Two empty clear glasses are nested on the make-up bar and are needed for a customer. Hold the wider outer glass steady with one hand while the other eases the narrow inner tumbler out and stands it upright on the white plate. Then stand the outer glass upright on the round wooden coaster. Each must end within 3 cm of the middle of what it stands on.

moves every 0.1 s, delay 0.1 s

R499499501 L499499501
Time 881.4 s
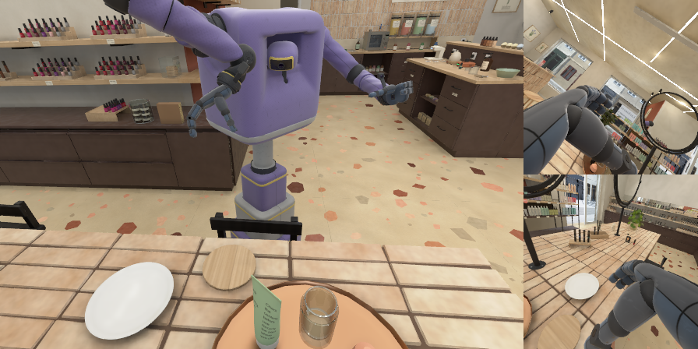C532 R466560400508589455401502485082t517489604i526592607m507592607e426484410 L596552450419494442444535575083t517511604i526408607m507408607e609559565

R503495496500499500500e504494501
R510490488499497500500e509485503
R518484479499495500500e512482504
R524479472499494500500
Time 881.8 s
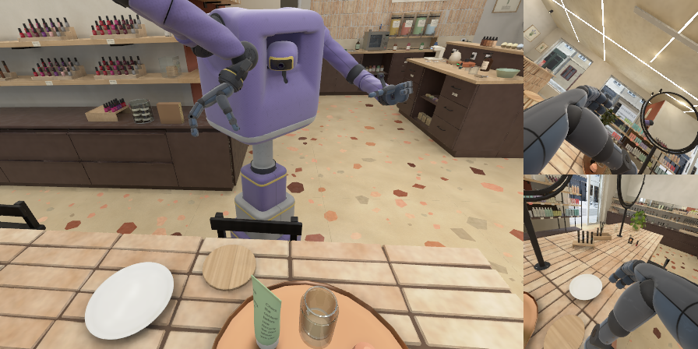C532 R469558396510588454402502482082t517489604i526592607m507592607e428481410 L595552450419494442444535575083t517511604i526408607m507408607e609559565

R527475467498493499500
R527475465498492499500
R528475464498492500500
R528474465498492500500e512497499
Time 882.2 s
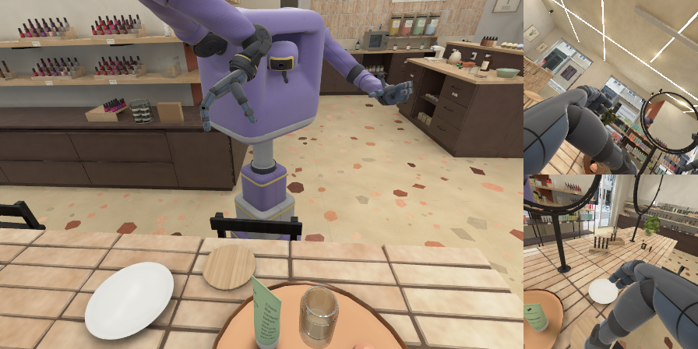C532 R481548380516587454404502472082t517489604i526592607m507592607e432475412 L595552450419494442444535575083t517511604i526408607m507408607e609559565

R528474465498492500500e511500498
R527475465498492499500
R528475465498492499500
R528475465498492499500
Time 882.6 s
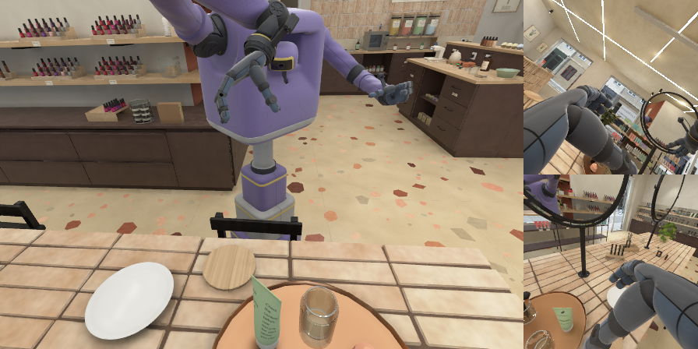C532 R494537364521586454408502460082t517489604i526592607m507592607e438473412 L595552450419495442444535575083t517511604i526408607m507408607e609559565

R528475465498492499500
R527475465498492500500
R527475465498492500500e525504497
R527476465498492499500e526507496
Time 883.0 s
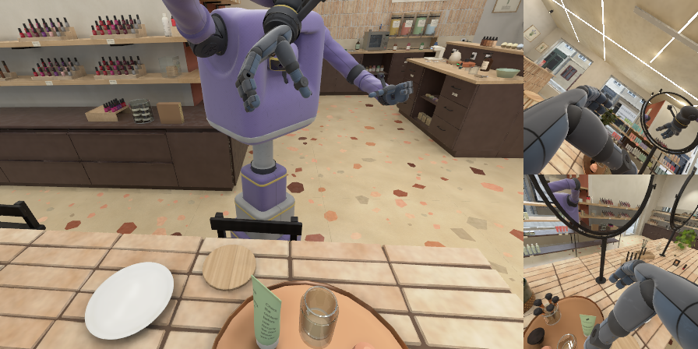C532 R507526347527585455414500449082t517489604i526592607m507592607e448471412 L596552450419494442444535575083t517511604i526408607m507408607e609559565

R524479468498493499500e526508497
R521481474498494499500e522515494
R513487484499496500500e514517494
R503495494
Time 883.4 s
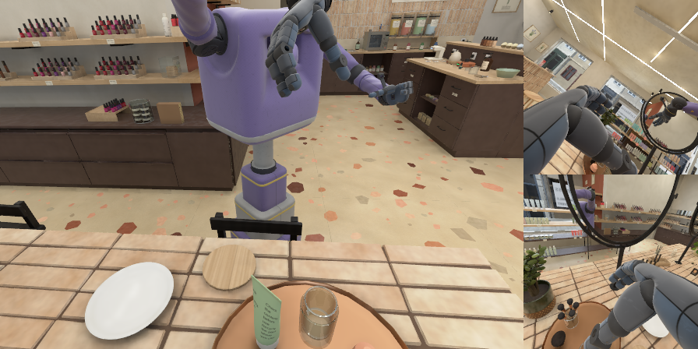C532 R517518334532584456420500441082t517489604i526592607m507592607e458475410 L596552450419494442444535575083t517511604i526408607m507408607e609559565

R499498500
hold
hold
hold
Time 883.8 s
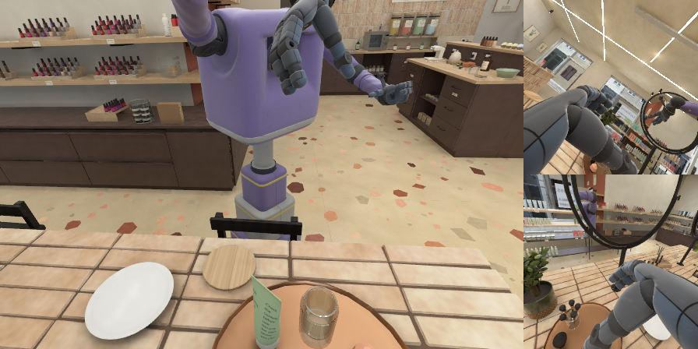C532 R518517333532584456420500440082t517489604i526592607m507592607e459477409 L595552450419494442444535575083t517511604i526408607m507408607e609559565

hold
R499498502
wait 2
R498499502
hold
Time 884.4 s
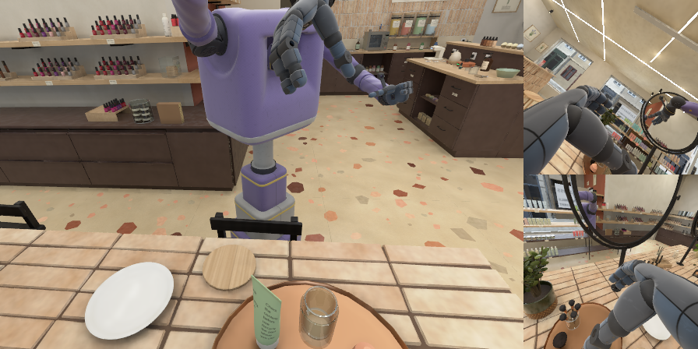C532 R518517333532584456420500440082t517489604i526592607m507592607e459477409 L596552450419494442444535575083t517511604i526408607m507408607e609559565

hold
R499500501 L499501501
R499504501e502506500 L500504501e502503498
R499509501e502510500 L500508502e503506499
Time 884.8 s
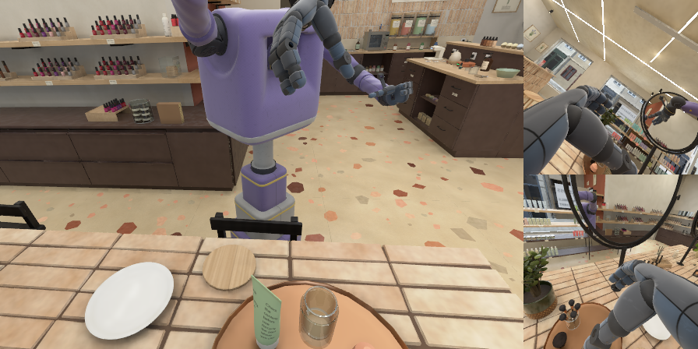C532 R518518333532584456420500440082t517489604i526592607m507592607e459477409 L595553450419494442444535575083t517511604i526408607m507408607e609559565

R500512502e502513500 L500511501e503510499
R500513502e502516500 L499514501e502514498
R499517501e502519500 L499518501e502517498
R499521501e502520499 L499520501e502519498
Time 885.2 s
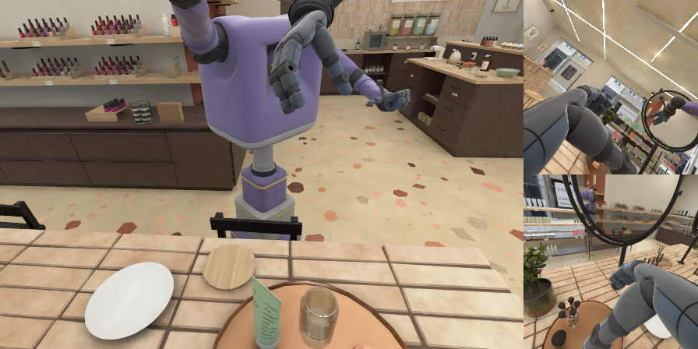C532 R518524333532584456420500440082t517489604i526592607m507592607e459482409 L596559450419494442444534575083t517511604i526408607m507408607e610563565

R499524502e502521499 L499523501e501520498
R499522502e502521499 L499523501e501520498
R499520501e502520499 L499521501e502519498
R499519501e503519500 L499519501e502518498
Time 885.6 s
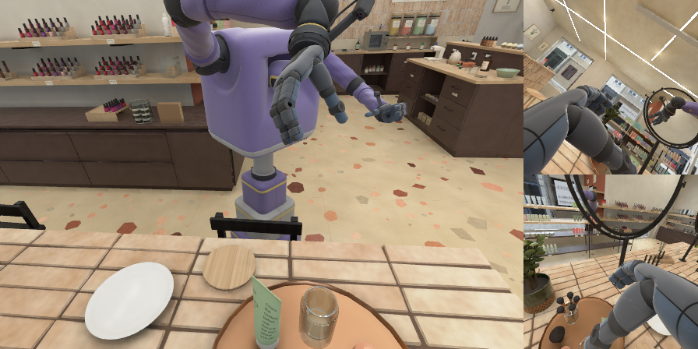C532 R518535333532584456420500440082t517489604i526592607m507592607e459491409 L596570450419494442444535575083t517511604i526408607m507408607e611572565

R499519501e503519500 L499518501e502519499
R499518501e502519499 L500518501e502520499
R500517501e502519499 L500518501e502519499
R499519501e502519499 L499519501e502519499
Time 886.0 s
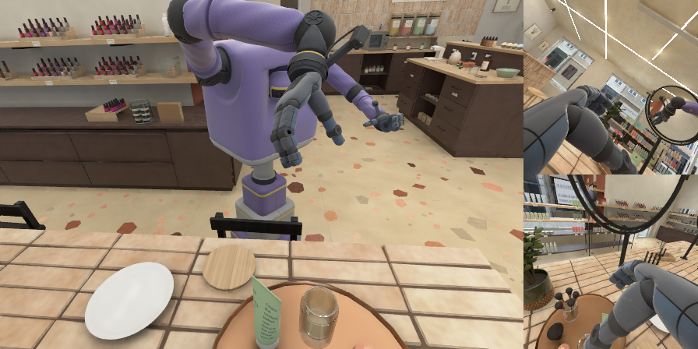C532 R518544333532584456420500440082t517489604i526592607m507592607e459499409 L596579450419494442444534575083t517511604i526408607m507408607e611581564

R499519502e502518499 L499519501e502519499
R499518501e502518499 L499518501e502519499
R499516501e502517499 L499517501e502518499
R499518501e503517499 L499518501e502519499
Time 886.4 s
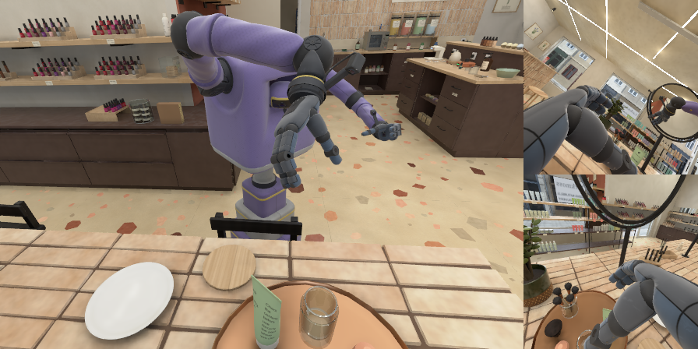C532 R518553333532584456420500440082t517489604i526592607m507592607e459507408 L596587450419494442444534575083t517511604i526408607m507408607e612589565

R500518501e503517499 L499517501e502519499
R500518501e503518499 L499518501e502519499
R499517501e502517499 L500518501e503519499
R499520501e502518499 L500520501e503520498
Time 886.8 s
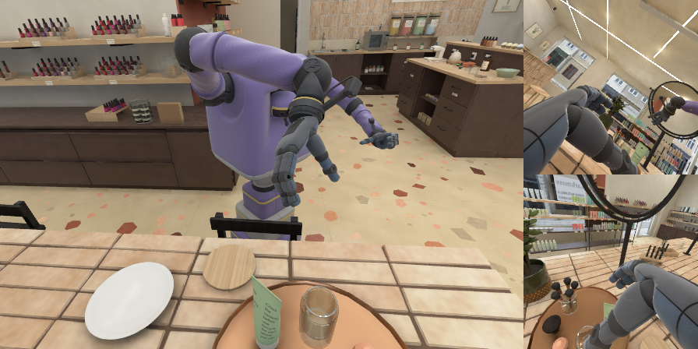C532 R518561333532584456420500440082t517489604i526592607m507592607e459514408 L596596450419495442444535575083t517511604i526408607m507408607e613597565

R499520502e503518499 L499519501e503520499
R500520502e503518499 L499520501e503521499
R500518501e502518498 L499519501e503521499
R500519501e502518498 L499519501e502521498
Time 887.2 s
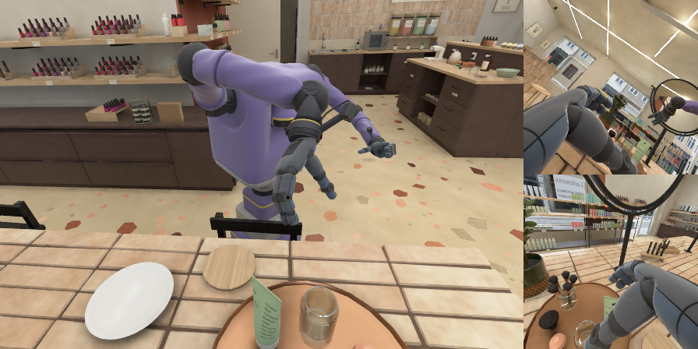C532 R518571333532584456420500440082t517489604i526592607m507592607e460521408 L596606450419495442444535575083t517511604i526408607m507408607e614607565

R499519501e502517498 L499519501e502520498
R499517501e502516499 L499518501e503519499
R499518501e502517499 L499518501e503520498
R499520501e503517498 L500519501e503520498
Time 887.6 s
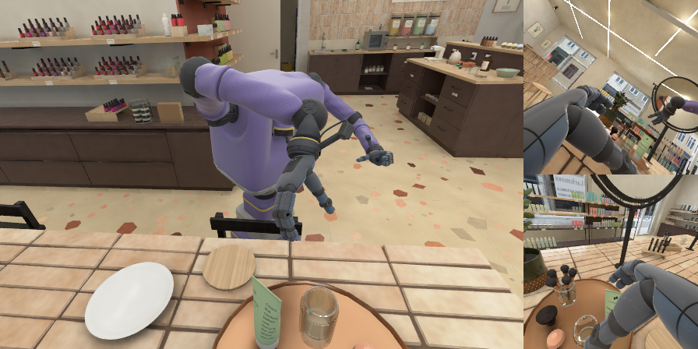C532 R518579333532584456420500440082t517489604i526592607m507592607e460529407 L596614450419494442444535575083t517511604i526408607m507408607e615615565

R499518501e502516499 L500518501e503519499
R499518501e503516498 L499518501e503519498
R499517501e503516498 L499517501e504519498
R499518501e503516498 L499518501e504520498
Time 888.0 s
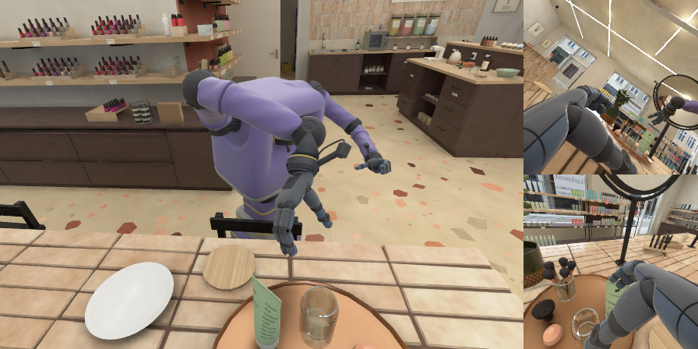C532 R518588333532584456420500440082t517489604i526592607m507592607e460535407 L596623450419494442444535575083t517511604i526408607m507408607e616624565

R500518502e503516498 L499519501e503520498
R500517501e503516498 L499518501e503519498
R499517501e502516498 L499516501e504519498
R498518501e502516498 L500517501e504520498
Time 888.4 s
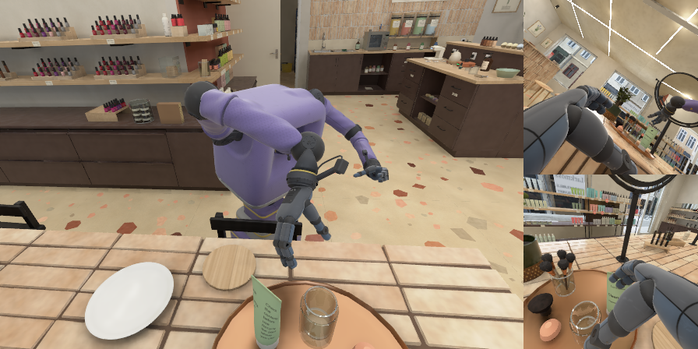C532 R518597333532584456420500440082t517489604i526592607m507592607e460542406 L596631450419494442444535575083t517511604i526408607m507408607e618633565

R498517502e502516499 L500517501e504519499
R499513502e502515499 L499515501e505518499
R499510501e501514499 L499511501e505516499
R499507501e501510499 L498507501e504511499
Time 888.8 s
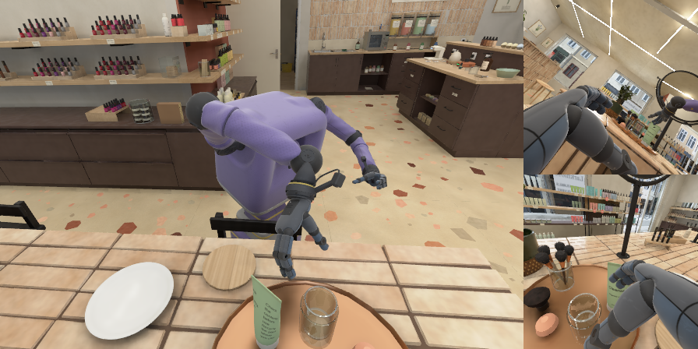C532 R518604333532584456420500440082t517489604i526592607m507592607e460548406 L596639450419494442444535575083t517511604i526408607m507408607e619641565

R499503502e503505499
Re502501500
hold
R499500501500499500500
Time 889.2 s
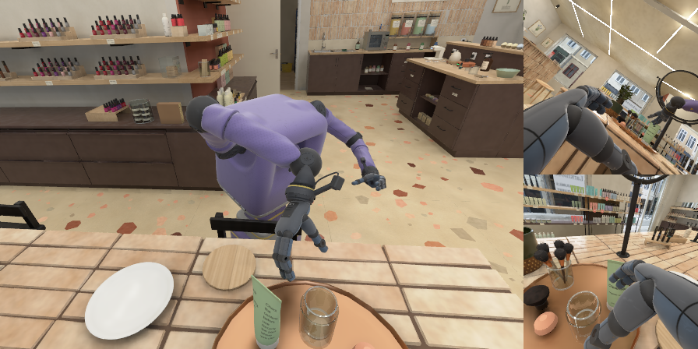C532 R518605333532584456420500440082t517489604i526592607m507592607e460551406 L596640450419494442444535575083t517511604i526408607m507408607e620644565

hold
hold
R501509494e505511492
R503520487e507521485
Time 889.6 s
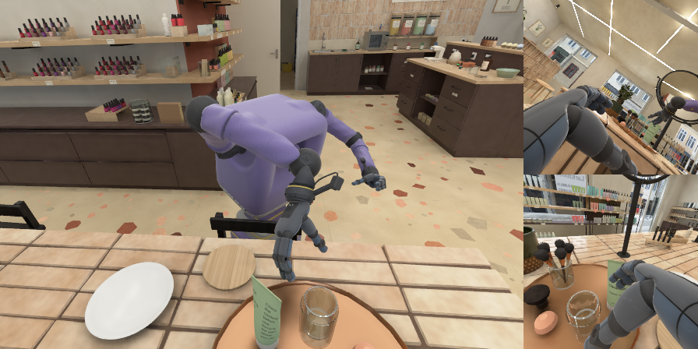C532 R518606333533584457420500440082t517489604i526592607m507592607e459550406 L596640450419494442444535575083t517511604i526408607m507408607e620644565

R505527482e509529481
R506528481499501499500e510532481
R506527484e511530484
R506522488e512525488
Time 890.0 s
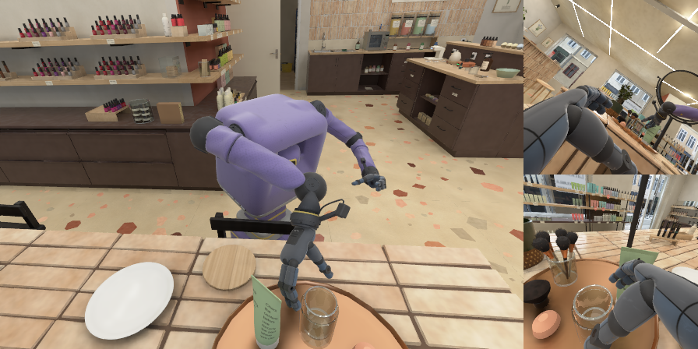C532 R520618325532584456420500440082t517489604i526592607m507592607e462562399 L596640450419494442444535575083t517511604i526408607m507408607e620644565

R506518490e512523490
R506515492e511517494
R503509496e507510497
hold
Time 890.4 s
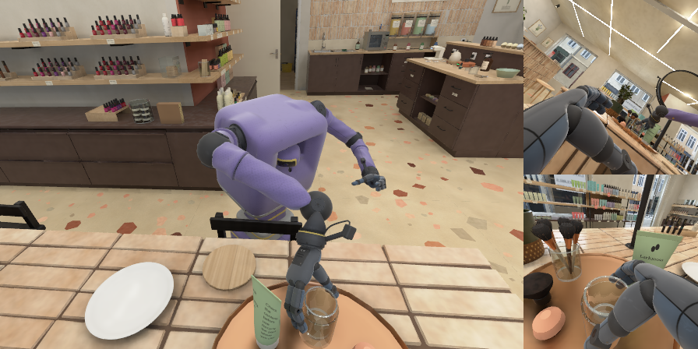C532 R523626320533584456420500440082t517489604i526592607m507592607e466571395 L596640450419494442444535575083t517511604i526408607m507408607e620644565

hold
hold
Ri500494500m500494500
Ri500488500m500488500
Ri500488500m500488500
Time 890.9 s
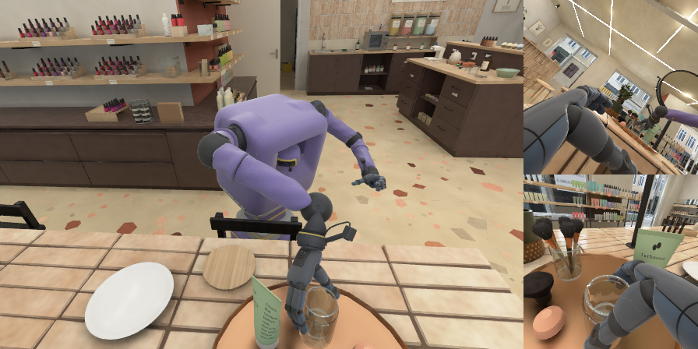C532 R523627320533584456420500440082t517489604i526589607m507589607e466571394 L596640450419494442444535575083t517511604i526408607m507408607e620644565

Ri500488500m500488500
Ri500501500m500488500
Rm500488500
Rt500503501i500500499m500500499
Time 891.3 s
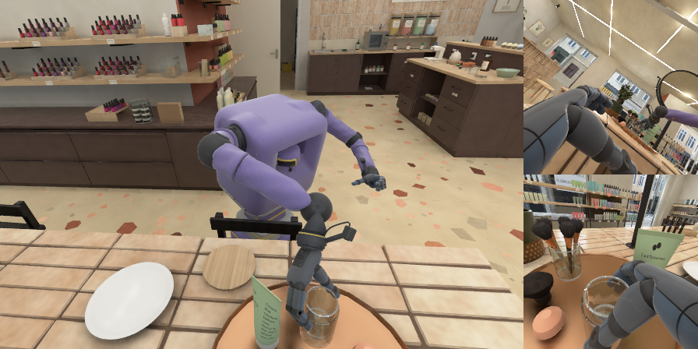C532 R523627320533584456420500440077t517487603i526580607m507580607e466571394 L596640450419494442444535575083t517511604i526408607m507408607e620644565

Rt500514504i500492500m500496500
Rt500526505i500484499m500491500
Rt501534504i500477497m500487499
Rm500487499
Rt501531503i500473496m500484499
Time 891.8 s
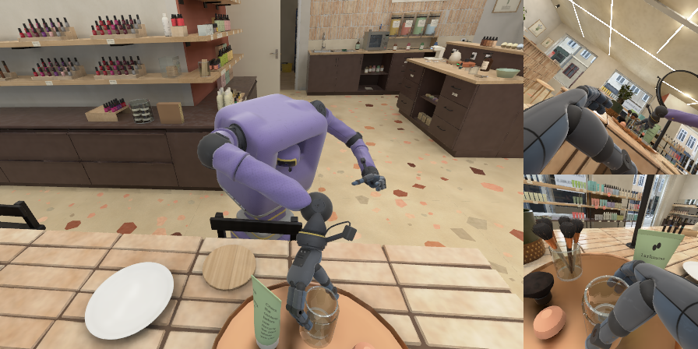C532 R523626320533583456420500440072t516492605i526580607m507580607e466571394 L596640450419494442444535575083t517511604i526408607m507408607e620644565

Ri500473495m500483498
Rt501528502
hold
R499498501 L499499500
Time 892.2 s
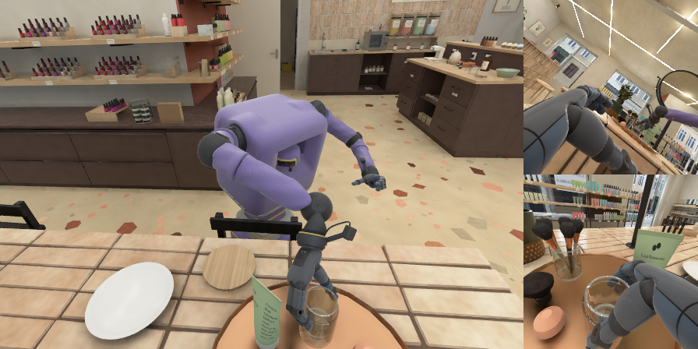C532 R523626320533584456420500440070t516494605i526580607m507580607e466571394 L596640450419494442444535575083t517511604i526408607m507408607e620644565

R499489501 L495497492502499500500
R500477502 L491495482504499499500
R502469507500498500500 L487492472506498499500
R506469515500496500500t504527502 L484491464509497499500
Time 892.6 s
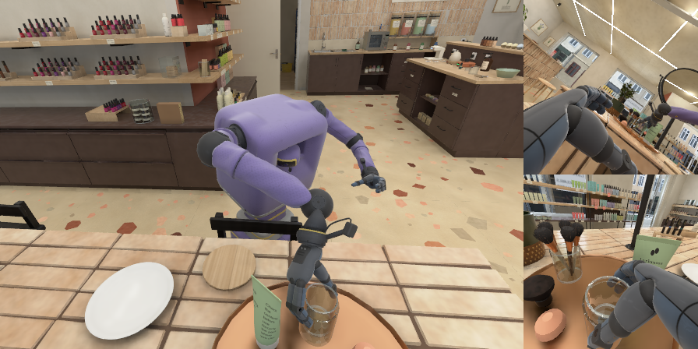C532 R523622320533584456420500440069t515495605i526580607m507580607e466569395 L594640446419496441443533576083t517511604i526408607m507408607e621645562

R512481527500492500500e494490504 L481490460510497499500
R518492538500489500500e490499500 L481490459509497499500
R521498544500488500500e491502499 L481490458510497499500
R522499545499487500500 L481490458510497498500
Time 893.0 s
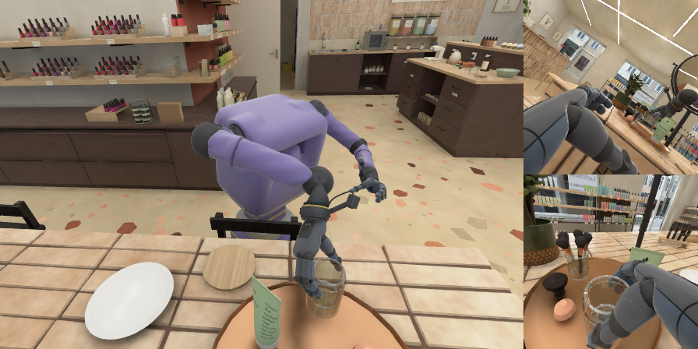C532 R529615331537584460427500431069t516495605i526580607m507580607e462565397 L586636428422506438441523577083t517511604i526408607m507408607e621646546

R522499546499487500500 L482489459510496498500
R522500546500487500500 L482490458510496499500
R522500546501487500500e504502499 L481490458510497499500
R521501544500487500500e505508496 L482490459509497498500
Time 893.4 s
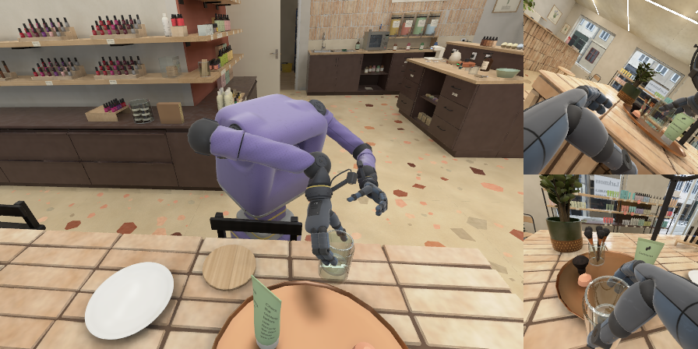C532 R539615351544584468442499418069t516495605i526580607m507579607e461562398 L577633409425517436437512577083t517511604i526408607m507408607e618643525

R517507536500489500500e507506497 L482490461509497499500
R513513527500492500500 L483490464509497499500
R507516515500496500500 L488492473506497499500
R502517507501498500500 L492495482504498499500e491486479
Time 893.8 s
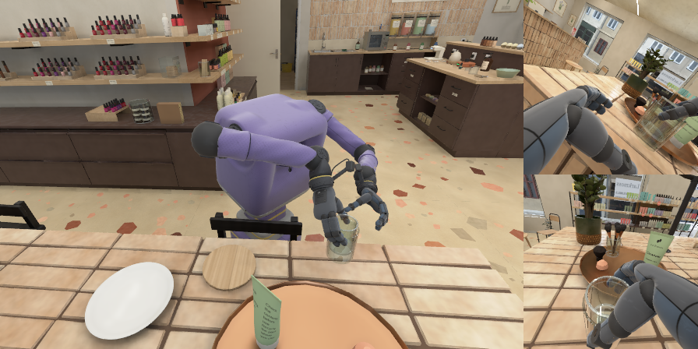C532 R548619367549584476456500410068t516495605i526579607m507579607e463564397 L569629391428528437435503576083t517511604i526408607m507408607e612635505

R500509503t504526503 L496497492
hold
L500498502
hold
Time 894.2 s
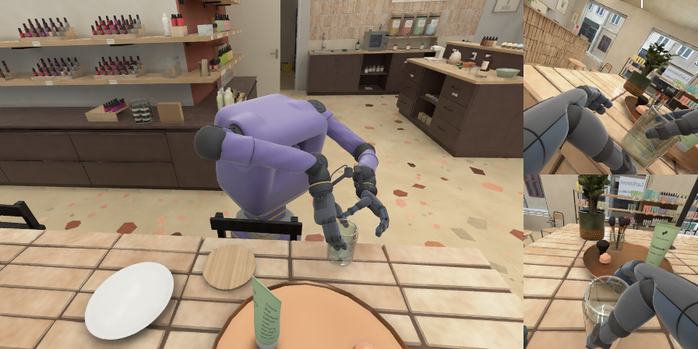C532 R548625368549584477458500409070t517494605i526579607m507579607e464566396 L567629386429531437433500575083t517511604i526408607m507408607e610631500

R500498501
hold
L499498502
R500497501 L499497503
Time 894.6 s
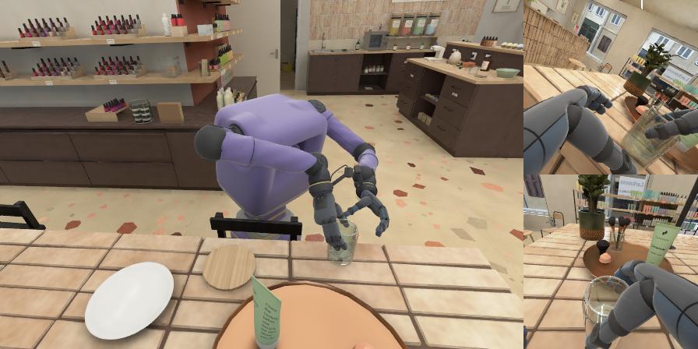C532 R548625368549584477458500409070t517493605i526579607m507579607e464566396 L567628386429531437433500575083t517511604i526408607m507408607e610631500

hold
hold
hold
R500498502
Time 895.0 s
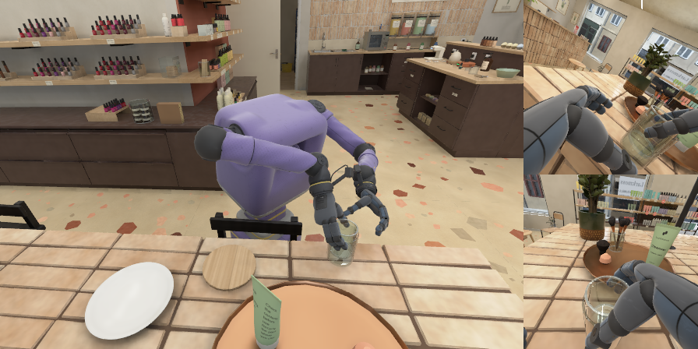C532 R548624368549584477458500409070t517493605i526579607m507579607e464566396 L567628386429531437433500575083t517511604i526408607m507408607e610631500

R500500502
R500502501
R500503501
R500502502
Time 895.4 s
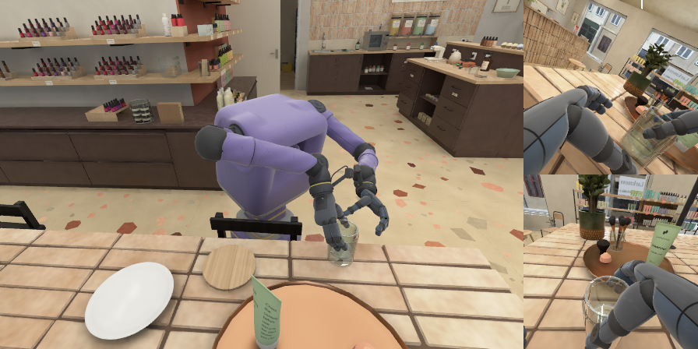C532 R549625368549584477458501409070t517493605i526579607m507579607e465566396 L567628386429531437433500575083t517511604i526408607m507408607e610631500

R499501502
R499501501
R500501501t502527503i500474496m500485499
R500501502
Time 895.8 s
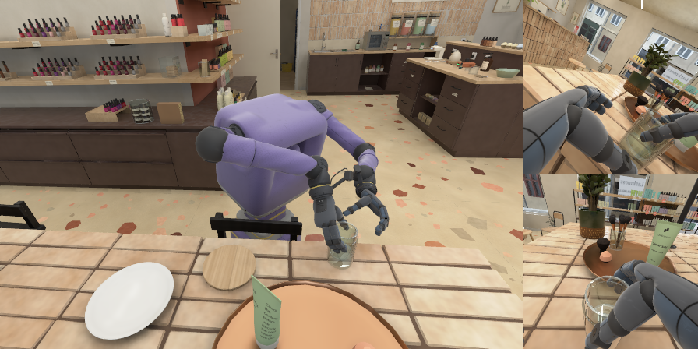C532 R548627368549584477458500409070t517493605i526579607m507579607e465567396 L567628386429531437433500575083t517511604i526408607m507408607e610631500

R500501502
R499498502
R499497502500500500500
hold
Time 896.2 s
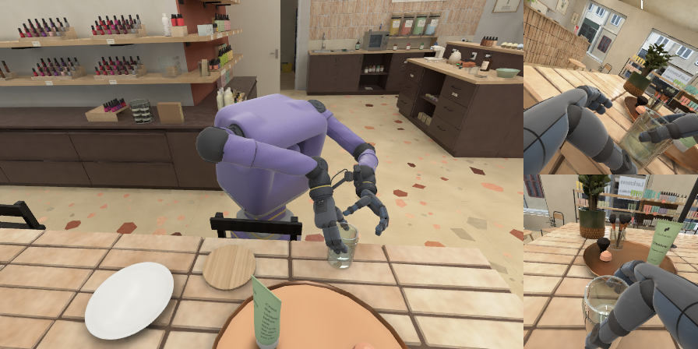C532 R549627368549584477458500409070t517493605i526579607m507579607e465567396 L567628386429531437433500575083t517511604i526408607m507408607e610631500

R500498501
hold
hold
Rt502525503i500475496
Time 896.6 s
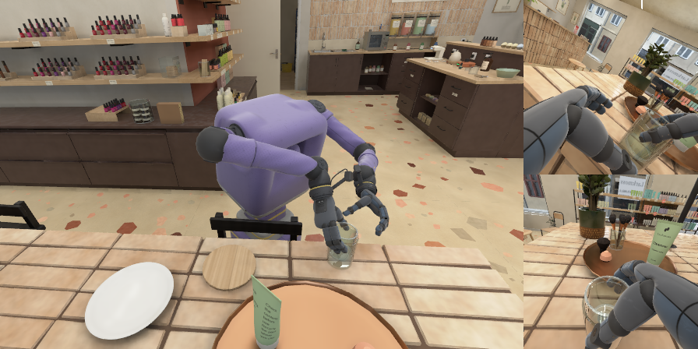C532 R549627368549584477458500409070t517493605i526579607m507579607e465567396 L567628386429531437433500575083t517511604i526408607m507408607e610631500

Rt501512503i500488500m500493500
Rt500499500i500501500m500501500
Rt500498500i500502500m500502500
Rt500498500i500504500m500504500
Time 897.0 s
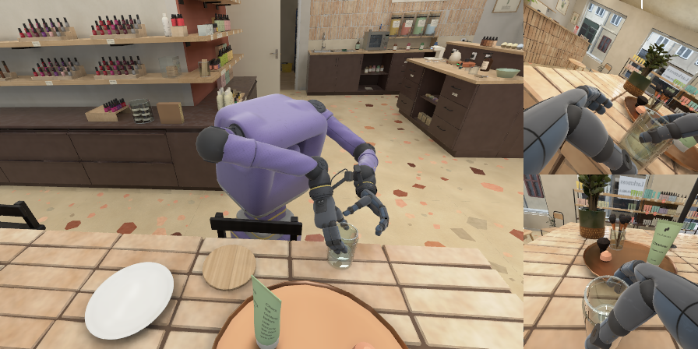C532 R549627368549584477458500409076t517489604i526581607m507581607e466567396 L567628386429531437433500575083t517511604i526408607m507408607e610631500

R499499501i500511500m500510500
Ri500513500m500511500
Ri500509499m500508499
Ri500503499
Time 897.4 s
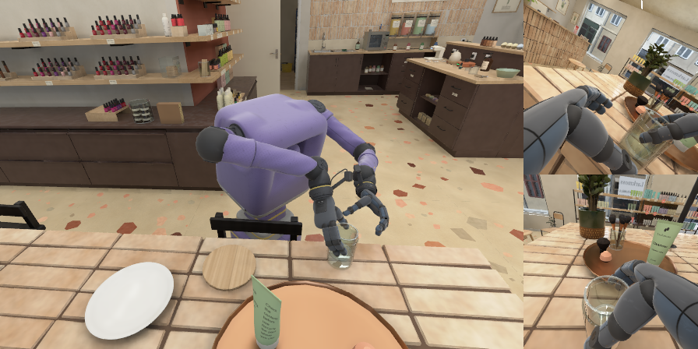C532 R549627368549584477458500409082t517489604i526589607m507589607e465567396 L567628386429531437433500575083t517511604i526408607m507408607e610631500

hold
Rm500499500
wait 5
R500498502
R500495502500500501500 L496501498
R500491502501500503500 L490505493
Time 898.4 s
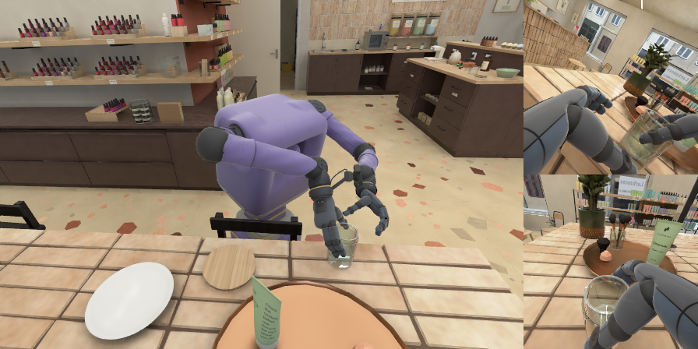C532 R549627368549584477458500409082t517488604i526592606m507592606e465567396 L567628386429531436433500575083t517511604i526408607m507408607e610631500

R500488502502500505500 L484510487
R499487503502500506500 L479514482
R499488502502500505500 L478514481
R499490502502500504500 L479511483e478499483
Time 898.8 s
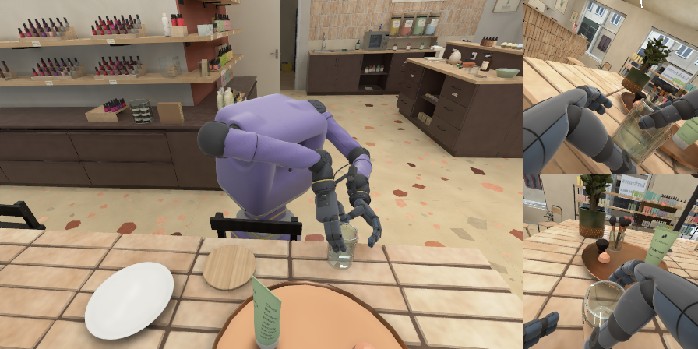C532 R548623369543588480458500409082t517488604i526592606m507592606e466564398 L559634379429531437434500575083t517511604i526408607m507408607e603634495

R500492502501500503500 L482509485e483493484
L484507486e485491485
R500498502 L486506488e486490486
L488504490e487490488
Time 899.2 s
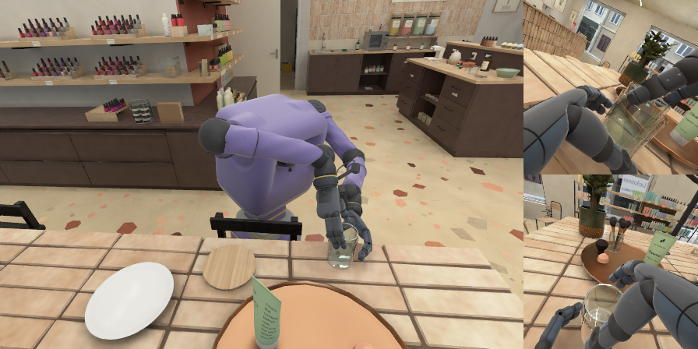C532 R548621369540590481458500409082t517488604i526592606m507592606e467563398 L551638372429531437434500575083t517511604i526408607m507408607e594632488

L492501494e491492492
hold
hold
hold
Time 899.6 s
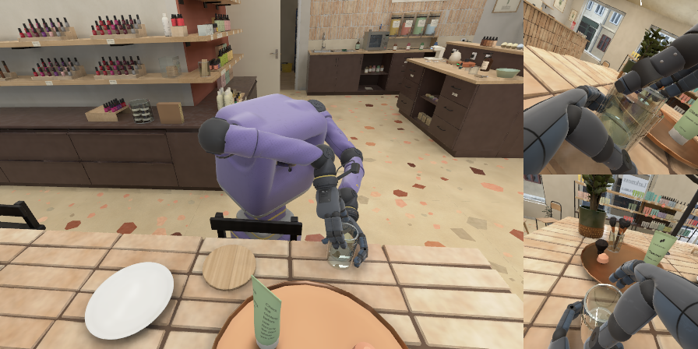C532 R548621369540590481458500409082t517488604i526592606m507592606e467562398 L549639369429531437433500575083t517511604i526408607m507408607e590629485

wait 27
R500498500t500515502i500491500m500491500 Lt500492501i500508500m500508500
R501498499t500519502i500487500m500487500 Lt500489501i500512500m500512500
R501499499i500487500m500487500 Lt500488501i500512500m500512500
R501499499t500513500i500488500m500488500 Lt500487500i500511500m500511500
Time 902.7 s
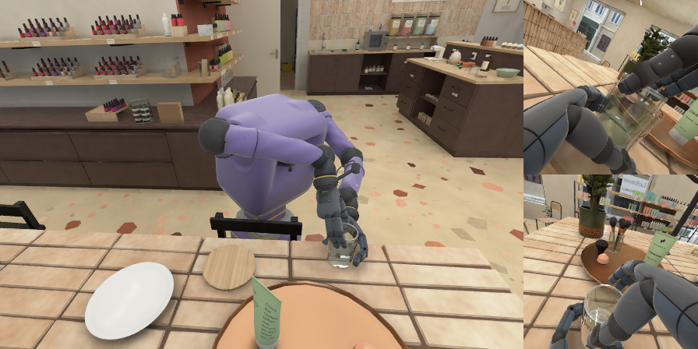C532 R548621368540590481458500409071t517499605i526586606m507586606e467562398 L549639369429531437433500575075t517505605i526414607m507414607e591629485

Rt500499500i500488500m500488500 L499499502i500499500m500499500
Ri500501500m500488500 Lt500489501i500507500m500504500
Rt501508500i500498500m500499500 Lt500478500i500516499m500509500
Rt502523499i500493500m500496500 Lt501469498i500525498m500514500
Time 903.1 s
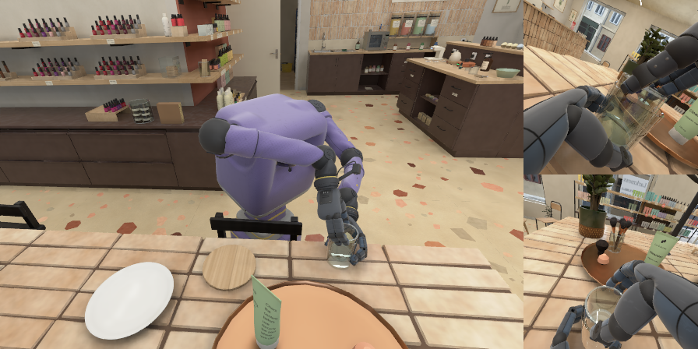C532 R549621368540590481458500409058t516501605i526575607m507575607e467563398 L548639369429531437433501575066t517498605i526417606m507417606e590629485

Rt503534495i500485497m500492499
Rt503535494i500480496m500489499 Lt501469496i500524497m500514499
Ri500479496m500488499 Li500524497
hold
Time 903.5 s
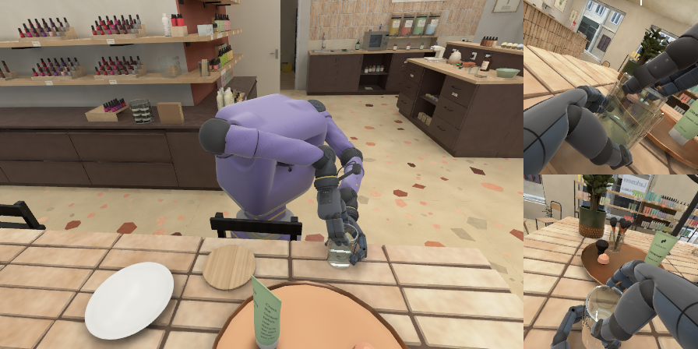C532 R549621368540590481458500409055t516505605i526576607m507576607e468563398 L548639369429531436433500575064t517498606i526419607m507419607e590629485

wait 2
R500494501
R500490501
R500485501e498503498
R500481501e497507496
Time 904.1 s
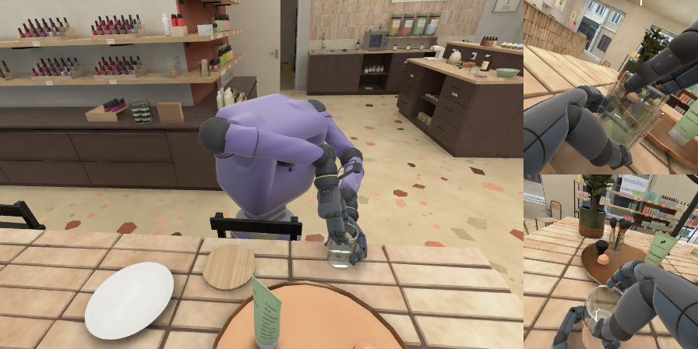C532 R549620368540590481458500409055t515506606i526576607m507576607e467562399 L548639369429531436433500574064t517498606i526419607m507419607e590629485

R499477501e498500500
R499471501e500493504
R500468502e499489506
R499469502e500489506
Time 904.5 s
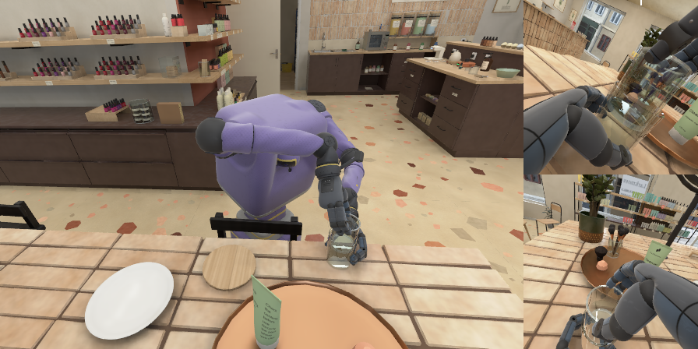C532 R549610368540590481458500409055t515506606i526576607m507576607e465562399 L548639369429531437433500575064t517498606i526419607m507419607e590629485

R494471501500501500500e497492504
R487476499500503500500
R472489495500506500500
R459501492499509501500
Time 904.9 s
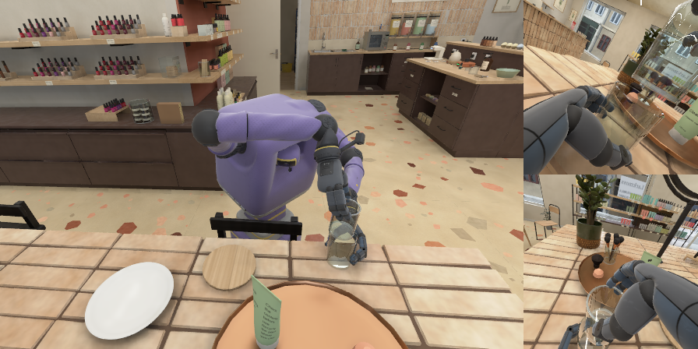C532 R546598367540590481456500410055t515506605i526576607m507576607e463557401 L548639369429531437433500575064t517498606i526419606m507419606e590629485

R451508491499511501500e468509497
R450510491500512500500t506532494i500478496e466511498
R450511490500512500500e466511500
R449511490500512500500
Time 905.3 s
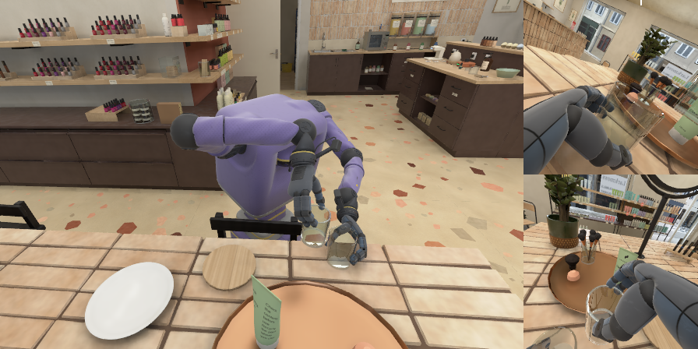C532 R526601363536590474442500418055t515506605i526576607m507576607e448560401 L548639369429531437433500575064t517498606i526419606m507419606e591629485

R449511491500512500500
R449510491500512500500
R448508491500512501500
R448507491500512501500e468525505
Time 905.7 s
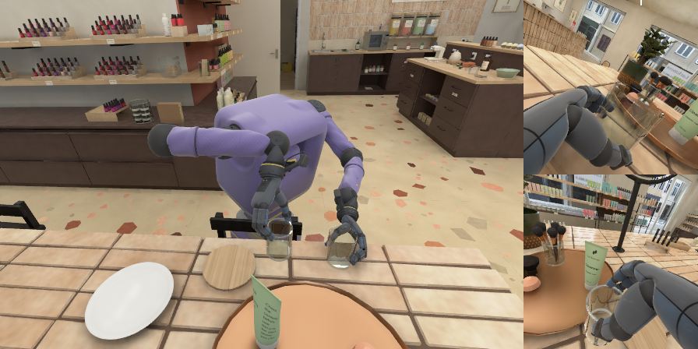C532 R503607358531590468428500430055t516506606i526576607m507576607e431567402 L548639369429531437433500575064t517498606i526419606m507419606e591629485

R449506491500512500500
R448505491500512500500
R447503492500512500500
R447502492500512500500
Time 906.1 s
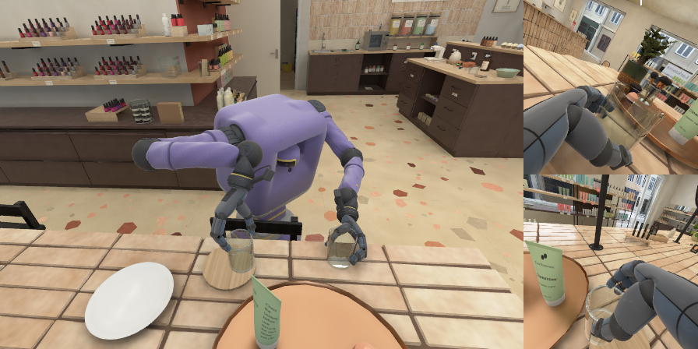C532 R479610353525590463417500444055t516506606i526576607m507576607e416579406 L548639369429531437433500575064t517498606i526419606m507419606e591630485

R448501492500512501500
R447500493500513501500
R447500493500513500500
R448500493500512500500e487527511
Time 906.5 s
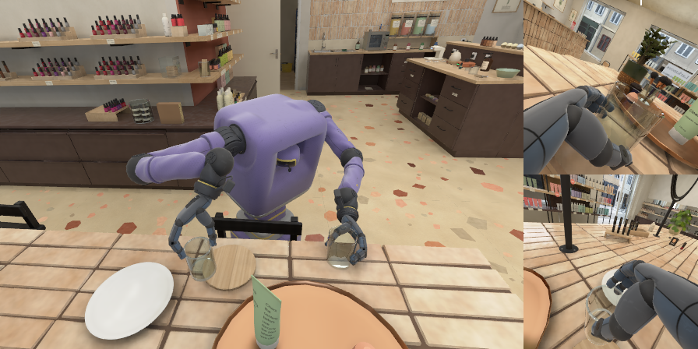C532 R455611349517590459408500460055t516506606i526576607m507576607e406594412 L548639369429531437433500575064t517498606i526419606m507419606e591630485

R449499493500511500500e488517512
R451499494500511501500e489511512
R451500494500512501500e492511510
R452501493499511500500e494512509
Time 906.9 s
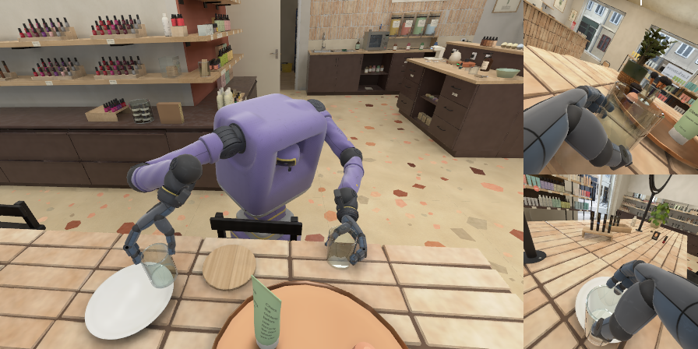C532 R432612346510590457403500477055t516506606i526576607m507576607e401604417 L548639369429531437433500575064t517498606i526419606m507419606e590629485

R461509495499509500500
R474518497500506500500
R487521499500503501500
R495520501
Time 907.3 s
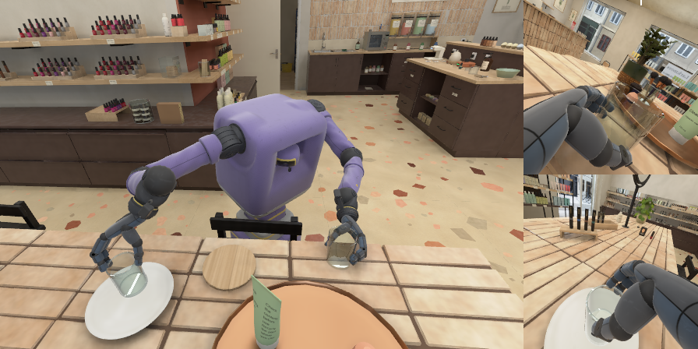C532 R415617343505590456400500490055t516506606i526576607m507576607e398610422 L548639369429531437433500575064t517498606i526419606m507419606e591629485

R500512502
R501503501
hold
R500498502
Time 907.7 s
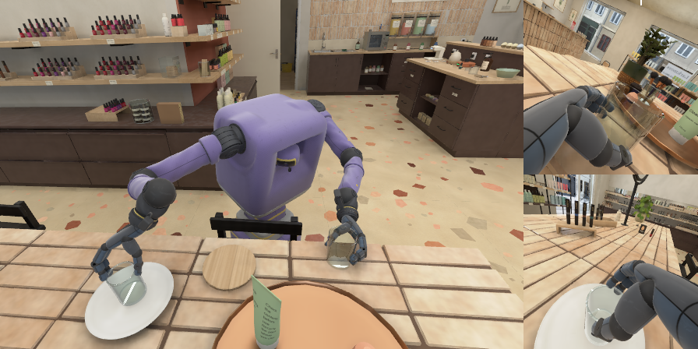C532 R414623342503590456400499491055t516506606i526576607m507576607e397612424 L548639369429531437433500575064t517498606i526419606m507419606e591629485

hold
R500499502
R500501501
R500502501
R500502502
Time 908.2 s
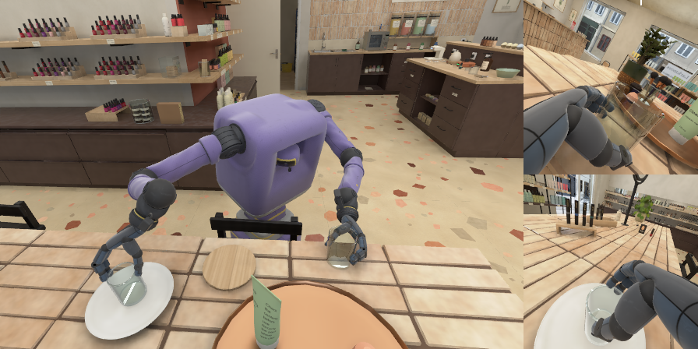C532 R414624342503590456400499491055t516506606i526576607m507576607e397613424 L548639369429531437433500575064t517498606i526419606m507419606e591629485

R500502502
R500502502
R500498502
Lt502468496
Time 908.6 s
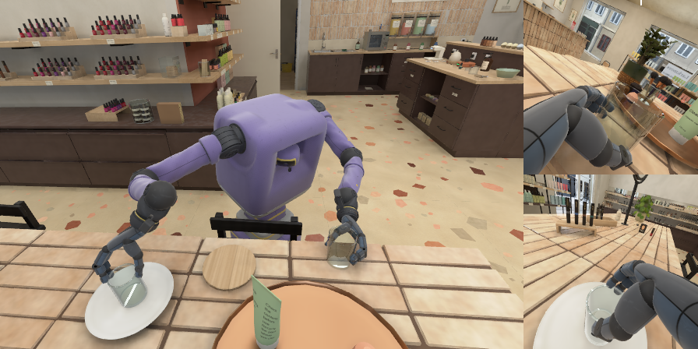C532 R414625343503589456400499491055t516506606i526576607m507576607e397613424 L548639369429531437433500575064t517498606i526419606m507419606e590629485

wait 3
R500498501
Rt505528496i500481497m500489499 Lt502473498i500520498m500511500
Rt502512500i500492500m500496500 Lt501489500i500508500m500505500
Rt500499500i500501500m500501500 Lt500501500i500499500m500499500
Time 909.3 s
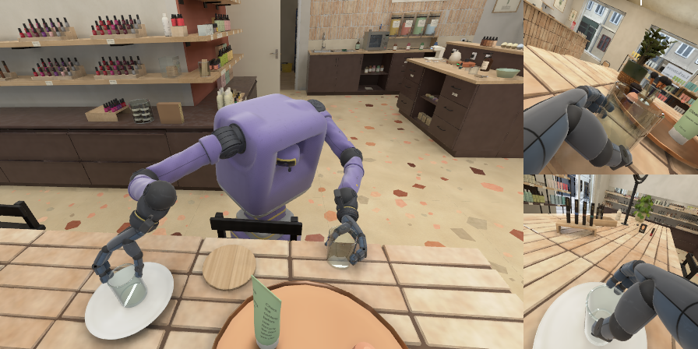C532 R414625342503590456400499491055t516506606i526576607m507576607e397613424 L548639369429531437433500575064t517498606i526419606m507419606e591629485

Rt500497500i500503500m500503500 Lt500503500i500497500m500497500
Rt500496500i500505500m500505500 Lt500504500i500495500m500495500
Rt500485499i500514500m500513500 Lt500513498i500489500m500490500
Rt501485498i500514500m500513500 Lt500511498i500491500m500492500
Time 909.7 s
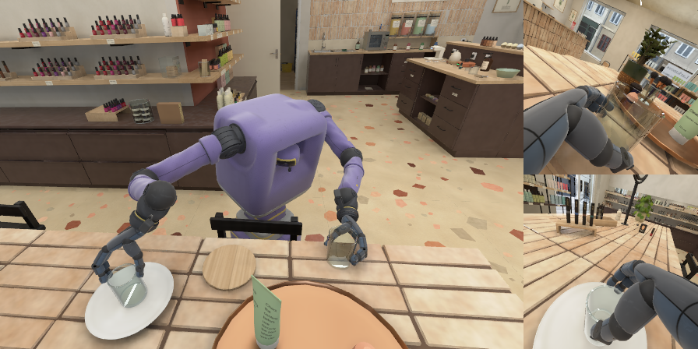C532 R414625342503590456400499491061t516502606i526579607m507579607e397613424 L548640369429531437433500575070t517502605i526416606m507416606e590629485

Ri500510499 Lt500507499i500494500
Rt501496499 Li500499500
Ri500501500
hold
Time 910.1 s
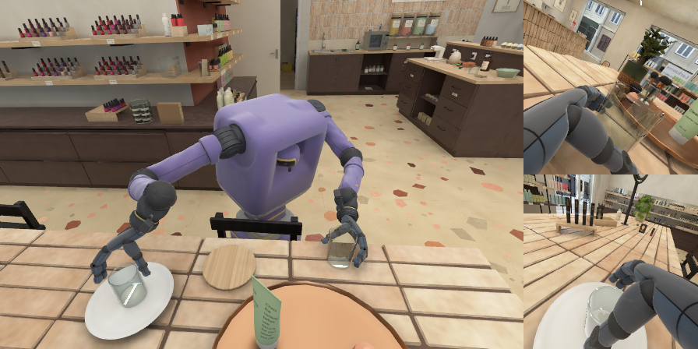C532 R414625342503590456400499491082t517488604i526592607m507592607e397613424 L548639369429531437433500575083t517512604i526408607m507408607e590629485

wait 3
R500498502 L501498502
R500490504 L506495508
R500479506 L513492515e520493508
R503471508 L521489521e530490514
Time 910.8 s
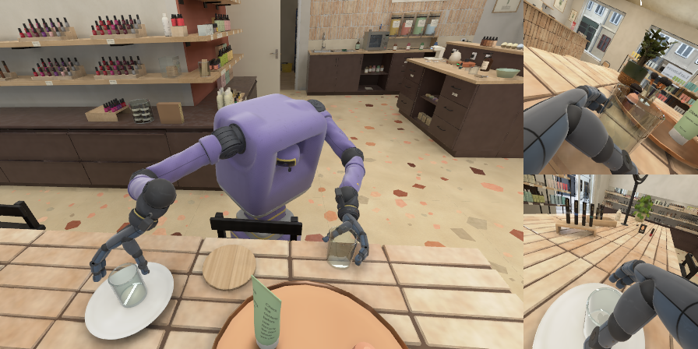C532 R414623343503590456400499491082t517489604i526592607m507592607e397613424 L550638371429531437433500575083t517511604i526408607m507408607e592629486

R507469509500499499500e502487494 L526485525e532491518
R520477509499496499500e501482494 L528481527e533490521
R536487509499492500500e502481494 L528474527e533485522
R545494509499490500500e505484490 L526472526e529484521
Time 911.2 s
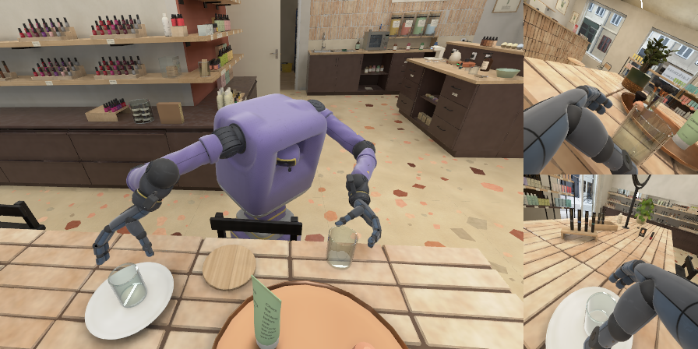C532 R421612346506589455401500486082t517489604i526592607m507592607e398608422 L562632382429531436433500574083t517511604i526408607m507408607e606626494

R549496509499490499500e508486488 L525471525
R550497509499489499500 L520476520
R549497509498489499500 L514483515
R549497509498489499500 L507490509
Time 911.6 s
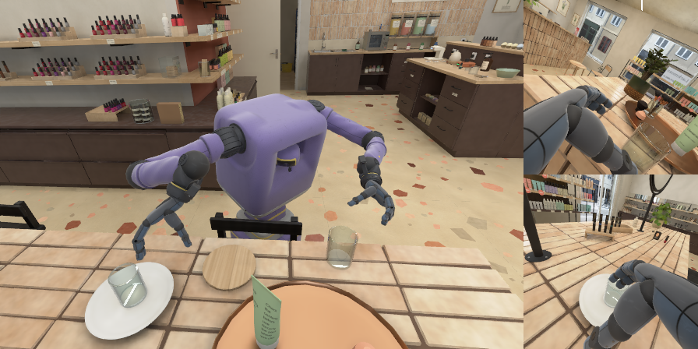C532 R443611349514589456404500471082t517489604i526592607m507592607e401601417 L572621391429531436433500574083t517511604i526408607m507408607e618618503

R549497510499489499500
R550497510499489499500
R550498510499489499500
R549498511499488499500
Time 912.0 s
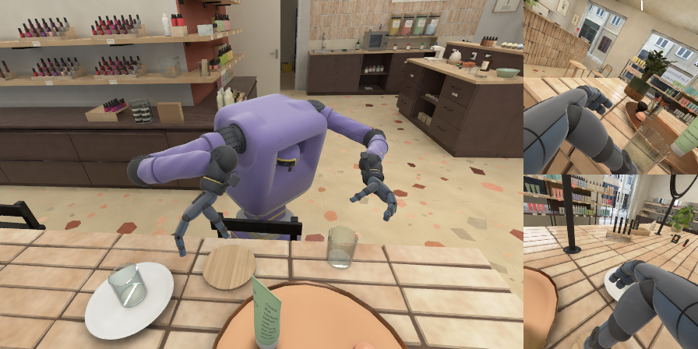C532 R465611353522587457411501455082t517489604i526592607m507592607e407594410 L573620392429531437433500575083t517511604i526408607m507408607e620617505

R549498512499488499500
R549498513499488499500
R549498513499488499500
R549498514498487499500
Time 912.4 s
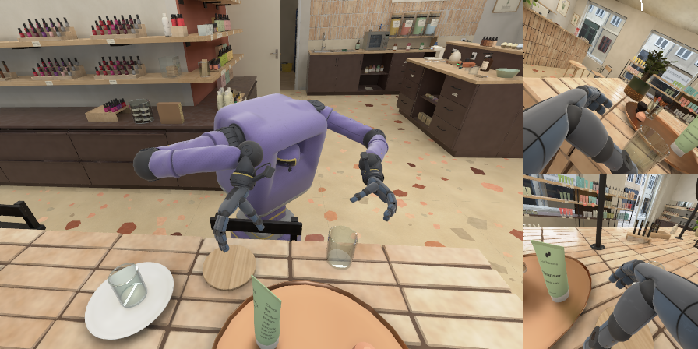C532 R487611358531587461420501440082t517489604i526592607m507592607e417584404 L573620392429531437433500575083t517511604i526408607m507408607e620617505

R548498514498487499500
R548499515499487499500
R548499515499487499500
R548499516499487499500
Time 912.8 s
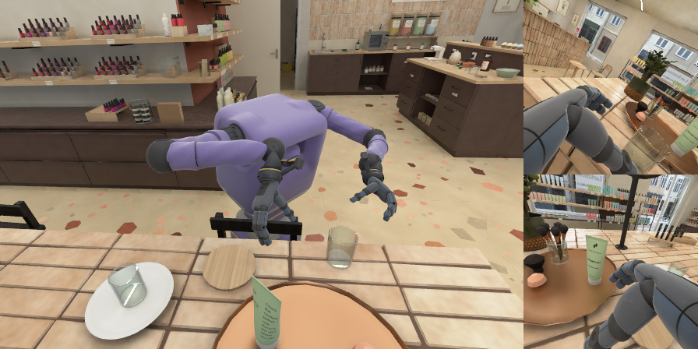C532 R509612363539586466433501426082t517489604i526592607m507592607e431576399 L573620392429531437433500575083t517511604i526408607m507408607e620617505

R547499516499487499500
R546499516499487498500
R544499515499487498500
R535499513499490499500e526497497
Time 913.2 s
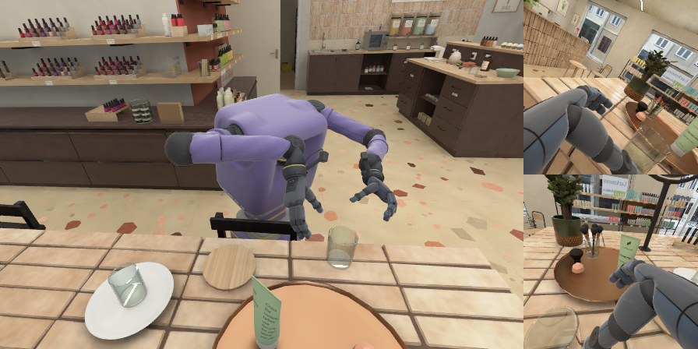C532 R530612370547584473449501414082t517489604i526592607m507592607e445570396 L573620392429531437433500575083t517511604i526408607m507408607e620617505

R525499509500493499500e521502497
R513499505500496499500e511500499
Re503499500
R499498502
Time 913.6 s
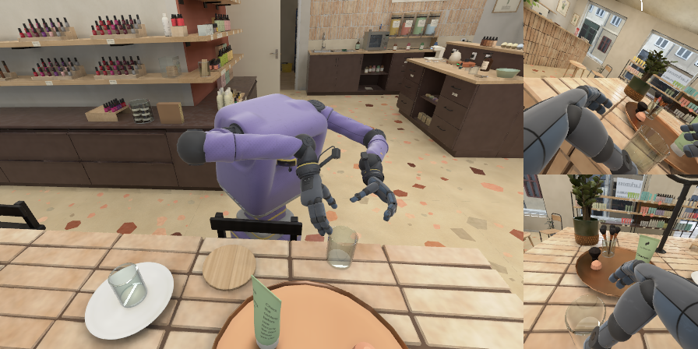C532 R540612373550584477457501410082t517489604i526592607m507592607e453568396 L573620392429531437433500575083t517511604i526408607m507408607e620617505

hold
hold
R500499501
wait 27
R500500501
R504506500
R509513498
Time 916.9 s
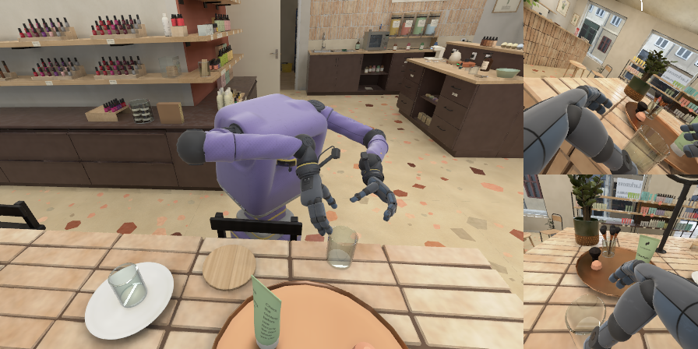C532 R540612373550584477457501410082t517489604i526592607m507592607e453568396 L573620392429531437433500575083t517511604i526408607m507408607e620617505

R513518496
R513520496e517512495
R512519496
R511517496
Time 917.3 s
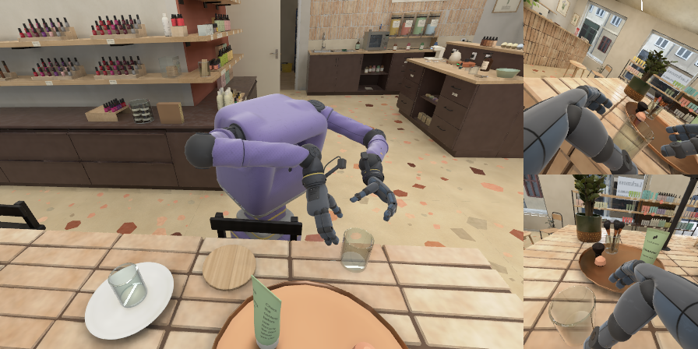C532 R545620371550584477457501410082t517489604i526592607m507592607e459571394 L573620392429531437433500575083t517511604i526408607m507408607e620617505

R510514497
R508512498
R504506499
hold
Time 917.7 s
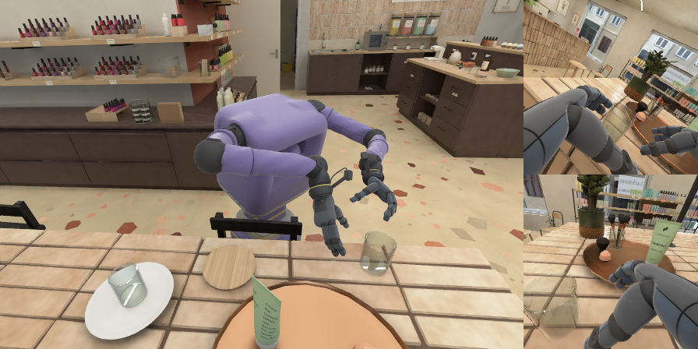C532 R549628369550584477457501410082t517489604i526592607m507592607e464574393 L573620392429531437433500575083t517511604i526408607m507408607e620617505

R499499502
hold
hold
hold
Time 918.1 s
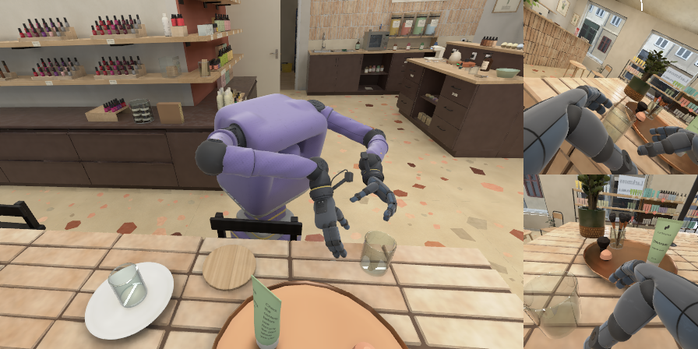C532 R549628369550584477457501410082t517489604i526592607m507592607e464575393 L573620392429531437433500575083t517511604i526408607m507408607e620617505

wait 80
R503498499500496500500
R508497497499492499500
R511496495499489499500
R512496494499486499500
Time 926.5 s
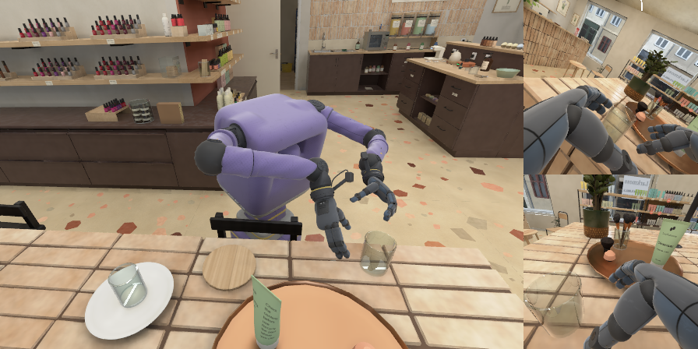C532 R551628368551583480463501407082t517489604i526592607m507592607e464575393 L573620392429531437433500575083t517511604i526408607m507408607e620617505

R513495494499485498500e496506498
R513496494499485498500e495506498
R514497494499486498500e500503499
R515497495499488499500e506497501 Le500499499
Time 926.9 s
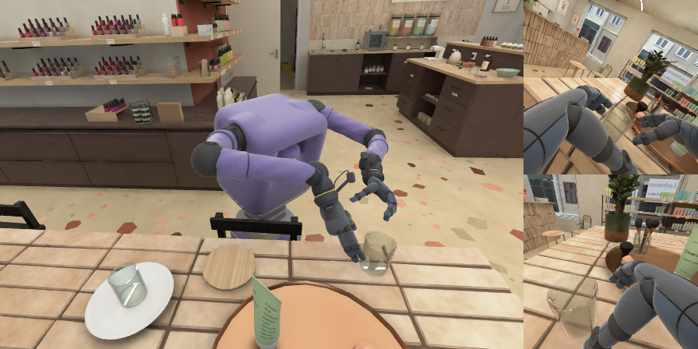C532 R557627365556582491484500401082t517489604i526592607m507592607e461576393 L573620392429531437433500575083t517511604i526408607m507408607e620617505

R518499498500492499500e515496502
R521501500e521501501
R521502501
R517502501
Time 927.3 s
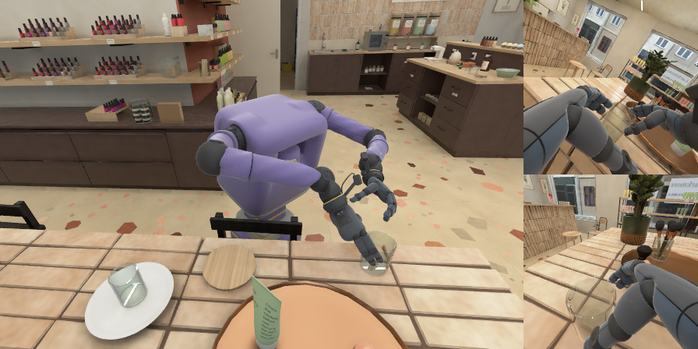C532 R565627363558581498496500400082t517489604i526592607m507592607e466575393 L573620392429531437433500575083t517511604i526408607m507408607e620617505

R510501501 L500499502
hold
hold
hold
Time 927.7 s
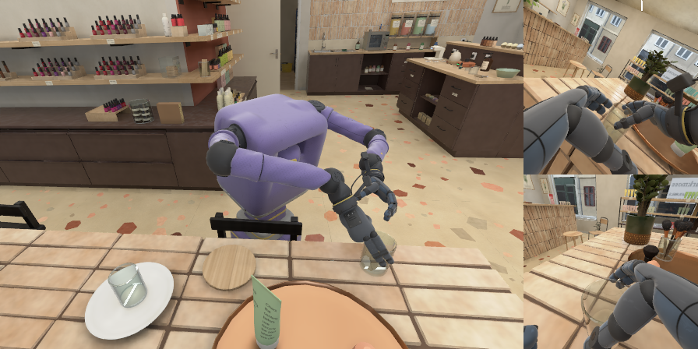C532 R570628363558581498496500400082t517489604i526592607m507592607e471576393 L573620392429531437433500575083t517511604i526408607m507408607e620617505

hold
hold
R499498502
hold
R499498501
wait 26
Rt500502501i500498500m500498500
Rt499518502i500488500m500488500
Ri500488500m500488500
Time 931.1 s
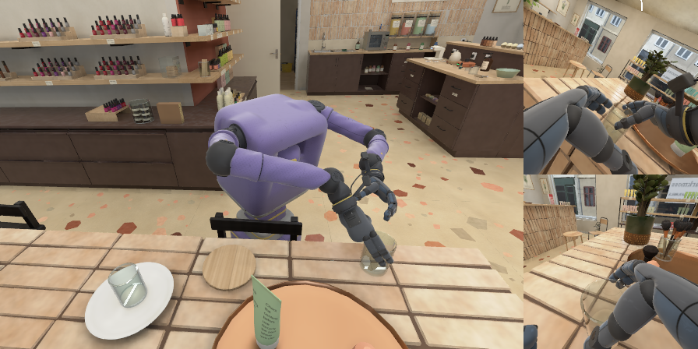C532 R570628363558581498496500400082t517489604i526592607m507592607e471576393 L573620392429531437433500575083t517511604i526408607m507408607e620617505

Ri500489500m500489500
Rt500499500i500501500m500501500
Rt501511501i500493500m500497500
Rt502524500i500485500m500493500
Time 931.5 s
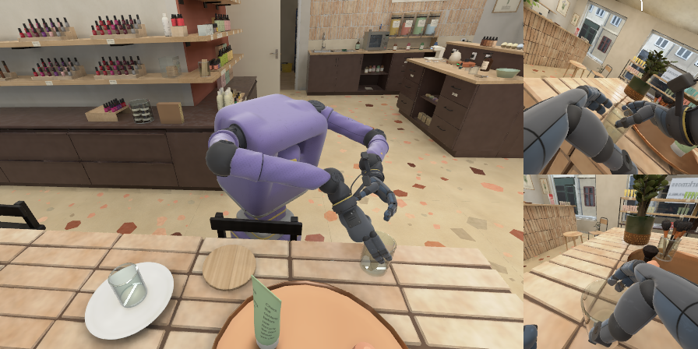C532 R570628363558581498496500400070t516499605i526584607m507584607e471576393 L573620392429531437433500575083t517511604i526408607m507408607e620617505

Rt502532498i500478499m500489500
Rm500489500
Rt502531497i500477498m500487500
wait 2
R499487502i500477498
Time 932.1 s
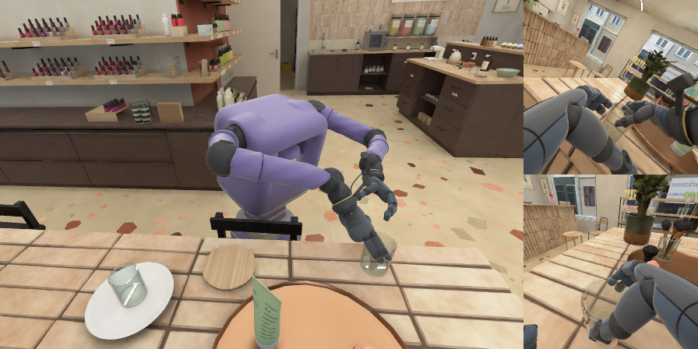C532 R570628363558581498496500400066t517502606i526583607m507583607e471576393 L573620392429531437433500575083t517511604i526408607m507408607e620617505

R497476502
R487473502499504500500
R473478503500508500500
R460487503500513500500e475495500
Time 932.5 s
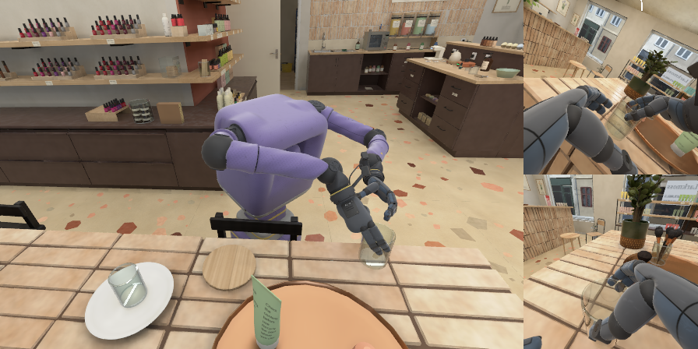C532 R566620363558581495492500400066t517502606i526583607m507583607e468572394 L573620392429531437433500575083t517511604i526408607m507408607e620617505

R451494503500517500500e471500499
R447497503500518500500
R447498503500517500500
R447498503500517500500
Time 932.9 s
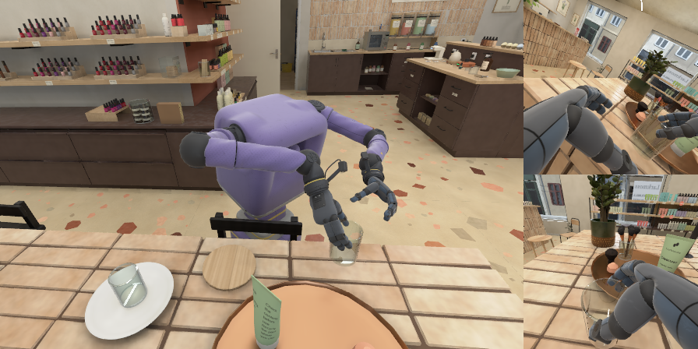C532 R545618364555581481468500405066t517502606i526583607m507583607e455570395 L573620392429531437433500575083t517511604i526408607m507408607e620617505

R448497503500518500500
R447498503500519500500e472505504
R447498503500518500500e470510504
R447498502500518500500
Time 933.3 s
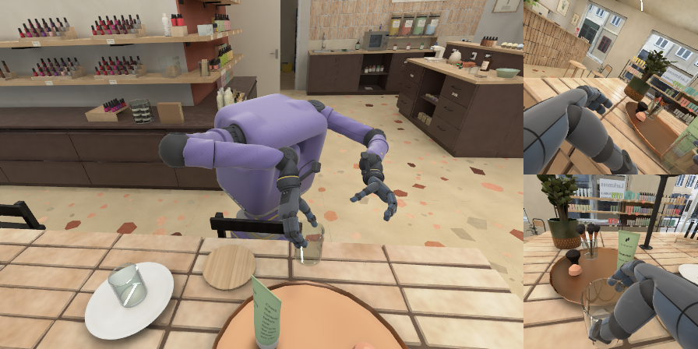C532 R521617365549581467443500418066t517502606i526583607m507583607e441571397 L573620392429531437433500575083t517511604i526408607m507408607e620617505

R448498503500518501500
R448498503500518501500
R448498503500518500500
R448498503500519500500
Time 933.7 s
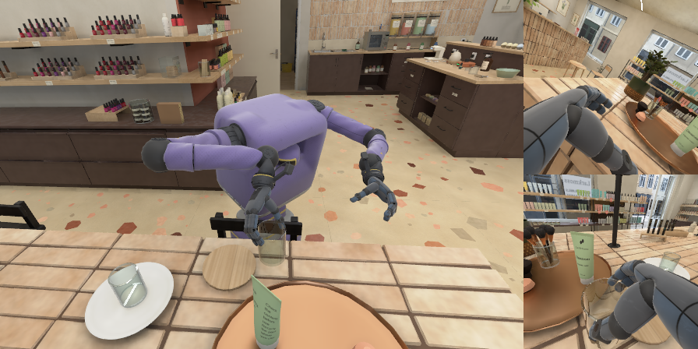C532 R498617365538581455424500435066t517502606i526583607m507583607e427576401 L573620392429531437433500575083t517511604i526408607m507408607e620617505

R448498503500518501500
R453501502500516501500
R460505502500514500500
R475511502500509500500
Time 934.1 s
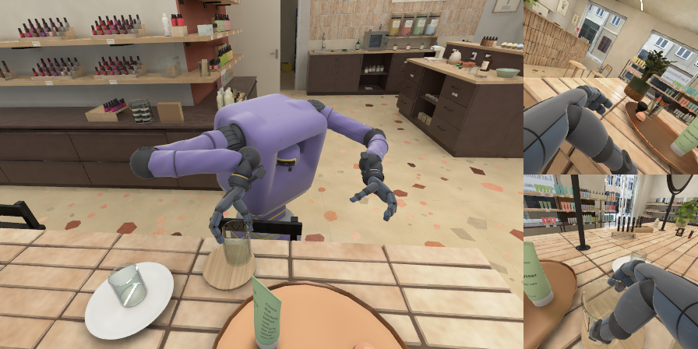C532 R476618366525581447410500457066t517502606i526583607m507583607e414585406 L573620392429531437433500575083t517511604i526408607m507408607e620617505

R490515501500504500500
R497510501
hold
Rt501531497
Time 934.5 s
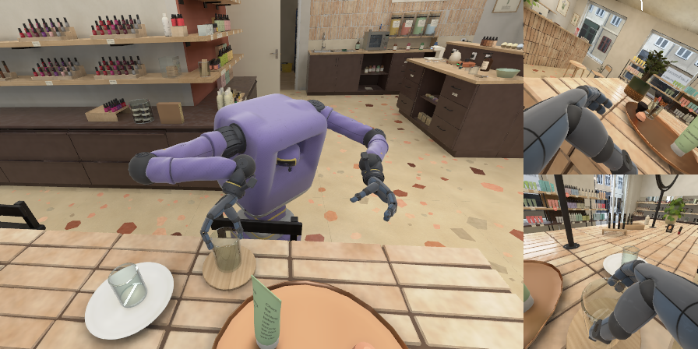C532 R472623366522581446407500462066t517502606i526583607m507583607e410590408 L573620392429531437433500575083t517511604i526408607m507408607e620617505

hold
hold
R500500502
R500502502
R500502501
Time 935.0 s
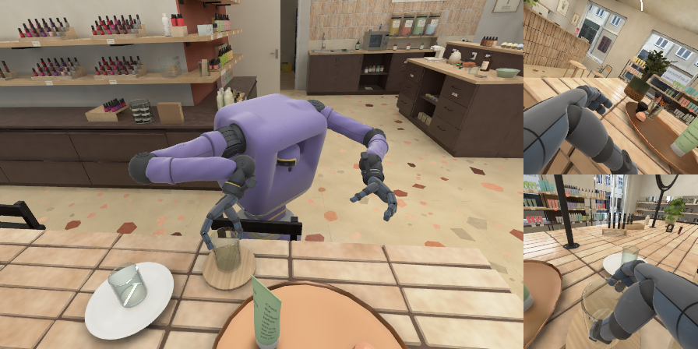C532 R471623366522581446407500462066t516502606i526583607m507583607e410590408 L573620392429531437433500575083t517511604i526408607m507408607e620616505

R500502501
R500502502
R500501502
R500501502
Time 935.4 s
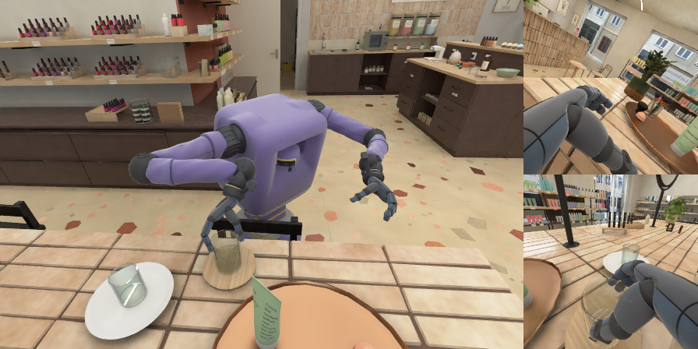C532 R472625366522581446408500462066t516502606i526583607m507583607e410591408 L573620392429531437433500575083t517511604i526408607m507408607e620617505

R500502502
R500498502
hold
hold
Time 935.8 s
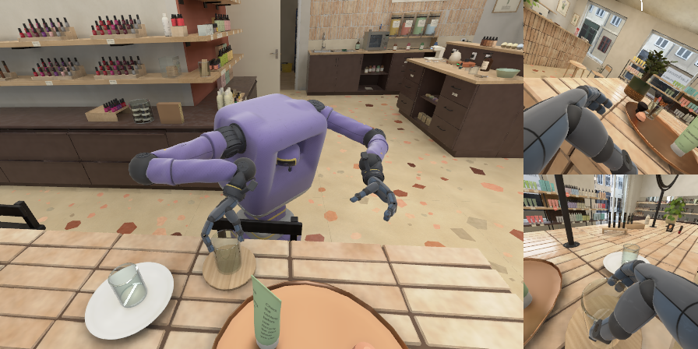C532 R472625366522581446408500462066t517502606i526583607m507583607e410591408 L573620392429531437433500575083t517511604i526408607m507408607e620617505

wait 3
Rt500522499i500483499m500491500
Rt500506500i500495500m500497500
Rt500499500i500501500m500501500
Rt500497500i500504500m500504500
Rt500495500i500506500m500506500
Rt501489498i500508500m500508500
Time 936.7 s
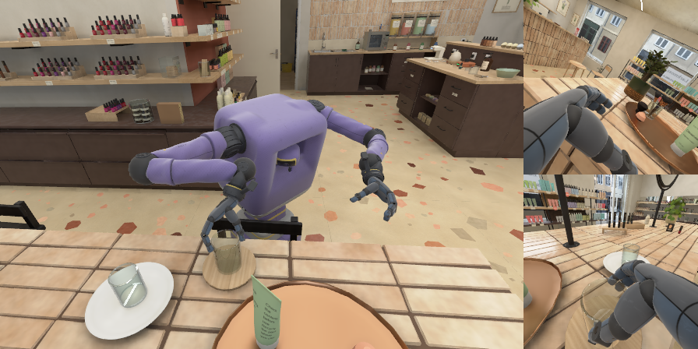C532 R472625366522581446408500462071t516499606i526586607m507586607e410591408 L573620392429531437433500575083t517511604i526408607m507408607e620617505

Rt501491498m500506500
Ri500503500m500503500
hold
Rt500499500
hold
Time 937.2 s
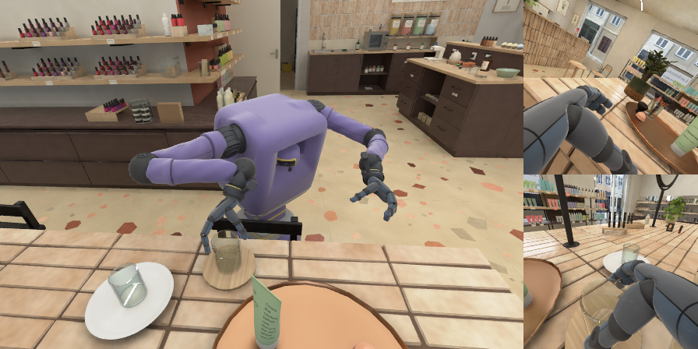C532 R472625366522581446408500462082t517489604i526592607m507592607e410591408 L573620392429531437433500575083t517511604i526408607m507408607e620617505

hold
hold
hold
R500496502
R499488504
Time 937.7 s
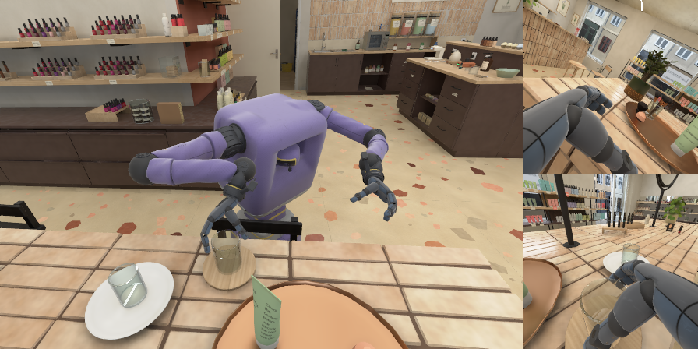C532 R472625366522581446407500462082t517489604i526592607m507592607e410591408 L573620392429531437433500575083t517511604i526408607m507408607e620617505

R497480506
R497478507
R497477507
R496476506499500500500
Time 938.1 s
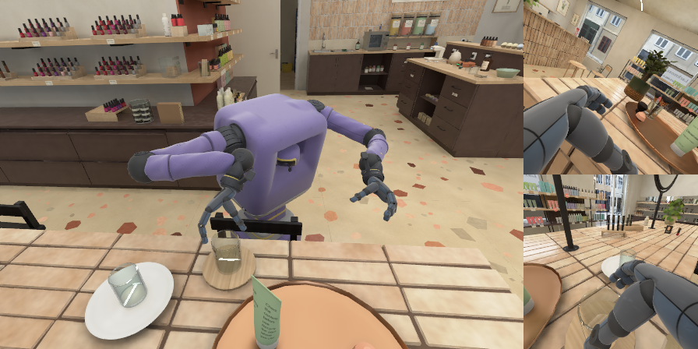C532 R471618368523581446408500462082t517489604i526592607m507592607e410590409 L573620392429531437433500575083t517511604i526408607m507408607e620617505

R493472504497501499500
R492471502496501499500
R492475501496500499500
R493481500497500499500
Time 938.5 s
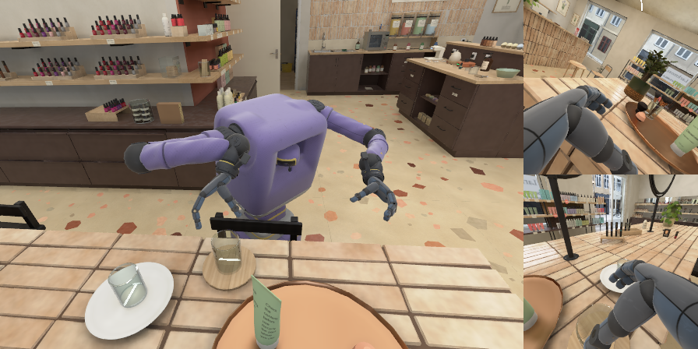C532 R468606369523578442407500463082t517489604i526592607m507592607e407583412 L573620392429531437433500575083t517511604i526408607m507408607e620617505

R496489500498500499500
hold
hold
hold
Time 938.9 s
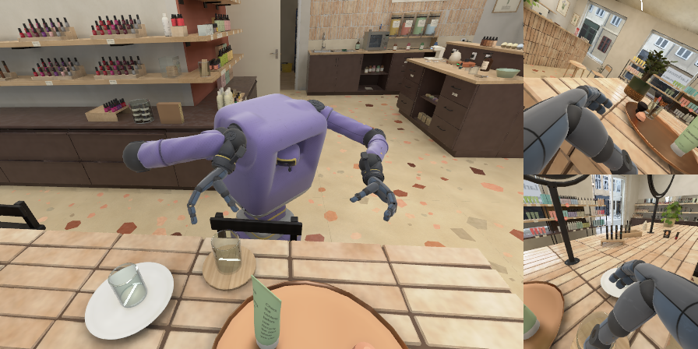C532 R467603368524577441407500462082t517489604i526592607m507592607e406583414 L573620392429531437433500575083t517511604i526408607m507408607e620617505

hold
hold
hold
hold
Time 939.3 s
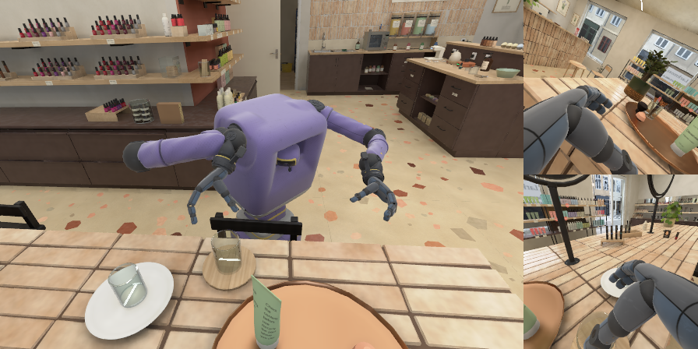C532 R467603368524577440407500462082t517489604i526592607m507592607e406583414 L573620392429531437433500575083t517511604i526408607m507408607e620617505

hold
hold
hold
hold
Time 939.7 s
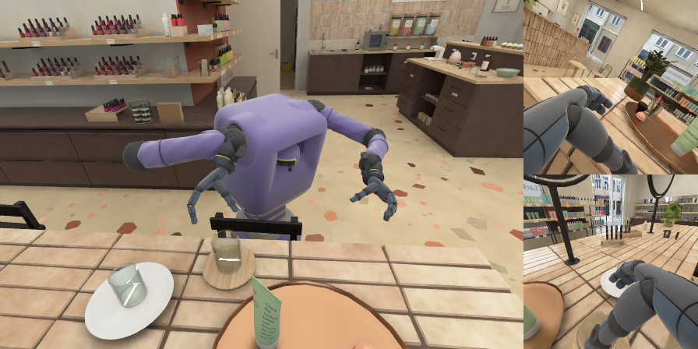C532 R467603368524577440407500462082t517489604i526592607m507592607e406583414 L573620392429531437433500575083t517511604i526408607m507408607e620617505

done
